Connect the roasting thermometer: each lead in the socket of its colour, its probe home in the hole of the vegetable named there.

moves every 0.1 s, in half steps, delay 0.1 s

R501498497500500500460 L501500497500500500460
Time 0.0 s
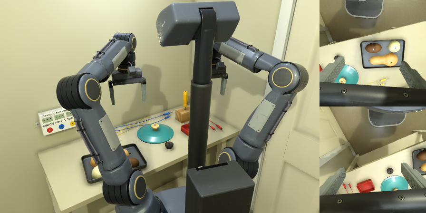C526 R551609494500600500404500473110e598568435 L469608480500600500404500473110e447566407

R484506505503506501460 L485510498501494502460
R460516515503512501460 L463526497503488501460
R434526523504522500500 L439544499505478501500
R418530530507530500460 L425556499507470503460
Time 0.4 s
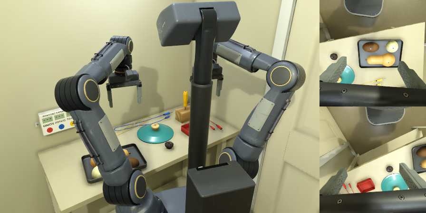C526 R545611497500600501402500479096e597568438 L464612480500600501406500467095e446566405

R415532533510536501460 L422558498507464503460
R418532530510538501460 L424554497509462504460
R424530529510538501468 L429552498508462505469
R430528528510538501500 L432548499508462505500
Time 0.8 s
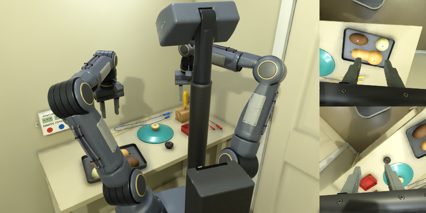C526 R528618504501600507400501505039e591568452 L447624480496600506418500443037e444567399

R432528527510538501500 L434548500507462508500
R432526527509538499500 L433546498507462508500
R432526527509538499500 L435546497507462508500
R432528527510538497500 L432548496506462506500
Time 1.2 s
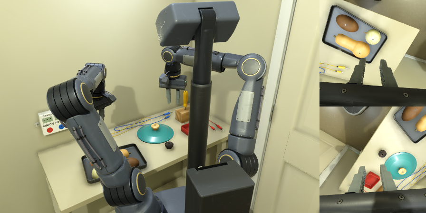C526 R513624510505599513405501532028e581570464 L433635480490599509437500423028e444567398

R432528527510536497500 L432550496504464507500
R429528529508536498500 L430550496505464509500
R422530530508538498500 L424554497503462510500
R419534532509538495500 L421556496502462508500
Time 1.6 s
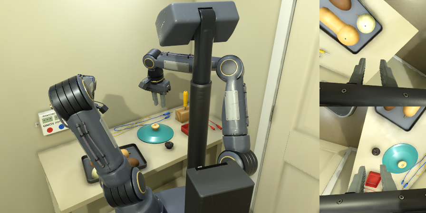C526 R497630517512598516418500557028e564573474 L418646480482598508460500408028e444567400

R426532528507530496500 L428552497502470508500
R439526523505522497500 L441542496503478505500
R463514513503514498500 L465526496502486503500
L486510497
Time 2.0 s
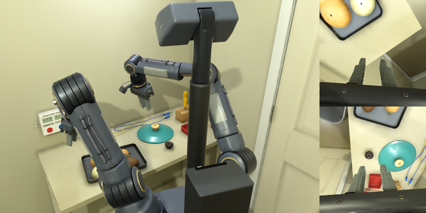C526 R482637522519597517431500573028e545581479 L403657479477597505480500402028e443568409

R502498499
L504496500
hold
hold
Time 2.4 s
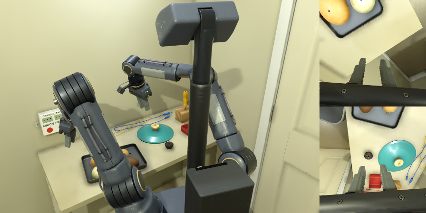C526 R482637523519597517432500573028e542582480 L402657479476597505481500402028e443568410

hold
R503498498 L504496500
hold
L503496498
R503498498
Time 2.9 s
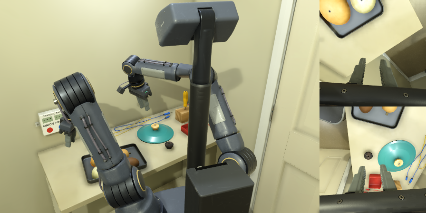C526 R482637523519597517432500573028e542582480 L402657480476597505481500402028e443568410

L503498498
B501499500
B504495498
R504498500 B510486494
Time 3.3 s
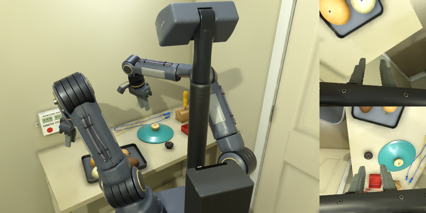C526 R482637523519597517432500573028e542582480 L403657480476597505481500402028e443568410

B517476490
B524467486
B529460484
B533454481
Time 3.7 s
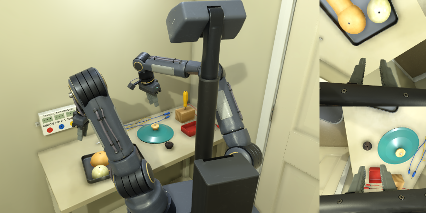C526 R495637535520597517435500576028e552582488 L414657495477597506477500403028e450568421

B537448479
B539445478
B539445478
B539445477
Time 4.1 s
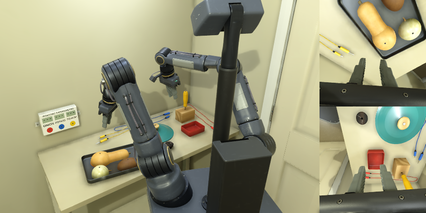C526 R520637558521597515439500579028e572582506 L437657522477597507471500404028e467568445

B537448478
B533453481
B530458483
B523467486
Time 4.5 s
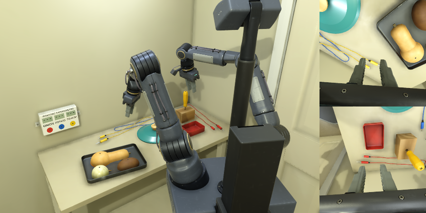C526 R546637578521597514444500583028e596582524 L461657547477597508466500406028e487568470

B518475490
B511485494
hold
hold
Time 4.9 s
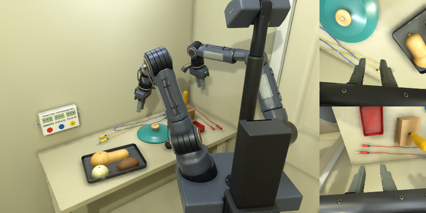C526 R558637586522597514446500584028e609582532 L472657558477597509463500407028e498568481

hold
hold
hold
hold
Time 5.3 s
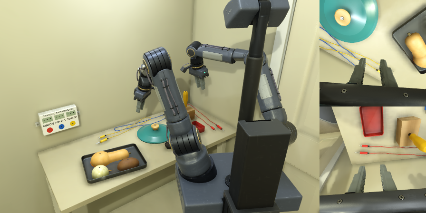C526 R557637585522597514446500584028e608582532 L471657557478597509463500407028e498568482

hold
R506498494 L499500498500498500503
R526500485500502500500 L480514502501492502500
R548502471502506499500 L458528509502486503500
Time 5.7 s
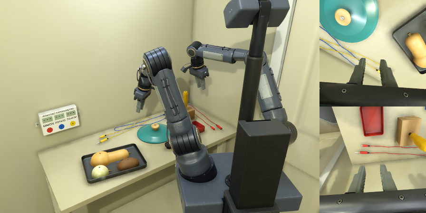C526 R558637585522597514446500584028e609582532 L471657558478597509464500407028e498568482

R573502459502510499500 L442540512501476506500
R586502449501512497500 L431546513502468508500
R594502443501516497500 L430548512502466508500
R593502444501516497500 L434544511502466508500
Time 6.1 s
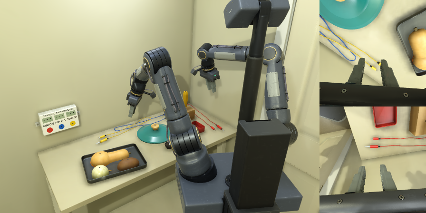C526 R573638576524596513453500588028e621575525 L457667560472596505483500402031e498570492

R594502443502518496500 L436542510501464509500
R591502445501518495500 L441540510501466509500
R591502445500518496500 L441540510499466510500
R593502444501516497500 L441540510499466510500
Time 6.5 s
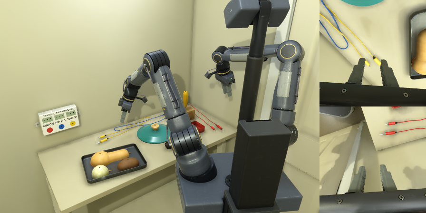C526 R592638565529595511465500593028e635569513 L444676563466594497508500400031e496576506

R591502445501514497500 L438542509501466509500
R586502446500514496500 L435546509501466509500
R573502454500512496500 L430550512498468508500
R555502467 L433550512497472507500
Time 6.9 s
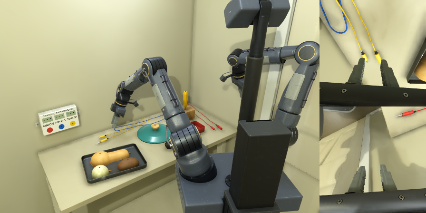C526 R611639554532595509475500597028e647567498 L430686565463592487533500406031e494586520

R529500483500502500500 L445540510499482505500
L460528508499492503500
L479514503
R502498499 L491506501
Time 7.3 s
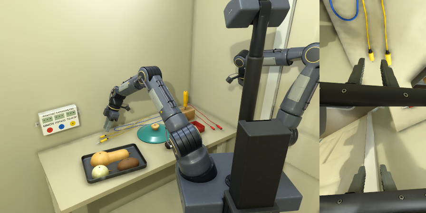C526 R616639551532594508476500597028e651567491 L419694568462591481544499410031e488599530

hold
hold
hold
R501500497 L491520493503500501500
L480540491
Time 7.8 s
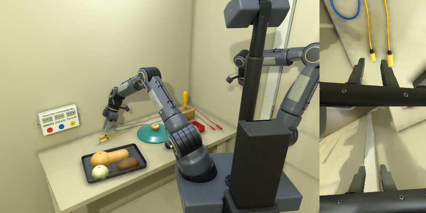C526 R616639551532594508476500597028e651567491 L418695568462591481543500410031e487600530

L479544489
L486532492
L494516494
hold
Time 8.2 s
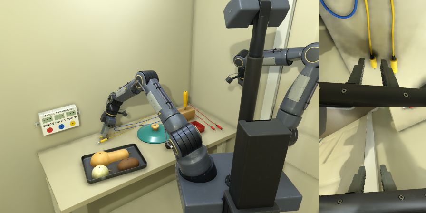C526 R616639551532594508476500597028e651567491 L415703566462591482544500410031e484605532

L502498499
L502498499500500500469
hold
hold
hold
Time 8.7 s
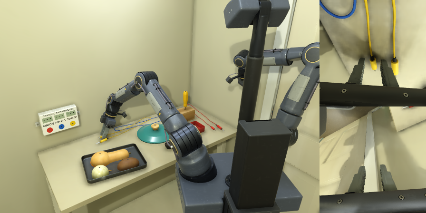C526 R616639551532594508476500597028e651567491 L414704566462591482543500410024e484606532

hold
hold
hold
hold
L495480487
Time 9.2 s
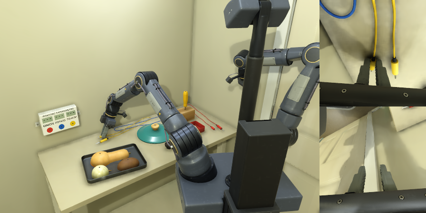C526 R616639551532594508476500597028e651567491 L414704566462591482543500410011e484606532

L487462475500502500500
L484452470500516500500
L483454471500530500500
L483460475501536502500
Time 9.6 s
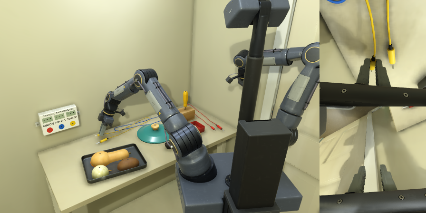C526 R616639551532594508476500597028e651567491 L412698562461591484539500408011e483601528

L481464476500536500500
L482470478500536500500
L482472478500536500500
L482474478500538500500
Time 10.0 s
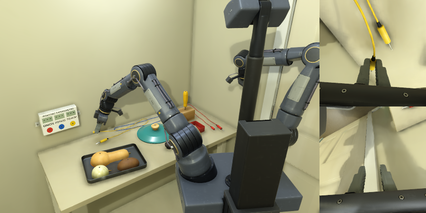C526 R616639551532594508476500597028e651567491 L408690558458591495514501401011e481592518

L482476478500538500500
L483480480500536500500
L483480480500536500500
L483480480501536502500
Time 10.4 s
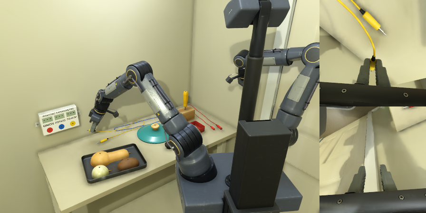C526 R616639551532594508476500597028e651567491 L404686553458591506486500401011e478588508

L482480478501538502500
L482482478500538500500
L482482478500536500500
L481480476500538500500
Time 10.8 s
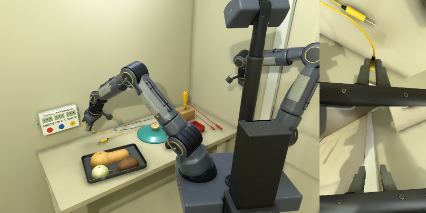C526 R616639551532594508476500597028e651567492 L400682549461591517460501408011e474586498

L481480476500538500500
L478478476500536500500
L477478477500536500500
L472478477500538500500
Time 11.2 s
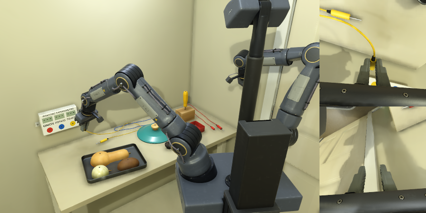C526 R616639551532594508476500597028e651567492 L395678545467591527437500422011e469586488

L467478480501536502500
L471482494501526502500
L477488509500514500500
L487494513
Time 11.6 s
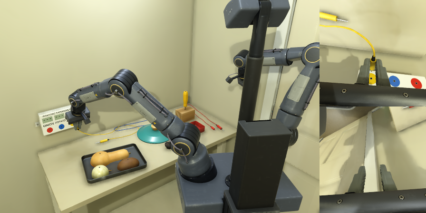C526 R616639551532594508476500597028e651567492 L388674541474590534420501440011e464590482

L495496508
L501498502
hold
hold
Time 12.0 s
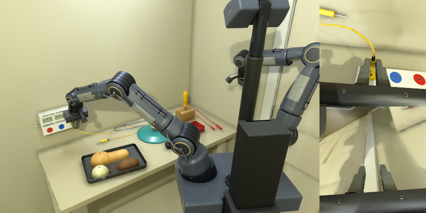C526 R616639551532594508476500597028e651567492 L386674543475591535419501441011e463592484

hold
L498496504498502501500
L492494510
L492496510
L494498506
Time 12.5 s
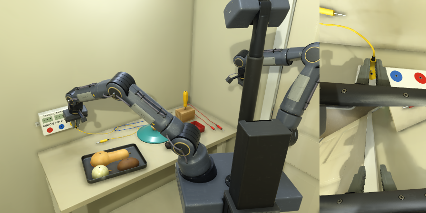C526 R616639551532594508476500597028e651567492 L385674545475591534419500442011e462593485

L496496505
L497496507
L498498508
L497498507
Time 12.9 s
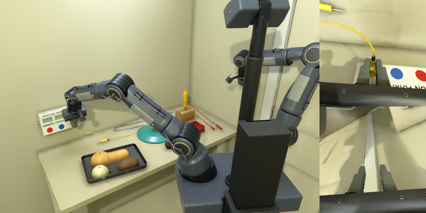C526 R616639551532594508476500597028e651567492 L384674546475591534419500442011e461595486

L498496504
hold
hold
L498496508502500503500
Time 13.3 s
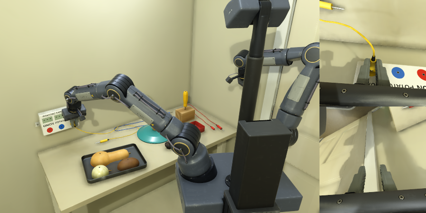C526 R616639551532594508476500597028e651567492 L383674547476591534419500442010e460596487

L493494516505502504500
L491494520
L492492521
L492492519505500504500
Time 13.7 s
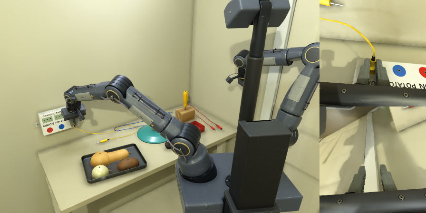C526 R616639551532594508476500597028e651567492 L382674549475591535418500443011e459597488

L494492517
hold
L495492515
L499494505504500502500
L504496495501498502500
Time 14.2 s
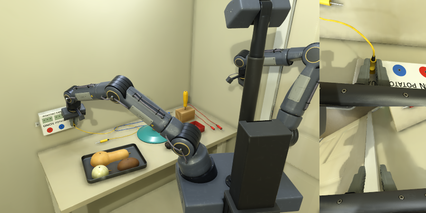C526 R616639550532594508476500597028e651567492 L382674549475591534418499443010e459598489

L506496494500500500500
hold
hold
hold
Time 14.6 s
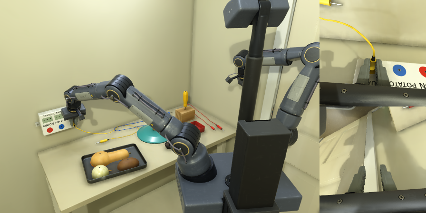C526 R616639551532594508476500597028e651567492 L382674549475591534418499442010e460597488

L503496498
L503496501500500500517
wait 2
L502496499
hold
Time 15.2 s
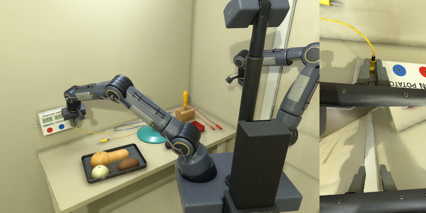C526 R616639551532594508476500597028e651567491 L382674549475591534418499442010e460597488

hold
hold
hold
L502496496
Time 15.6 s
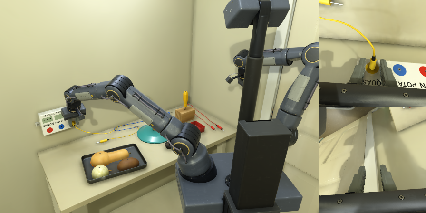C526 R616639551532594508476500597028e651567492 L382674549475591534418499442027e460597488

L507482491
L512464486500498500500
L521444480500490500500
L530436480503482501500
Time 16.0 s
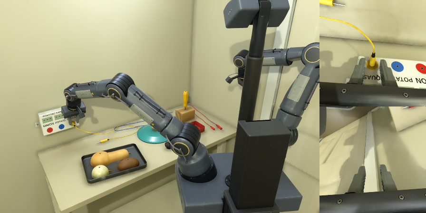C526 R616639551532594508476500597028e651567492 L383669548475591534419499441027e461595487

L539450491504472502500
L545474501502466503500e542458496
L547494512502464503500
L542504512504464502500
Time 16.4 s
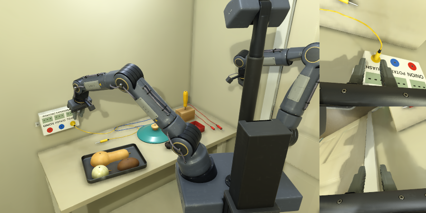C526 R616639551532594508476500597028e651567492 L391661547466589529433499426027e470585485

L538512512505464504500
L536516509502464503500
L536520509502462503500
L532520507502462503500
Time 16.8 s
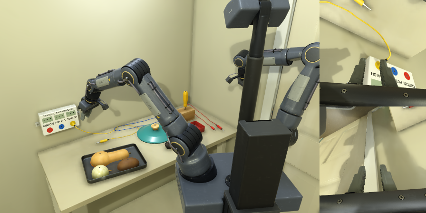C526 R616639551532594508476500597028e651567492 L399664550457588521455500411027e477580489

L529522506502464503500
L527524507500462504500
L527526507500462504500
L528526504501462506500
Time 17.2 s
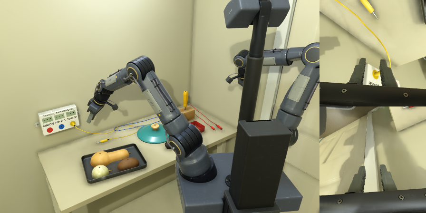C526 R616639551532594508476500597028e651567492 L405669551451586509481499402027e481580496

L527528502501462506500
L525530503500464504500
L525532503500462504500
L525532503500462504500
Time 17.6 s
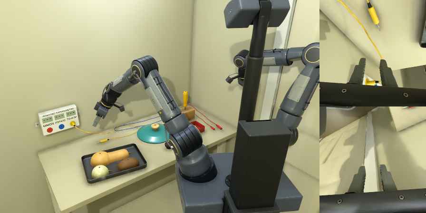C526 R616639551532594508476500597028e651567492 L410676553447585496507499400027e484582505

L528536504500464504500
L528540504500464504500
L528544504500464504500
L530548503498464504500
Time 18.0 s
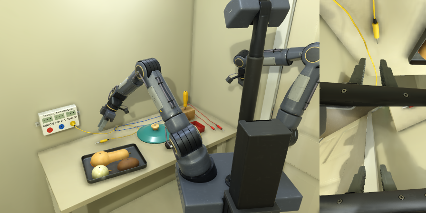C526 R616639551532594508476500597028e651567491 L415684554447583481534500406027e487587516

L528546504499474503500
L522538505499486503500
L515522502
L509510499
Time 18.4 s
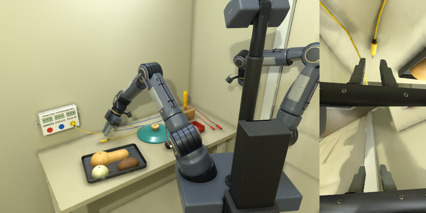C526 R616639551532594508476500597028e651567491 L420693555449581472549500413027e489594526

L503502498
hold
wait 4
L499498498
hold
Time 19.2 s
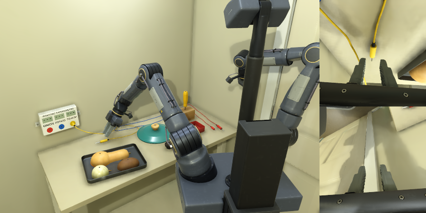C526 R616639551532594508476500597028e651567491 L421694555449581472548500413027e489595527

hold
hold
L493518492501500497500
L485538490
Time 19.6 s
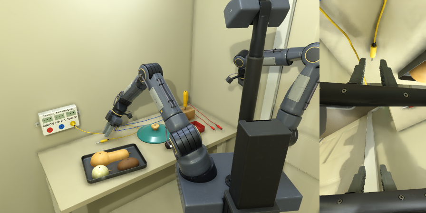C526 R616639551532594508476500597028e651567491 L421695555449581472548500412027e489595527

L488544491
L495536496
L501518497
hold
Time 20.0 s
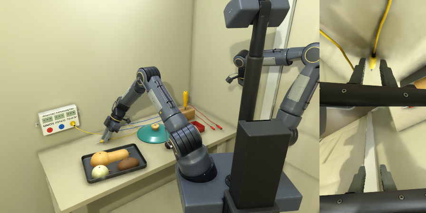C526 R616639551532594508476500597028e651567491 L418703554450582472549500413027e487600529

hold
L502498499500500500472
hold
hold
L501498497
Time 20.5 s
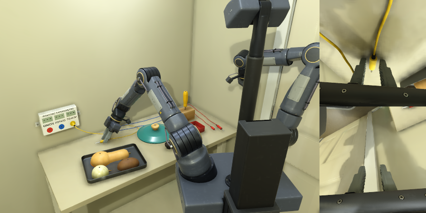C526 R616639551532594508476500597028e651567491 L418703554450582472549500413018e486600530

hold
hold
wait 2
L500476488502500499500e494482483
L500456477502498496500e493464465
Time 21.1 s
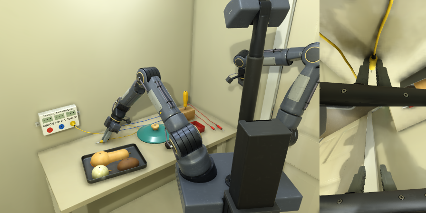C526 R616639551532594508476500597028e651567491 L418703554450582472549500413012e486600530

L503442470510496485500e483450440
L508440467515494475500e475450424
L508442467518492468500
L508450467520492467500
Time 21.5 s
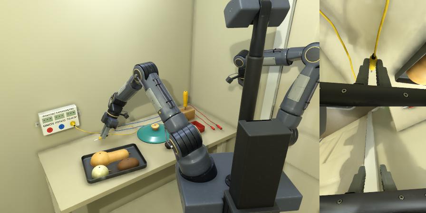C526 R616639551532594508476500597028e651567491 L419693549459588476551500414012e483591518

L508458470522492466500
L507460468522492466500
L507464468521492469500
L508468467521492469500
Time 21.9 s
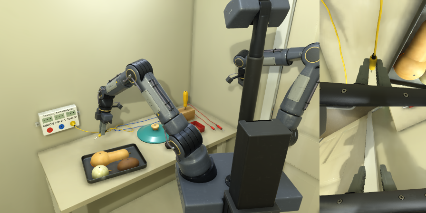C526 R616639551532594508476500597028e651567491 L420684542483598489556500417012e478585503

L510470466523492468500
L507470465524492469500
L507472465522492471500
L507474465522492471500
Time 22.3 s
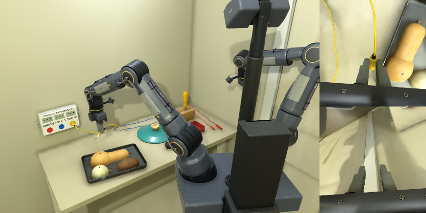C526 R616639551532594508476500597028e651567492 L421677535506600505560500420012e475583492

L506474464524492469500
L508474463525492471500
L507476461525492471500
L507476461525494471500
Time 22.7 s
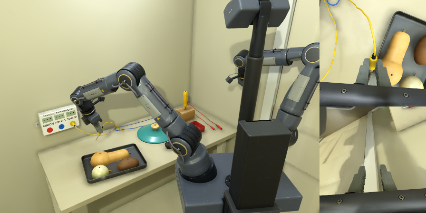C526 R616639551532594508476500597028e651567492 L422672528526594522565500424012e472583485

L505478457525494471500
L504478453527492472500
L505482450527492472500
L505486450526492473500
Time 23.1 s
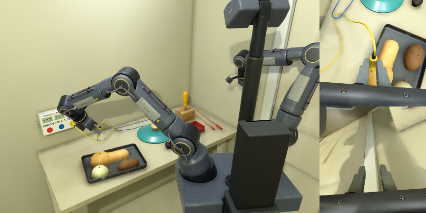C526 R616639551532594508476500597028e651567492 L423668519543580541569500428012e467587480

L505506457526492473500
L503528466525494476500
L503538482517496483500
L503534493509498492500
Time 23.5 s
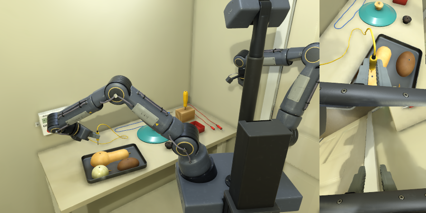C526 R616639551532594508476500597028e651567492 L424669510554561557573500432012e460594474

L504520500
L503510498
hold
hold
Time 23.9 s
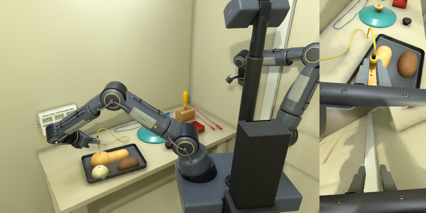C526 R616639551532594508476500597028e651567492 L424674510556557561574500432012e457598473

hold
hold
L504512500
L504522500502500499500
L503522498
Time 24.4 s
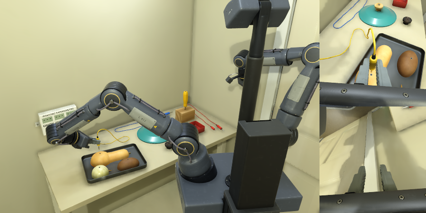C526 R616639551532594508476500597028e651567492 L424675510556557560574500432012e457598473

L502512499
L502508499
L503508498
L503510498
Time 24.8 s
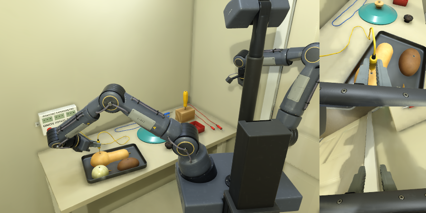C526 R616639551532594508476500597028e651567492 L424679510556556561574500432012e455601473

L502510499
L502506499
hold
hold
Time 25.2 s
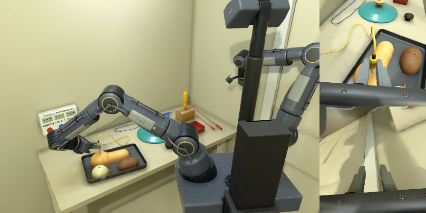C526 R616639551532594508476500597028e651567492 L424681510556556561573500432012e454602473

L502506499
L503516498498500501500
L503524498
L503530498497498502500
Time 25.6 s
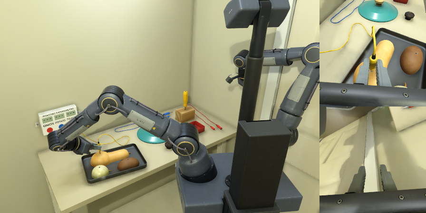C526 R616639551532594508476500597028e651567492 L424683510556557561573500432012e454602474

L503530498
L505532497496500500500
L503534498
L505526497494500501500
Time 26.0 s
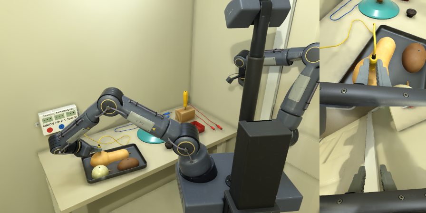C526 R616640551532594508476500597028e651567492 L424687510556556561574500433012e453604474

L505520497
L505520497
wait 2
L503510498497500499500
L503500498499500498516
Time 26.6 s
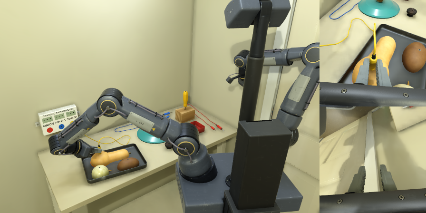C526 R616640551532594508476500597028e651567492 L424687510555557561574500433012e452605474

L502498499
hold
hold
hold
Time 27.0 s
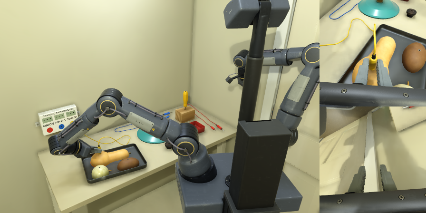C526 R616639551532594508476500597028e651567492 L424687510556556561574499433022e452605474

hold
L502496496
L492486486
L483472475
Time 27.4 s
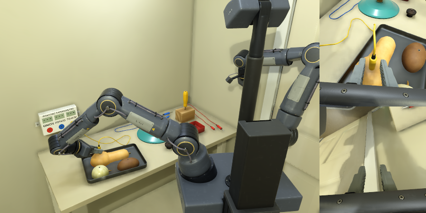C526 R616639551532594508476500597028e651567492 L424687509556556561574499433028e453605474

L484450461
L498430457501502502500
L524424467498516504500
L550430482494530506500
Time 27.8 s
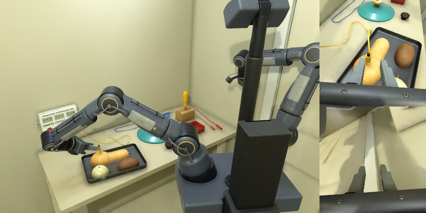C526 R616639551532594508476500597028e651567492 L422676502556557560573500432028e454602471

L563440492494536506500
L564446494495538508500
L562452495495538508500
L560458499496538509500
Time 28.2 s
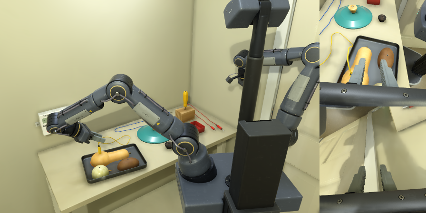C526 R616639551532594508476500597028e651567492 L434663500566563541553500415028e463591473

L559462504496538509500
L560466506496538509500
L558470507496538509500
L554474508497538511500
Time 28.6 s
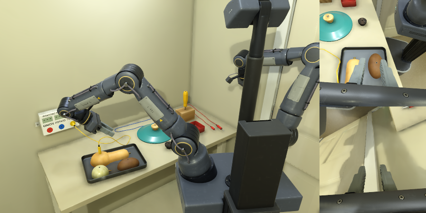C526 R616639551532594508476500597028e651567492 L446656501570568520528500404028e472582475

L552476509499538510500
L553478510499538510500
L551480511499538510500
L549480512501538509500
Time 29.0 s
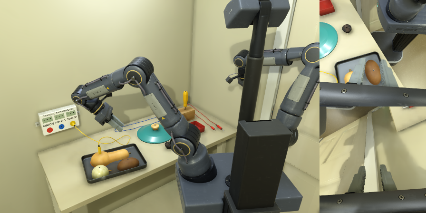C526 R616639551532594508476500597028e651567492 L457652503568574500500500400028e481575475

L547482512502536511500
L545486513502536511500
L545486513503536510500
L545486513505536509500
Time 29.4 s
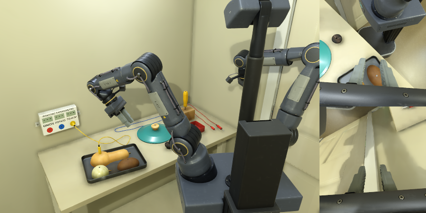C526 R616639551532594508476500597028e651567492 L467648507560579483473500404028e488571473

L544488515505538509500
L543490516503538510500
L541490518505536509500
L543490516507536508500
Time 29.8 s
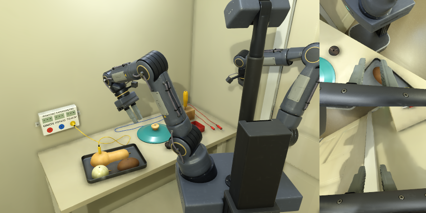C526 R616639551532594508476500597028e651567492 L476646510547583471448500415028e493569471

L543492516507536508500
L541494518507538508500
L539494519507538508500
L537494520509538507500
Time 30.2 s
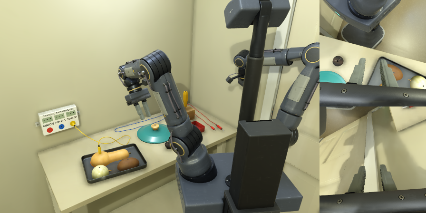C526 R616639551532594508476500597028e651567492 L484645514533587464426500432028e496568469

L537496520508536505500
L540498520509536504500
L538500521509536504500
L539500523510538505500
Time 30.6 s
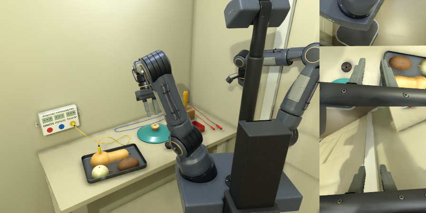C526 R616639551532594508476500597028e651567492 L492644519520590462411500455028e497568469

L538500524511538503500
L538500524511538503500
L537502522510536501500
L538502524510536501500
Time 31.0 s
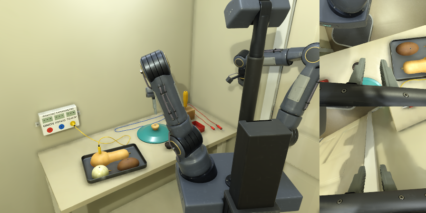C526 R616639551532594508476500597028e651567492 L500645524507593465402500481028e496568470

L538502524512536500500
L538502524512538500500
L538502524511536498500
L539502526511536498500
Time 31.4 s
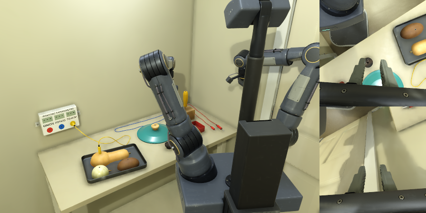C526 R616639551532594508476500597028e651567492 L508645530498596471400500508028e495568472

L539502526511538498500
L540502525510538497500
L540502525510538497500e487506522
L540500525511536496500
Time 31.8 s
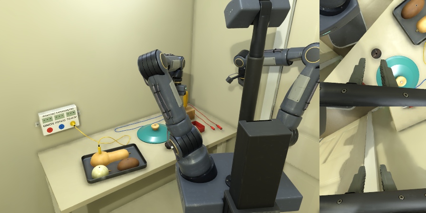C526 R616639551532594508476500597028e651567492 L516646536493598480406500535028e494569476

L540500525510536494500
L540500525509536495500
L541502526509538495500
L543502525509538492500
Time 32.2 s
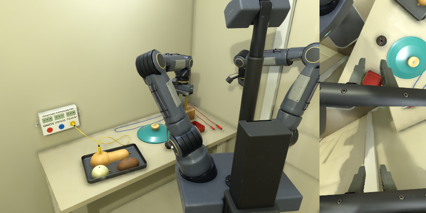C526 R616639551532594508476500597028e651567492 L524646542492599488419500559028e492570481

L544502523509538492500
L542502524508538493500
L543502525507538491500
L543500525505536490500
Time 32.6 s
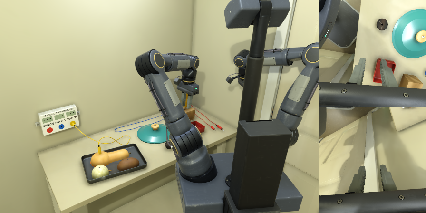C526 R616639551532594508476500597028e651567492 L534647547495600496439500579028e491572487

L542500524507536491500
L544502523507536491500
L548502525505536490500e493520546
L545500524504536491500
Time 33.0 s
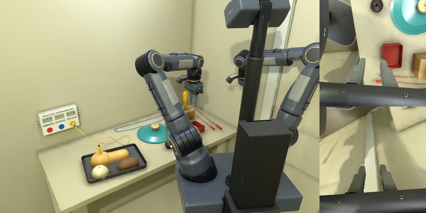C526 R616639551532594508476500597028e651567492 L543648553501600500462500593028e490574495

L545502524503538489500
L548504525503538489500
L546506526501536490500
L545508524501536490500
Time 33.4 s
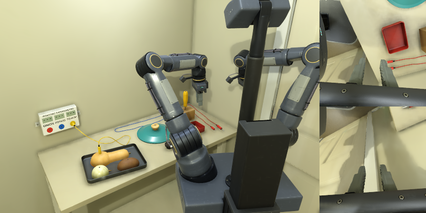C526 R616639551532594508476500597028e651567492 L553648559509600501489500599028e489579505

L543514525501536490500
L543518528500538488500
L540522527500538488500
L538526528498538489500
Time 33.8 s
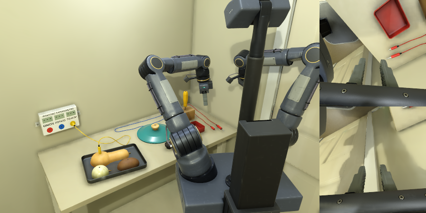C526 R616639551532594508476500597028e651567491 L562652565516599497516501599028e491585517

L533530527498536489500
L531534528497536490500
L528538527497536490500
L523542526497536490500e514558555
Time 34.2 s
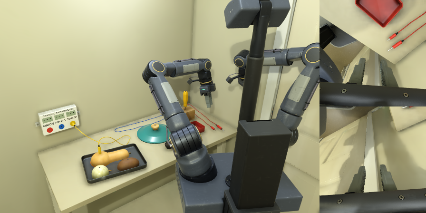C526 R616639551532594508476500597028e651567491 L569659571522597489543501590028e493595529

L518548526497536490500
L515552526495538491500
L514554527493538492500
L513556525493538492500
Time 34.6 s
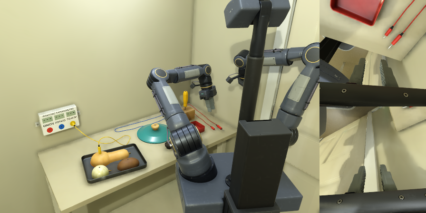C526 R616639551532594508476500597028e651567491 L573669577524595479566500575028e497607540

L512558528494536494500
L511556526494534494500
L508536516497522495500
L500514504499508498500
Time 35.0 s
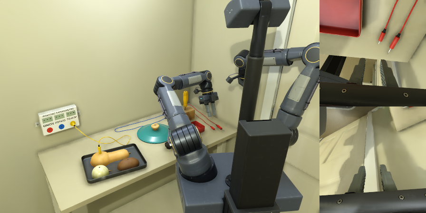C526 R616640551532594508476500597028e651567491 L575681583521592468583500556028e504619548

L499498498
hold
L501502502500502500500
L505526516496514498500
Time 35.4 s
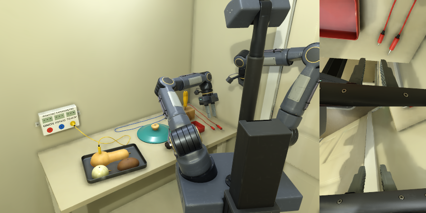C526 R616639551532594508476500597028e651567491 L575682584521592468583500555028e506621549

L509552527495526496500
L511558526495524496500
L510544520497514499500
L504526511500506500500
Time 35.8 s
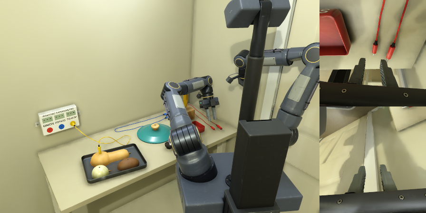C526 R616640551532594508476500597028e651567491 L577692589518591462591500542028e513629553

L503512505
hold
L499500498500500500500
L499498498
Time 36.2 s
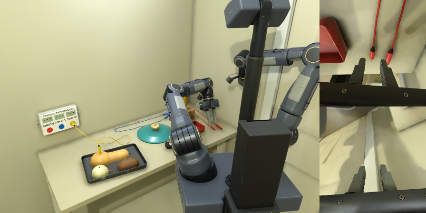C526 R616639551532594508476500597028e651567491 L578694590517591461591500541028e516632554

hold
L500502496
L503520486e492518502
L505538478e488524503
L503542482
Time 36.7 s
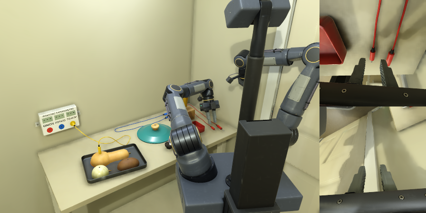C526 R616639551532594508476500597028e651567491 L578697589517591461591500541028e516633554

L502536492
L501522497
L499506498
hold
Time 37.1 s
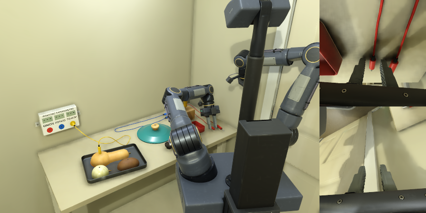C526 R616640551532594508476500597028e651567491 L579704587517591461591500541028e515637554

L499498498500500500471
L499498498
hold
hold
hold
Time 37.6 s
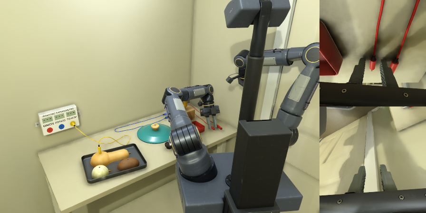C526 R616639551532594508476500597028e651567491 L579704587517590461591500541025e515637554

hold
hold
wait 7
L498476497
L498448497
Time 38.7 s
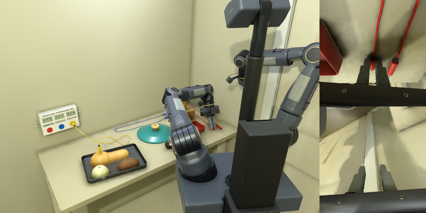C526 R616639551532594508476500597028e651567491 L579704587517591461591500541011e515637554

L499416498500494500500
L501396497500488500500
L499388498500486500500
L492386498500484500500e490446483
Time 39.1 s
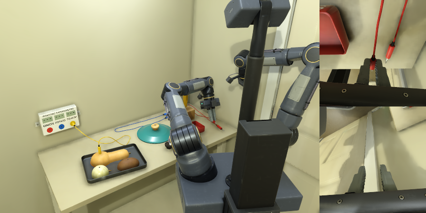C526 R616640551532594508476500597028e651567491 L578688587519591462589500545011e513628553

L476390496500480500500e474452480
R497500502500502500504 L460396491500478500500
R485512518501508497500 L440412489500478500500
R474528539500516496500 L421428489498478501500
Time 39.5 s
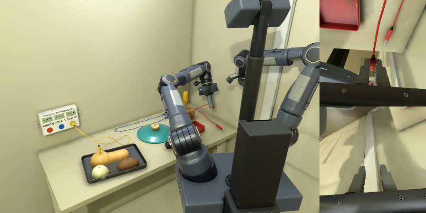C526 R616640551532594508477500597028e651567492 L574665587524591466582500557011e508617548

R461540559500526493500 L404450488497478499500
R455546569502534492500 L397468485499480498500
R454548567502536492500e435530606 L392482483500480500500e418484449
R458546562500536493500 L391490481500480500500
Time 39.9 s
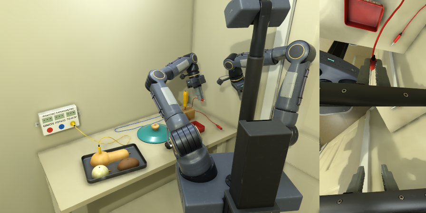C526 R609647563537593502494500600032e640569510 L555654584530591470572500569011e492608539

R461542559500538493500 L391494481500482500500
R461540556499538491500 L395494484500484500500
R463540555499538491500 L412496485498488501500
R465540554499536491500 L437498489498492501500
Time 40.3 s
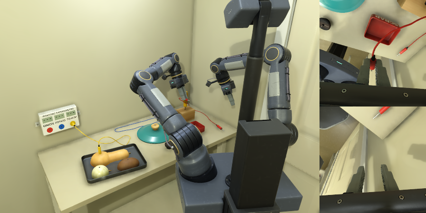C526 R600657576542590490522501597032e626577529 L532652581534591474562499579011e477605526

R465538554498536492500 L468498493
R463540555496538493500
R462542553496538493500e425582557
R463548555496538493500e416596550
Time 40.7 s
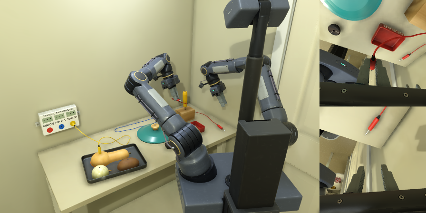C526 R592665588543587476548501588032e613591543 L523652580535590475559500581011e473604522

R462552549497534495500
R467562543497534495500
R485576518497534495500
R502586492497530495500
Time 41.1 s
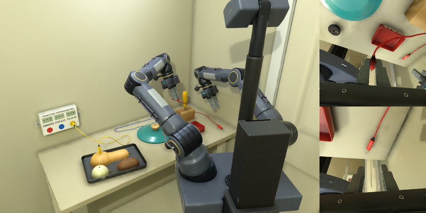C526 R583677599539584462570501572032e598613553 L523652580534590475559500581011e473604522

R513570476498520497500 L502498496
R514550473499512498500e504498500
R512528481e499490494
R507512489
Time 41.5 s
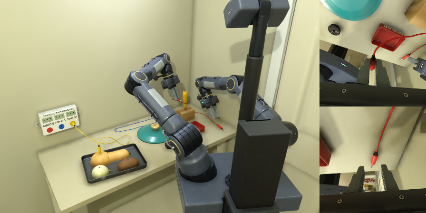C526 R585692596534582454581500559032e599620556 L523652580534590475559500581011e473604522

R504502495
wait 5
L503498498
hold
L503498498
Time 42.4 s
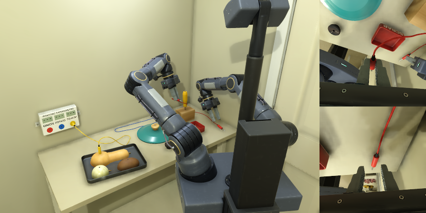C526 R585694595534582454581499559032e598618555 L523652580534590475559500581011e473604522

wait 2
R514514492498502501500
R524528486e502498499
R526534482501502502500e498492497
R516528481501502502500e494492494
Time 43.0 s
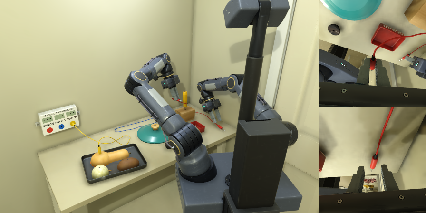C526 R588697593533582453581500558032e599618556 L523652580534590475559500581011e473604522

R513524483e493498497
R509520488e492502498
R507510491e495502499
hold
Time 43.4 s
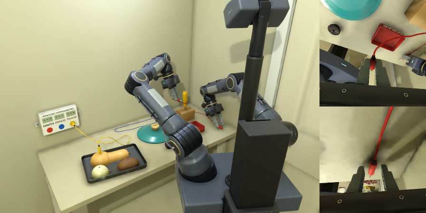C526 R590703590532582453582501557032e598616554 L523652580534590475559500581011e473604522

hold
R502498499500500500468
hold
hold
hold
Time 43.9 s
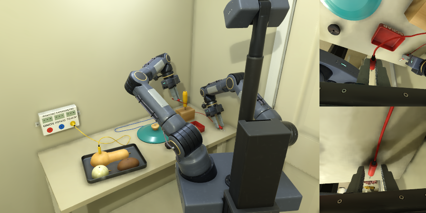C526 R591703590533582453582501557032e597616554 L523652580534590475559500581011e473604522

hold
R501500497
hold
hold
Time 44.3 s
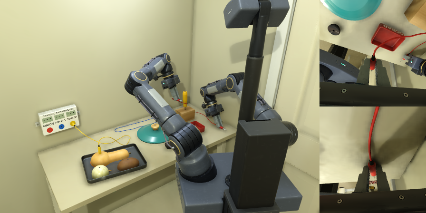C526 R591703590533582453582501557013e597616554 L523652580534590475559500581011e473604522

R499476498 L490476511500494500500
R495448499501500502500 L477452523500486500500
R489418502508494505500 L461432528501478502500
R484398505515486510500 L451424523501470502500e508488498
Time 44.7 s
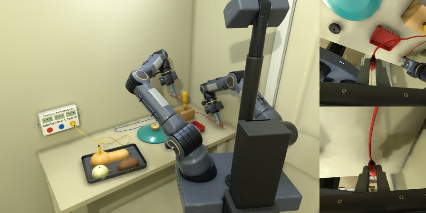C526 R590696590532583453582501558013e598613553 L519646583536590477553500585011e475603522

R483386506521482515500 L437428500500466500500
R481388504520480518500 L430440477500464500500
R483392499521478520500 L430456458500462500500
R484394496522478522500 L434468449500464500500
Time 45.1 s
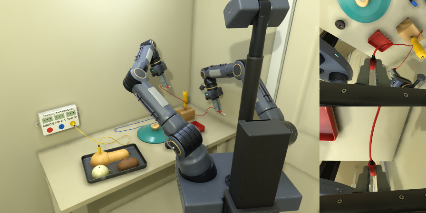C526 R585673592527591470573501568013e601596543 L506632583540591487530500595011e473599516

R484394489522478524500 L437476442500464500500
R484396484520478525500 L440478438500462500500
R482402478520478525500 L443482436498464501500
R484404473518476526500 L440484435498464501500
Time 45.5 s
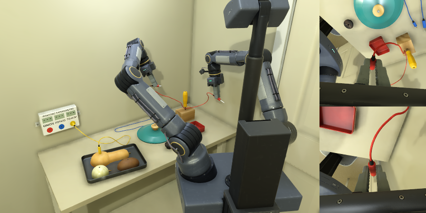C526 R581651589514598489561501580013e609580530 L492627570543590499503500600011e468590497

R485406467516476527500 L440484435500464500500
R484404461516478527500 L439482434500462500500e529460415
R484402454514478527500 L437482430500464500500
R484402449512478528500 L432482426498466501500
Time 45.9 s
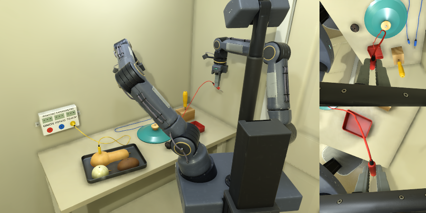C526 R577631582495600502546500589013e622570516 L478624557541590510476500597011e473581477

R484400446511480526500 L430482426498468501500
R484400446510482524500 L431482425500470500500
R487420454507486519500 L446486437500480500500
R493440465504490514500 L460490452498490501500
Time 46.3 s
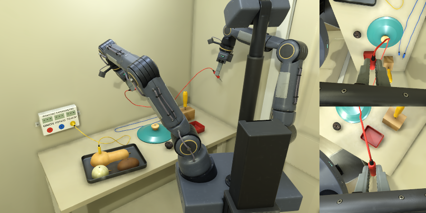C526 R574610571476597508532500595013e632566505 L464620542538590520455500589011e486572467

R496468481 L477494474
hold
R501500497
hold
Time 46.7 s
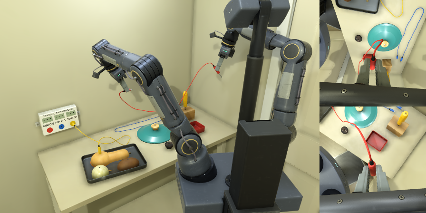C526 R572605568472596508530501596013e635565502 L459620537537591520453501588011e489571466

hold
R503498498 B498504499
B491514498
B482527497
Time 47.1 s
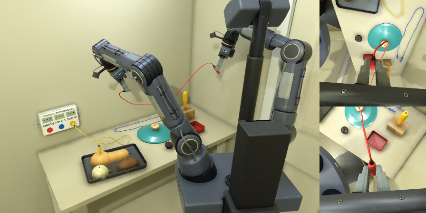C526 R572605568471596508530501595013e635565501 L459619537537591519453501588011e488571466

L494500490502500499500 B475537496
B472542495
B474539495
B480530496
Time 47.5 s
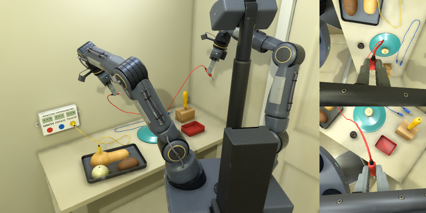C526 R558604555472596509531500595013e622565490 L445620526538590519454500589011e476570457

B489516498
hold
hold
hold
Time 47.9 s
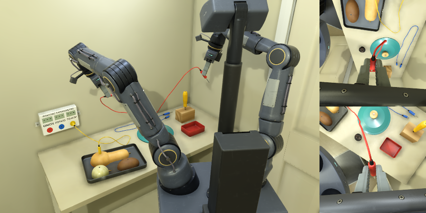C526 R554604551472596509532501595013e615565483 L440619522538591519454500589011e469570451

hold
hold
hold
hold
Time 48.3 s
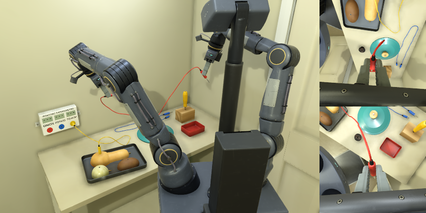C526 R553605551472596509531501595013e615565484 L440620522538591519454500589011e468571451

hold
hold
hold
R502498496
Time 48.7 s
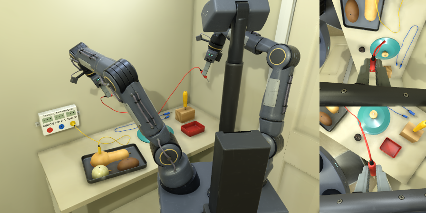C526 R554605551472596509532501595013e615565484 L440620522538591519454500589011e468571451

hold
hold
hold
hold
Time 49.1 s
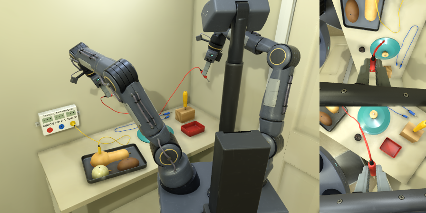C526 R554604551472596509532501595013e615565484 L440620522538591519454500589011e468571451

hold
hold
R501502497 L498500497500498500500
R491520496501496506500 L485510498500492500500
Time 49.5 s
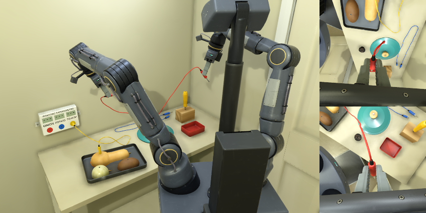C526 R554605551472596509532501595013e615565484 L440620522538591519454500589011e468571451

R481538495505490513500 L464522498500484500500
R474550495507484519500 L448534499500474500500
R471554494507482524500 L439540499501466502500
R471556494505480527500 L437542500501462502500
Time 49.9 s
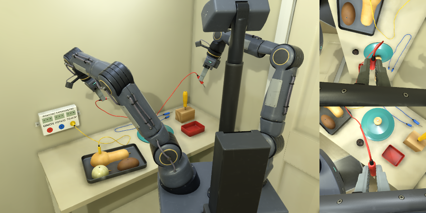C526 R549613550462592509523500597013e617565482 L431625522535591524442501582011e464573450

R473550493505480527500 L439538499500464500500
R473548493505482527500 L443536499500464500500
R472550491505482527500 L443536499501462502500
R472552491502480527500 L448532499501462502500
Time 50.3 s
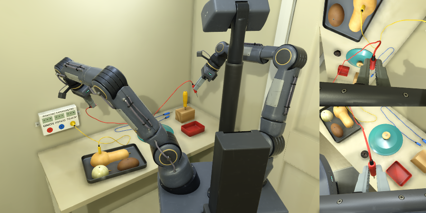C526 R542624550443582505510500600013e620566483 L418634523528590533423501563011e459576449

R472556491501480525500 L450532498501462502500
R475550494500484523500 L451530499501464502500
R480540493500490516500 L452528498500464500500
R490522495501494509500 L452528498500464500500
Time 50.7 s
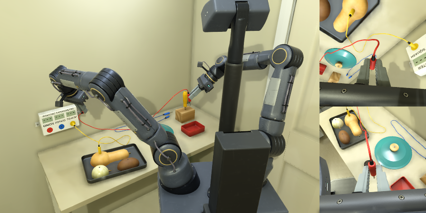C526 R536636549430571498497500600013e620568489 L407641523517590539408500540011e456578449

L451530497501462502500
R503498498 L452530498501464502500e482514497
L452530498500464500500
L450530498500462500500
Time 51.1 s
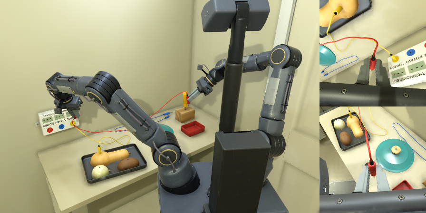C526 R535638548428570497495500600013e620568491 L396648523506590542401500514011e453580449

L450530498501462502500
L450530498501464502500
L449530496501464502500
L446532495500464500500
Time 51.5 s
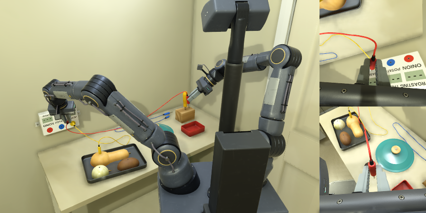C526 R535638548428570497495500600013e620568491 L385655523495590543401501487011e449584450

L442536497500462500500
L443538499501462502500
L440542501501462502500
L442544504501466502500
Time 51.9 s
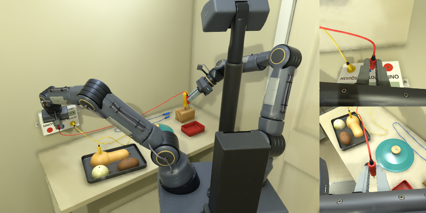C526 R535638548428570497495500600013e620568491 L372663523483590540408501460011e444589453

L446544511500470500500
L463536515498482501500
L480524517499492503500
L492512510
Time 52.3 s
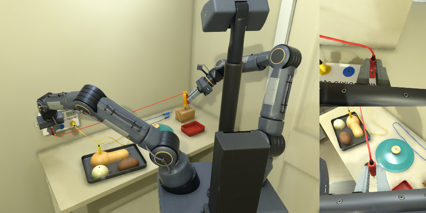C526 R535638548429570497495500600013e620568491 L362672526477590536417500445011e437596459

L498504504
hold
L501500497500500500500
L501498497
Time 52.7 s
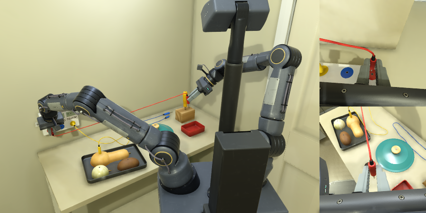C526 R535638548429570497495500600013e620568491 L361674527476590536417500444011e436598461

hold
hold
L496498505
L492498510500498500500
L492498510
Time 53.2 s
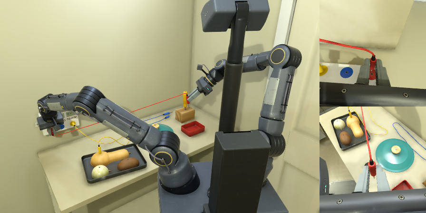C526 R535638548429570497495500600013e620568491 L361674527476590536417500444011e436598461

L495496508
L494496506
L494498506501500502500
R503498498 L495498508
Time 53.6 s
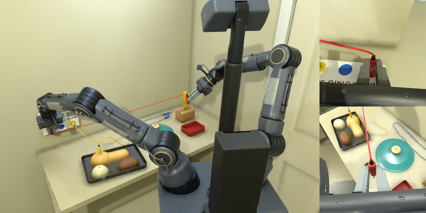C526 R535638548429570497495500600013e620568491 L359674529476590535418500443011e435600463

L494498506
hold
L498498501
hold
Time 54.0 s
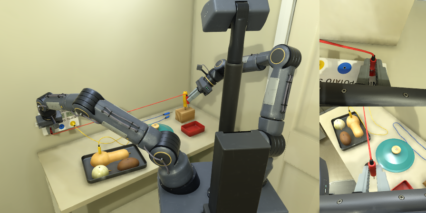C526 R535638548429570497495500600013e620568491 L358674531476590535418500443011e434602465

hold
L495496510502500503500
L491494517
L489494521505502504500
L489494521
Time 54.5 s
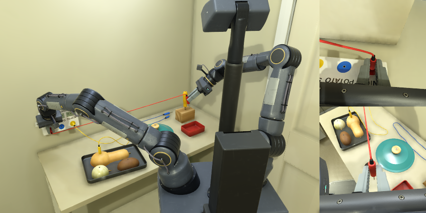C526 R535638548429570497495500600013e620568491 L358674532476590535418500443011e434603466

L491494520
L493494516
L493494516506500506500
hold
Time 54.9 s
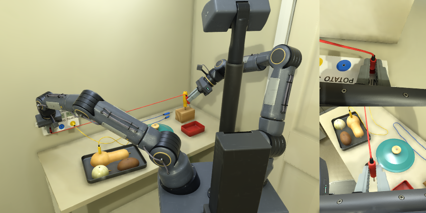C526 R535638548429570497495500600013e620568491 L357674533476591535418500443011e433604467

L499496505504500502500
L502496496501500502500
L503498493
hold
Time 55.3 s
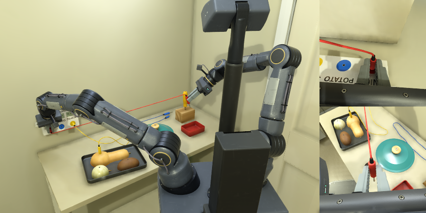C526 R534638548429570497495500600013e620568491 L357674533476590535418500443011e433603467

hold
hold
L502498499
L503498501500500500517
hold
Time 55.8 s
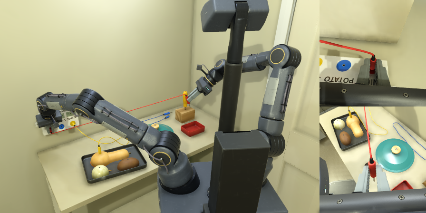C526 R535638548429570497495500600013e620568491 L357674533475590536418500443011e433603466

L502498499
L502498499500502500500
L502496499
hold
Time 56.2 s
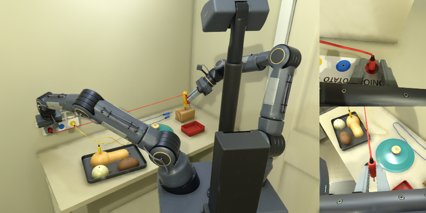C526 R535638548429570497495500600013e620568491 L357674533475590535418500443028e433603466

R502498496 L503494498
R486504488 L508480493
R467510476499500503500 L514462485e510480482
R441516461499498503500 L532442476500508500500
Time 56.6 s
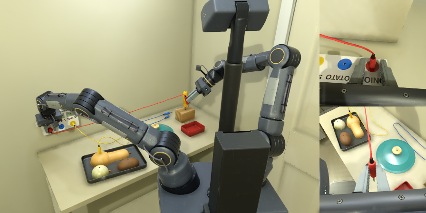C526 R532638547428570497495500600013e620568491 L358672532475590536418500443028e434602466

R424522450499498503500 L552434474500520500500
R414526446500498504500 L568442480500528500500
R413526445500498504500 L576458487500534500500
R410526444500498504500 L579466492499538498500
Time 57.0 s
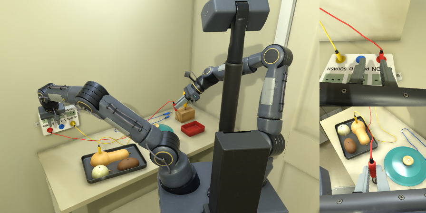C526 R516644537427568495494500600013e614568494 L369660528481590539410499456028e440593459

R414524446500496504500 L573472494499538498500
R414524446499496505500 L570476496500538500500
R414524446499498505500 L569478494500538500500
R413524445499498505500 L569478494500538500500
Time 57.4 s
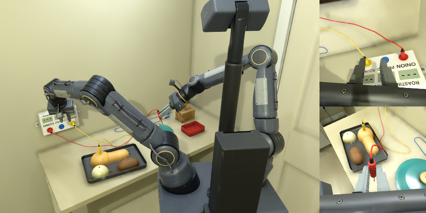C526 R497649526425566493491501600013e602570499 L384655527492590542401499483028e447585453

R413524445499496505500 L566480493499538498500
R414524446499496505500 L564482494499536498500
R413526445500496504500 L567480495500538500500e518488487
R413524445500498504500 L569480494500538500500
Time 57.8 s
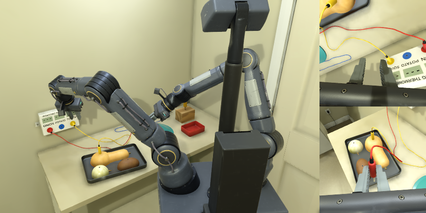C526 R477655514423564490489502599013e588574503 L398651526504591542401500511028e452581451

R414522446500498507500 L565480491499536498500
R414524446 L566480493499538498500
R414526446499496505500 L569480494500538500500
R413526445 L572478492500538500500
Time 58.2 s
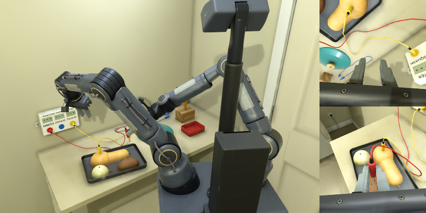C526 R459661503422561489487502599013e572580503 L411647525516591539407500537028e457577449

R413526445499498505500 L576476491500538500500
R414526446500498504500 L580476489500536500500
R415528448500498504500 L583476490500536500500
R427528455500498504500 L574478491499530498500
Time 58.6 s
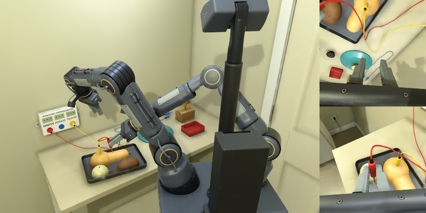C526 R440667492420559486484502599013e555589498 L427642524525591534421499561028e466572450

R441532463 L561480494499522498500
R463532478 L536488495500512500500
R485528490499500503500
R498518497 L503498498
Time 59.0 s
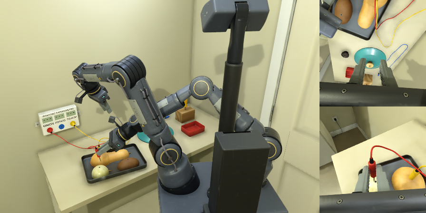C526 R429674485420558486484502599013e543598492 L437640523530591530430500571028e475568453

R502510499
hold
hold
hold
R502510499503500498500
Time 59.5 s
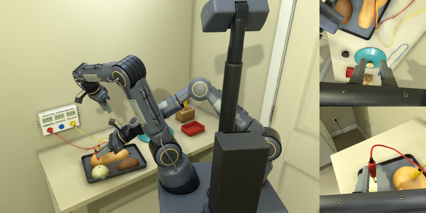C526 R428676485419557485484502599013e542601495 L437640523530591530430500571028e475568453

R501522502506500494500
R500520500
R502510499502500499500
R502508499
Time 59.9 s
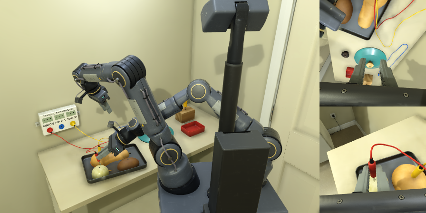C526 R428680485421560487484500599013e540602492 L437640523530591530430500571028e475568453

R502510499
R502510499
R503510498
R503508498
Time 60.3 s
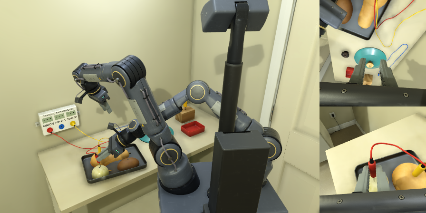C526 R428682486421559487484500599013e540603494 L437640523530591530430500571028e475568453

hold
hold
R506496499
R509486499
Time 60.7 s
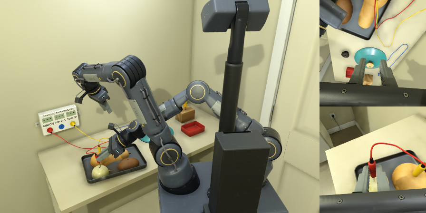C526 R428682486420559487484500599013e540604494 L437640523530591530430500571028e475568453

R508476498
R508474498
R506482499
R503492498
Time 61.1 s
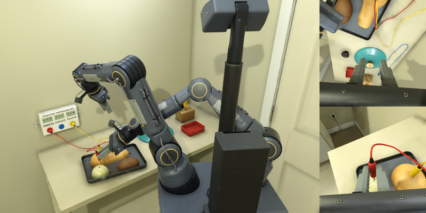C526 R429678486421559487484500599013e541600492 L437640523530591530430500571028e475568453

hold
hold
hold
R502498499499498510500
R501496497498498520500
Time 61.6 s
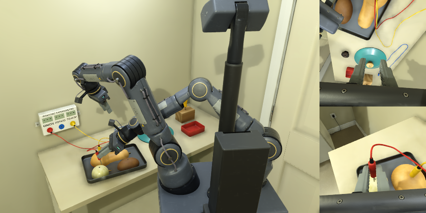C526 R429677485420559487483500599013e542600492 L437640523530591530430500571028e475568453

R500494500497500525500
R499490498497500525500
R499490498497500518500
R501492497497500511500
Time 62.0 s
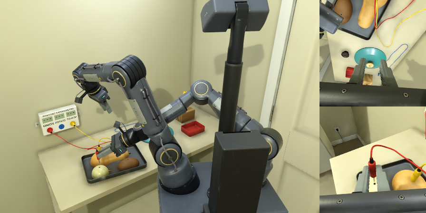C526 R429677486412545486483499599013e547613513 L437640523530591530430500571028e475568453

R502496496
hold
hold
R501516497
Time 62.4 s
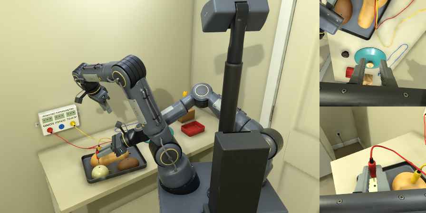C526 R429676486411542485483500599013e548619518 L437640523530591530430500571028e475568453

R501532497499500498500
R502530499
R502518499
R503512498
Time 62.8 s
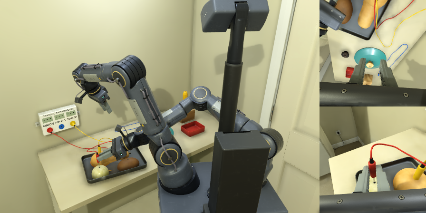C526 R428681486411543485483500599013e547623519 L437640523530591530430500571028e475568453

R503510498
R503506498
hold
hold
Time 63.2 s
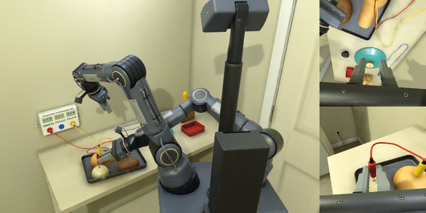C526 R429683486411543485483500599013e547625520 L437640523530591530430500571028e475568453

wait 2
R503508498
R503518498
R502526496501500497500
R502534496500500496500
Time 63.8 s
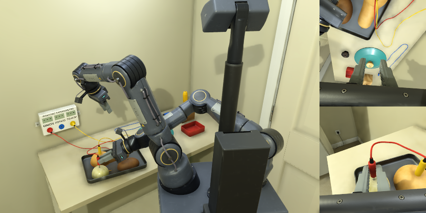C526 R429685485411542485483500599013e547627521 L437639523530591530430500571028e475568453

R504532495500500496500
R505536497
R504536495500500493500
R504528495
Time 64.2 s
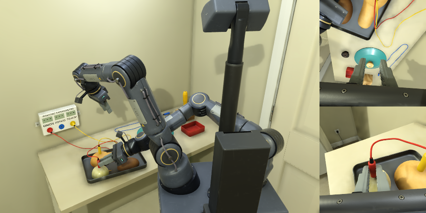C526 R429689485411543485484500599013e547632522 L437640523530591530430500571028e475568453

R504526495
R504526495500498493500
hold
hold
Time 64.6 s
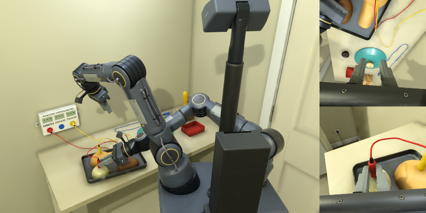C526 R429689485411542485483500599013e547632522 L437640523530591530430500571028e475568453

R502512496500500496500
R502500499500500500516
R502498499
hold
hold
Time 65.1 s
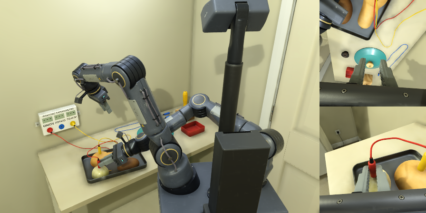C526 R429689486410542485483500599019e547633523 L437640523530591530430500571028e475568453

R506496499 L506500499
R522490501 L517508517
R535482507e523474514 L533518539
R534474522501500497500e524454509 L548528560
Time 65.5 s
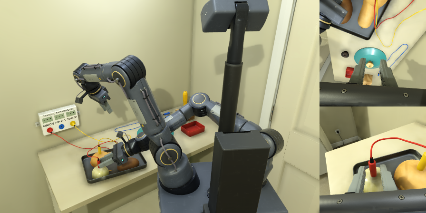C526 R430688486411542485483500599029e548632523 L438640524530591530430500571028e475568453

R523474538503498493500 L556536569
R512482558503498489500 L560540576
R510488571502498487500 L557538575
R540484567502498485500 L557536575
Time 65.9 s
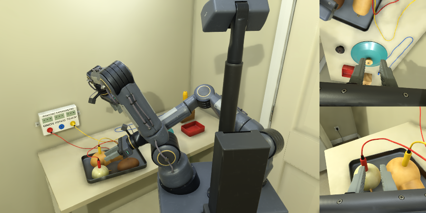C526 R435684494413546485483500598029e552620523 L449648539530591529430500571028e463574453

R577478559504498484500 L560536576
R598476551503498482500 L561536575e449546559
R603480548503496482500 L559538574e456546566
R604480545504496479500 L557538575e468544575
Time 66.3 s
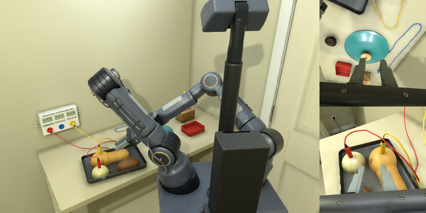C526 R448680507419556484481500598029e561604520 L461656555530591529430500571028e451582463

R606480544504496479500 L558538577e481540581
R604478541505496481500 L557536575
R607480543507496480500 L560538576
R608480545505496478500 L560538576
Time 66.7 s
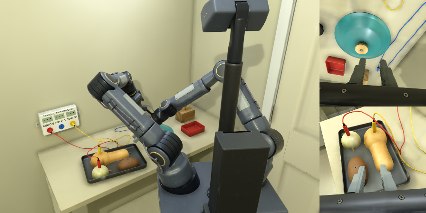C526 R469676517428567484479500598029e573589515 L472665572530591529430500571028e446591479

R607478543504496479500 L558538577
R606478544505496481500 L558538577
R606480544505496481500 L557538575
R607478543504498484500 L558538577
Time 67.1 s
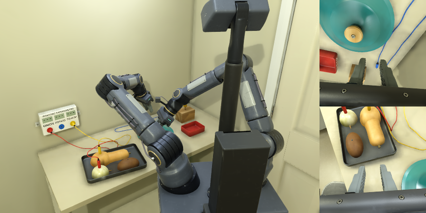C526 R491671527438577485476500597029e584579509 L485673589530591529430500571028e449600498

R605478542503498486500 L556538574
R605478542503496489500 L558542573
R604478545502498492500 L556546574
R604476545501498495500 L554550570502500499500
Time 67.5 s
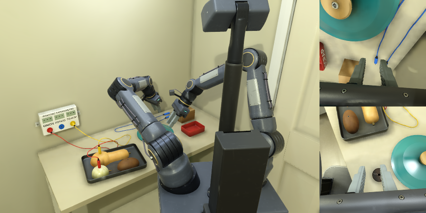C526 R513666536446583486475500597029e596574504 L496682605530591529430500571028e457610515

R596476540 L546548561
R581480533 L534538545
R558486523 L523526531
R531492512 L512514516
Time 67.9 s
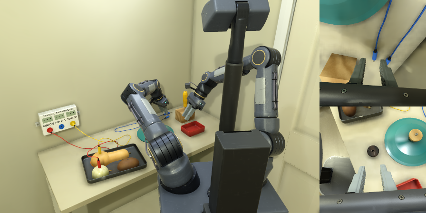C526 R533662546448584486474500597029e607572502 L507693618530591529430500571028e468622527

L507506508
L501500502
hold
hold
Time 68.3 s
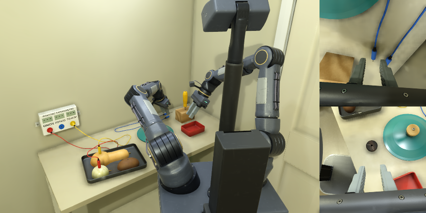C526 R537661547448585486474500597029e609572502 L508695621530591530430500571028e471625529

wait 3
L499498498
hold
R499498498
L501498497
R501500497
L502500499
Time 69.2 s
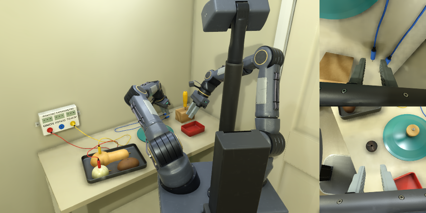C526 R536661547449585486474500597029e609572502 L508695621530591530430500571028e471625529

L508518505
R501498497 L514536512
L512542509
L507532503
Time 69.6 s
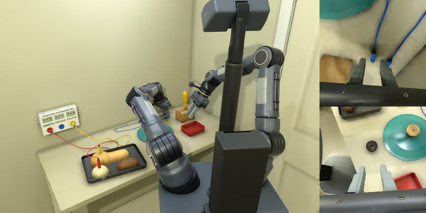C526 R537661547449585486474500597029e609572502 L509699623530591530430500571028e473628531

L502518499
L501506497
hold
L501498497500500500472
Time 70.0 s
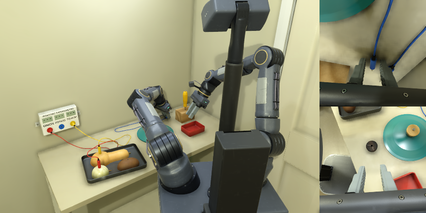C526 R536661547449585486474500597029e609572502 L510704623530591530430500571028e474631532

hold
hold
hold
hold
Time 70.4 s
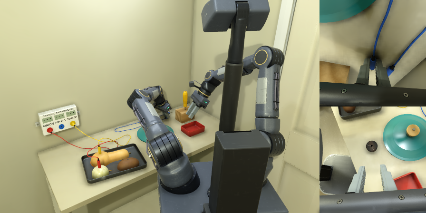C526 R537661547449585486474500597029e609572502 L510704623530591530430500571011e473631532

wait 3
R524498509503500489500 L502474492e491492493
R547496521507498480500 L504448484
R562494526509496472500 L508418474
R565498526509494469500 L514402466
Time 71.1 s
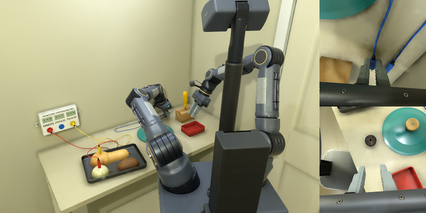C526 R541661550455588488473500596029e608571501 L510699622530591530430500571010e472627531

R563498527510494466500 L518394456
R562496526512494465500 L521398445
R559496525512494465500 L524406434
R557494524512494465500 L527414425
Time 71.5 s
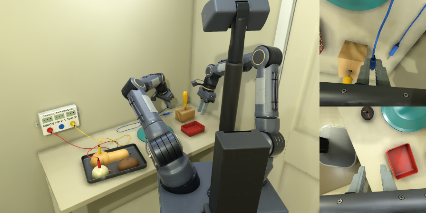C526 R555660556478597493469500595029e606570499 L513678613530591530430500571010e469611523

R555496525512494465500 L531426416
R557494524512494465500e483502503 L534434412e487438440
R556494523513494467500 L527450425e490456452
R555494525514494466500 L521462445
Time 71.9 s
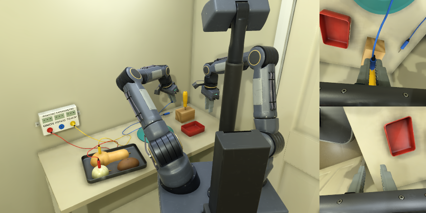C526 R566659561503600501465500594029e602570499 L520662597530591530430500571010e466595510

R556492527514494466500 L512480469
R559490528514494466500
R564490529514494466500
R564490529514494468500
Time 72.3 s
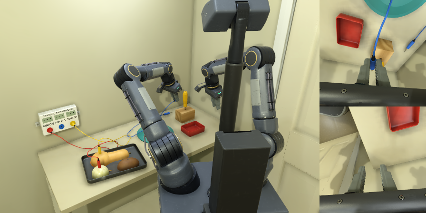C526 R578658567527596511461500592029e598570498 L522657589530591530430500571010e466591505

R560490527512494474500
R553492522510496478500
R532494514506498487500
hold
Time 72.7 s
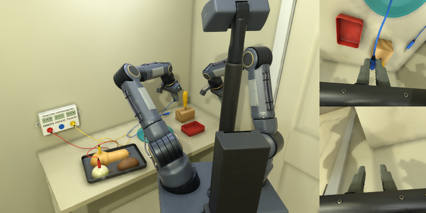C526 R591656574545587521457500591029e595570498 L522657589530591530430500571010e466591505

R502498499
hold
B500500501
B501500508
B502500521
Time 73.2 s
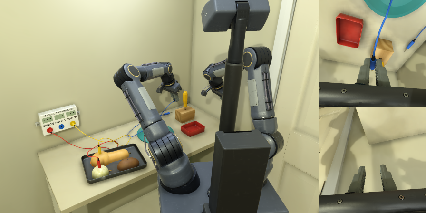C526 R592656575546586522457500590029e595570498 L522657589530591530430500571010e465591505

B504501535
B505501548
B506501559
B507502569
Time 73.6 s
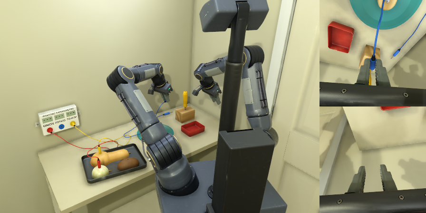C526 R576656579544586527447500585029e590570503 L505657586527591533422500563010e460591498

B508502574
B508502574
B508502573
B507502569
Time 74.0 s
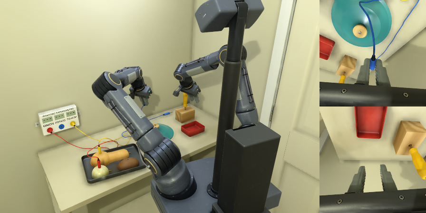C526 R546656584537586536430500572029e575570512 L475657575519591538411500545011e450591479

B507501561
B505501548
B504501536
B502500522
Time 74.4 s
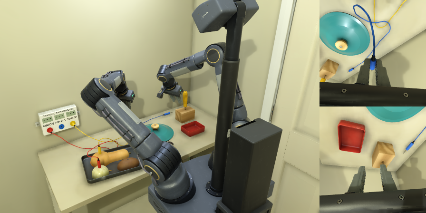C526 R522656582531586541419500559029e562570517 L453657562513591540404500529011e444591462

hold
hold
hold
hold
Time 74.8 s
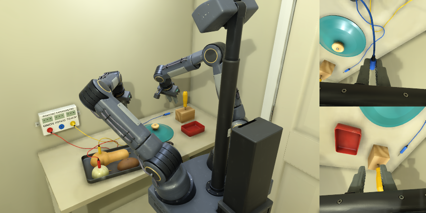C526 R518656582529586542418500557029e559570517 L451657560511591541404500527011e443591458

hold
hold
hold
hold
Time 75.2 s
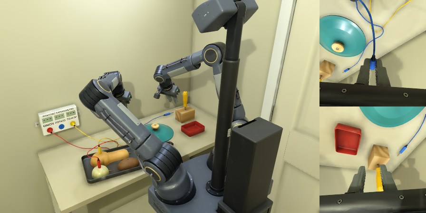C526 R518656582529586542418500557029e559570517 L451657560511591541404500527011e443591459

R499514517500500500510
R492532537502500499500
R487548557
R484554566503500498500
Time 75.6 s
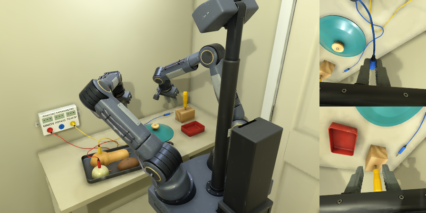C526 R517660587530585543418501557039e556572520 L451657560511591541404500527011e443591459

R485558572
R483560573504498500500
R483560573504500500500
R483560573505500497500
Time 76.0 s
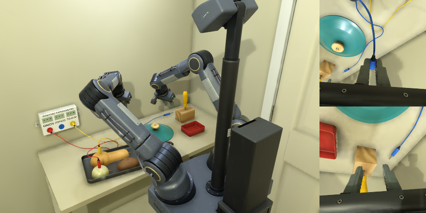C526 R513673602531584544418500557039e545582529 L451657560511591541404500527011e443591459

R481558574
R483558573504498500500
R485554568504498500500
R485550560
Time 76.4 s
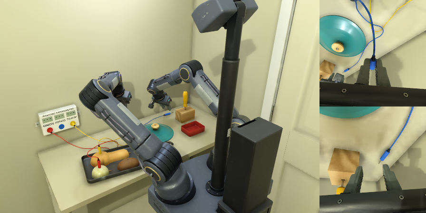C526 R509686618532583546418501557039e536596539 L451657560511591541404500527011e444591458

R487538548
R493526535
R498514520
R500506507
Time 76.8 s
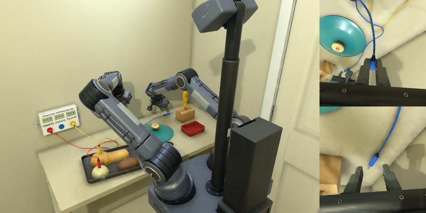C526 R507694628533582547418500557039e533609546 L451657560511591541404500527011e444591458

hold
R500498500
hold
hold
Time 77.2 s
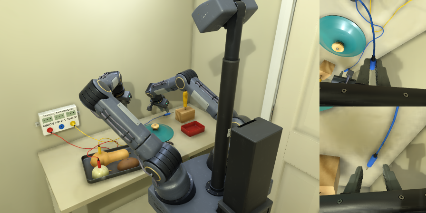C526 R506694629532582547417500556039e533610547 L451657560511591541404500527011e444591458

R509514507
R515528514502500499500
R517534517
R512528516
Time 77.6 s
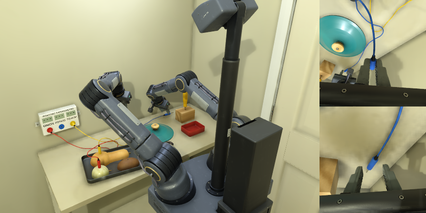C526 R508698631533582547417500557039e532613548 L451657560511591541404500527011e444591458

R510522513
R510516508
R508510505
hold
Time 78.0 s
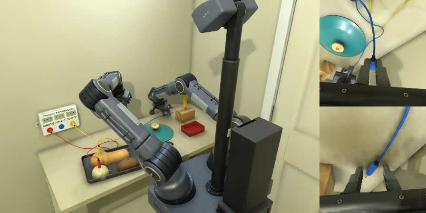C526 R510703633533582547418500557039e533617551 L451657560511591541404500527011e444591458

hold
R501498497501500502461
hold
R502498499500500500500
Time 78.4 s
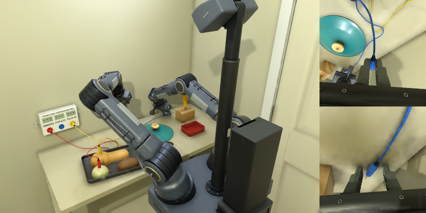C526 R510703634532582548418500557039e533617551 L451657560511591541404500527011e444591458

hold
hold
hold
hold
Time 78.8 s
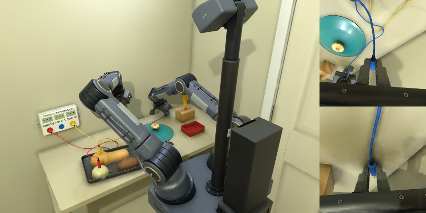C526 R510703634533582548418500557013e533617551 L451657560511591541404500527011e444591458

hold
hold
R501476495 L482480485500494500500
R503450489 L459460471500488500500
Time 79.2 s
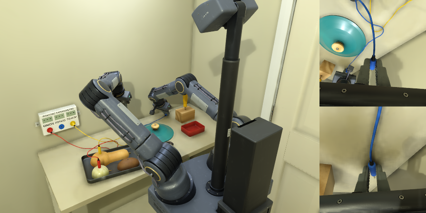C526 R510703634533582548418500557013e533617551 L450657560511591541404500526011e444591458

R503416482497502502500 L438442455500478500500
R505398478493504504500 L428434450500472500500
R504388476491504508500 L421430447500468500500
R506388475489502509500 L420428448500464500500
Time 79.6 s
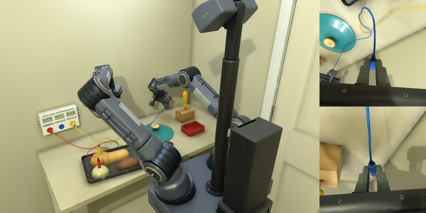C526 R510685630531584545418500558013e536607548 L437645551505590542401500510011e446586450

R503388475488502507500 L421428447500462500500
R502390473488504507500 L421430447498462501500
R505390469486506508500 L419430446498460501500
R506392466487504510500 L421428447501460502500
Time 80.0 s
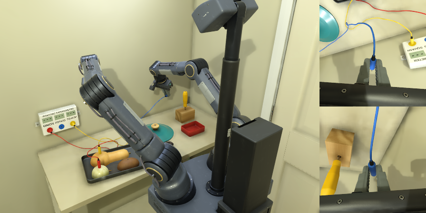C526 R511662625527589537420500559013e544595544 L419630540493591541402500482011e450581442

R507396456487504510500 L424430447501462502500e504496491
R509400445487504510500 L423430446500464500500
R509408434487504510500 L421432447500468500500
R512416423487504510500e542458473 L424432447498470501500
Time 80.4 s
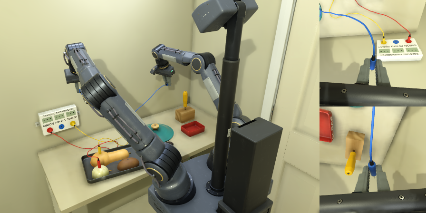C526 R512640615521594527421499562013e550587540 L402615529482591538410501456011e452579440

R515430412487504510500 L441444456498478501500
R520442404486504508500 L457458467501486502500
R518450394488504507500 L477476481501492502500
R517460396491504508500
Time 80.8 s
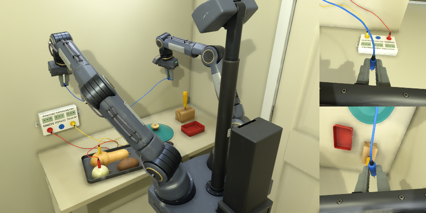C526 R515626596515597518423500564013e561577532 L390605520476590536417500444011e450581443

R516468414492502507500
R512478439 L503498501
R506488466
R504496488497500499500
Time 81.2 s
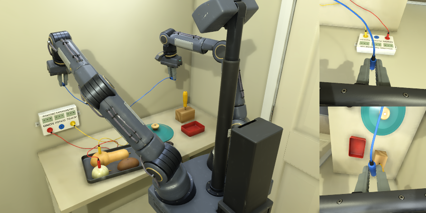C526 R517620580511598514424499564013e571570523 L390604520476590535418500443011e450581443

hold
R503500501
hold
hold
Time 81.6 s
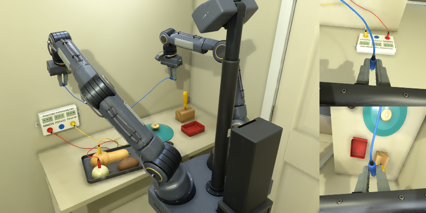C526 R517620579512598513424501565013e572569523 L390604520476590535418500443011e450581443

hold
hold
hold
R487510475494502506500 L499518503
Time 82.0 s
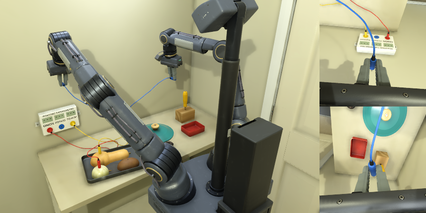C526 R517620579512598513424500565013e572569523 L390604520476590535418500443011e450581443

R470520450487506513500 L494542506
R457526432481506519500 L488570507
R451528427475508524500 L484590512
R450528425472508526500 L481600516
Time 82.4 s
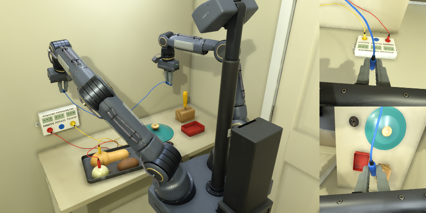C526 R510625569502600503426500567013e572569522 L388616522476591535418500443011e449582442

R453526430473508525500 L483598515
R456524431473510528500 L483602515e471526501
R458522434474510527500 L482598513
R456522435475508529500 L480598514
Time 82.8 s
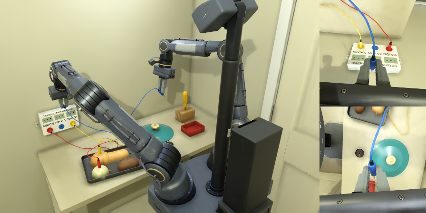C526 R499630554483597484431500572013e576568522 L383637525476591535418500443011e445585441

R454524432475508529500 L481600516
R451524429475508529500 L480600517
R450524428477508528500 L481594519
R457520437481506523500 L480582521
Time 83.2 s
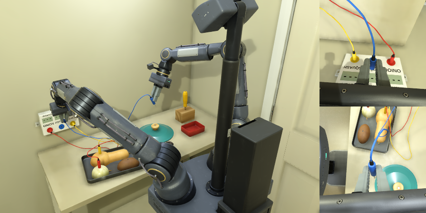C526 R489636539463587468435500576013e579568522 L379659529476591535418500443011e438592444

R469516449487504517500 L481568523
R484510470493504509500 L486548523
R497502490498502504500 L488528519
L496512512
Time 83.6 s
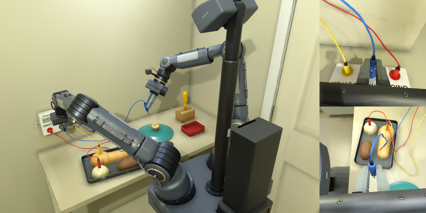C526 R482639531453580463438500578013e579568522 L375672534476591535418500443011e433601450

L499506505
L501500502
hold
hold
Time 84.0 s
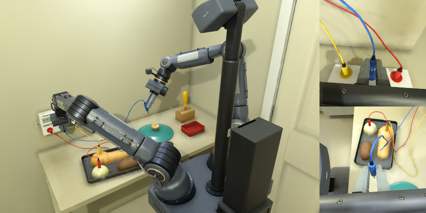C526 R483639531453580463438500578013e579568522 L374674535476590535418500443011e432603452

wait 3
L495496508
L490496515
L491498517
L496500512
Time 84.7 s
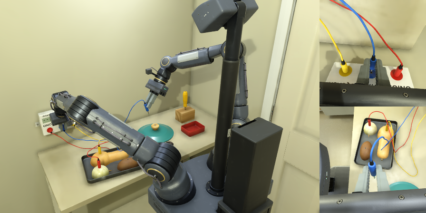C526 R483639531453580463438500578013e579568522 L372674537476590535417500444011e432604454

L495498508
L497498507
hold
hold
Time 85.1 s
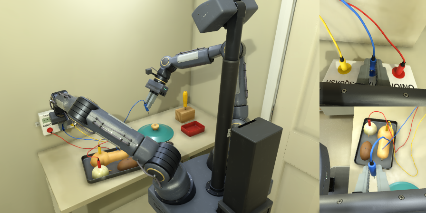C526 R483639531453580463438500578013e579568522 L371674539476591535418500443011e431606457

L501496502501500502500
hold
L499496503
L496496509502500503500
L493494516505500504500
L491494520
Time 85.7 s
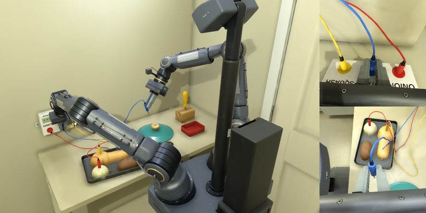C526 R483639531453580463438500578013e579568522 L370674539476591535418500443011e431607457

L492492521
R502500499 L492492521505500504500
L492492519
hold
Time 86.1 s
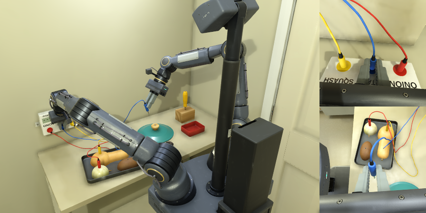C526 R483639531453580463438499578013e579568522 L369674541476591535418500443011e431609460

L496492512
L500494504504500502500
L504496495503500501500
L506496494
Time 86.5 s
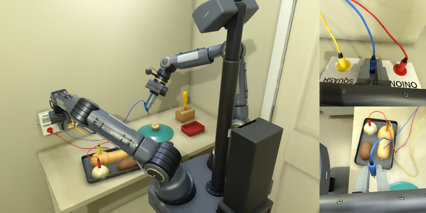C526 R483639531453580463438500578013e579568522 L369674541476591535418500443011e431609460

Le496502493
L507496496500500500500
hold
L505496497
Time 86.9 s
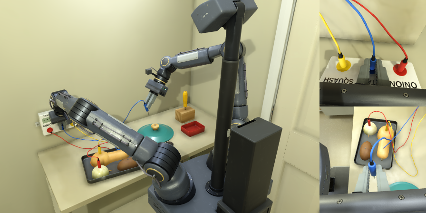C526 R483639531453580463438500578013e579568522 L369674541475590536418500443011e431608458

L504496500
L503496501499500498517
hold
L503498501
hold
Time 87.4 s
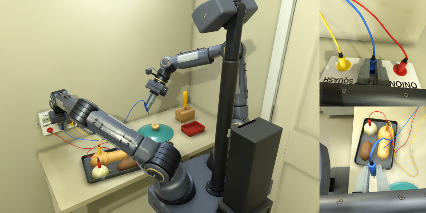C526 R483639531453580463438500578013e579568522 L369674541476591535418500443014e431609459

hold
hold
R501500497 L503494498
R493510488498500501500 L507478491
R485524474496500505500 L514460480
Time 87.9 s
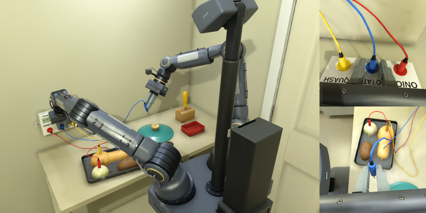C526 R482639530453580463438500578013e579568522 L370673541476591535418500443028e431609459

R474540460493502509500 L526448459498500501500
R466552448492504510500 L538444435497500499500
R460558440488504512500 L545456412495500496500
R460558440488504514500 L547478400491500493500
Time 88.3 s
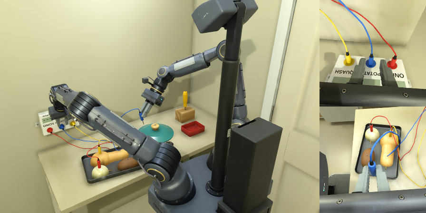C526 R476649521448575460439501579013e575569524 L375663531476591534418500443028e435599450

R458562441488506514500 L550492393491500493500e533450422
R459560443488506514500 L552496392491500493540e536456425
R462560444488504514500 L552500392490500492540
R464560447489504513500 L551502395489502493540
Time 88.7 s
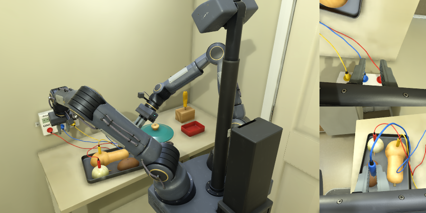C526 R466662509440566455442502581013e565574530 L385661509480594529418500443028e443587434

R469556456493504511500 L552502392489502493540
R478548467493504509500 L551500390490500492540
R489538481497502507500 L551500390490500492540
R498530492 L551500390489500493535
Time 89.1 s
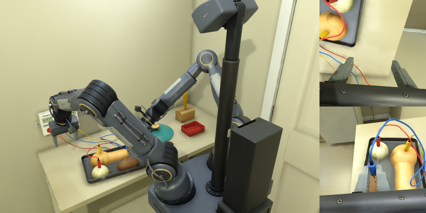C526 R460674500434559453444503583013e556586543 L395662486485596522418500443082e455578423

R501518497 L552500392490500495500
R502508499 L550500393491500493500
L541500413494500494500
L530500438
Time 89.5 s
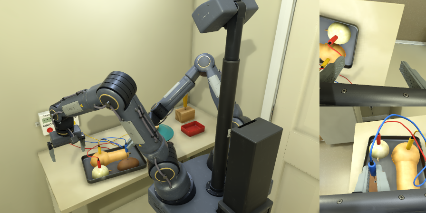C526 R459677500434558453444502583013e554592548 L405662464489598516417500444110e471570418

R503500501 L519500465
hold
hold
hold
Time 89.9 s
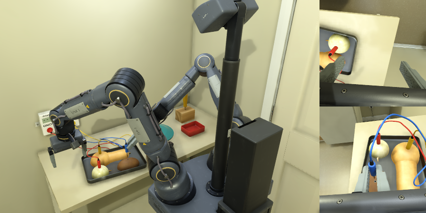C526 R460677500434558453444502583013e554592548 L408663458490598515417500444110e477568419

hold
hold
R504498500
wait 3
R505510501498500501500
R505518501498500504500 L504498500
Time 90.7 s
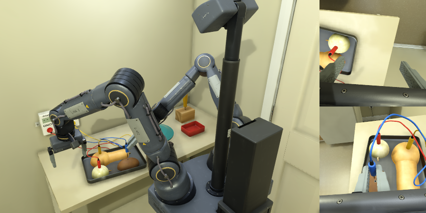C526 R460677500434558453444502583013e554592548 L408663458490598515417500444110e476568419

R504518502
R503510501
R502508499
R503508498
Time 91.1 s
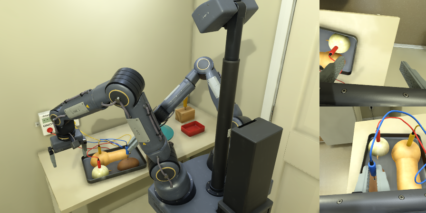C526 R460681501433557453444502583013e555598553 L408663458490598515417500444110e477568419

R503510501
R503510501
R502506499
R503502498
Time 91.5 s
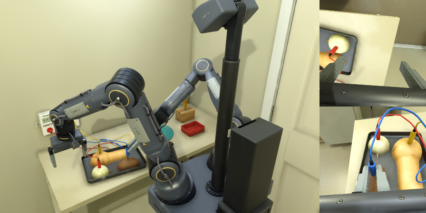C526 R460683501433557453444502583013e554600555 L408663458490598515417500443110e477568419

hold
hold
R502508499
R503518498502498499500
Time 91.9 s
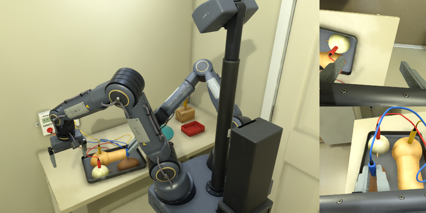C526 R460683500433557453444502583013e554601556 L408663458490598515417500443110e477568419

R504524500501498497500
R504530500501500495500
R504530500
R506532499
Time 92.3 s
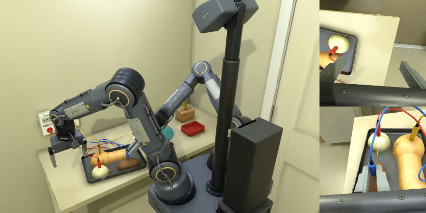C526 R460687500433557452443502582013e553604557 L408663458490598515417500443110e477568419

R507534500
R506526499
hold
hold
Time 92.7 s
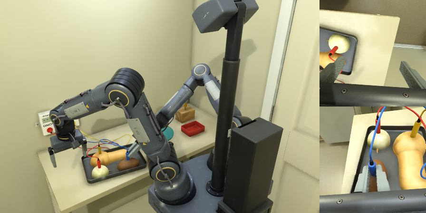C526 R460689500433557452443502582013e553608560 L408663458490598515417500444110e476568419

hold
R504510500502500496500
R503500501501500497515
R503498501
hold
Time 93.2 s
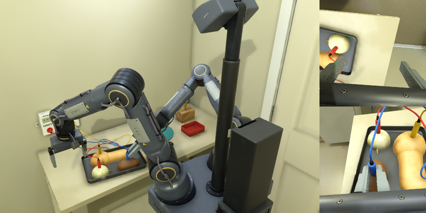C526 R460689500433557452443502582013e553609560 L408663458490598515418500443110e476568419

hold
hold
hold
R504496500
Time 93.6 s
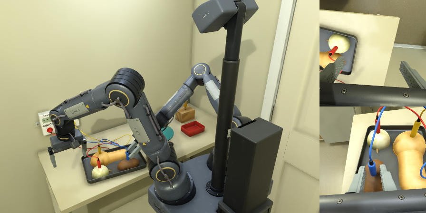C526 R460689501433557452443502582028e553607559 L408662458490598515417500443110e477568419

R516488507
R531474516
R547452528
R558432531499500503540
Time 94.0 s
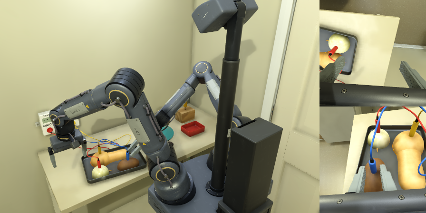C526 R463687502434558452443502582028e556603558 L408663458490598515417500443110e477568419

R559416521499500503540
R554406512500500500540
R549400503500500500540
R547400500500500500540
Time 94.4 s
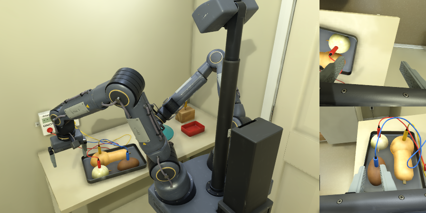C526 R474670507433557453443502582028e571585548 L408662458490598515418500443110e477568419

R539418500500500500540
R528440500500500500540
R514468501499498498540
R504488500500498500540
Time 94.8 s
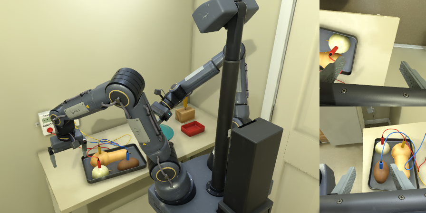C526 R482653507433557453444502583068e584573533 L408662458490598515418500443110e476568419

R502498499500500500540
R503500498500500500539
hold
R502498499
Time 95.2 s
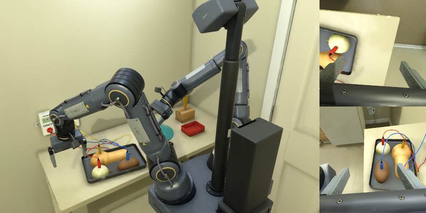C526 R483652508433557452443502582100e585572532 L408663458490598515417500444110e476568419

hold
hold
hold
hold
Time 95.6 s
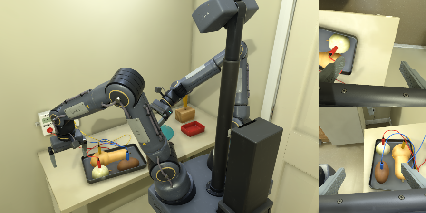C526 R483652508433557452443502582110e585572532 L408663458490598515417500443110e477568419

hold
hold
hold
hold
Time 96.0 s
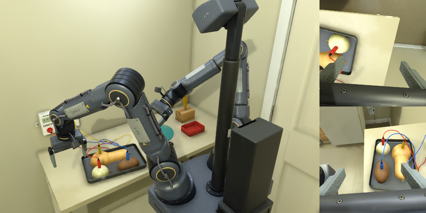C526 R483652508433557452443502582110e585572532 L408663458490598515417500443110e477568419

hold
hold
hold
hold
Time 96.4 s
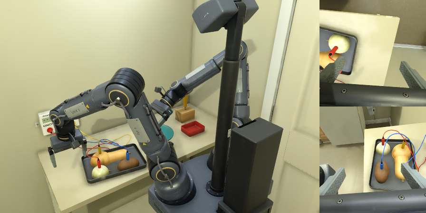C526 R483652508433557452443502582110e585572532 L408663458490598515417500443110e477568419

done
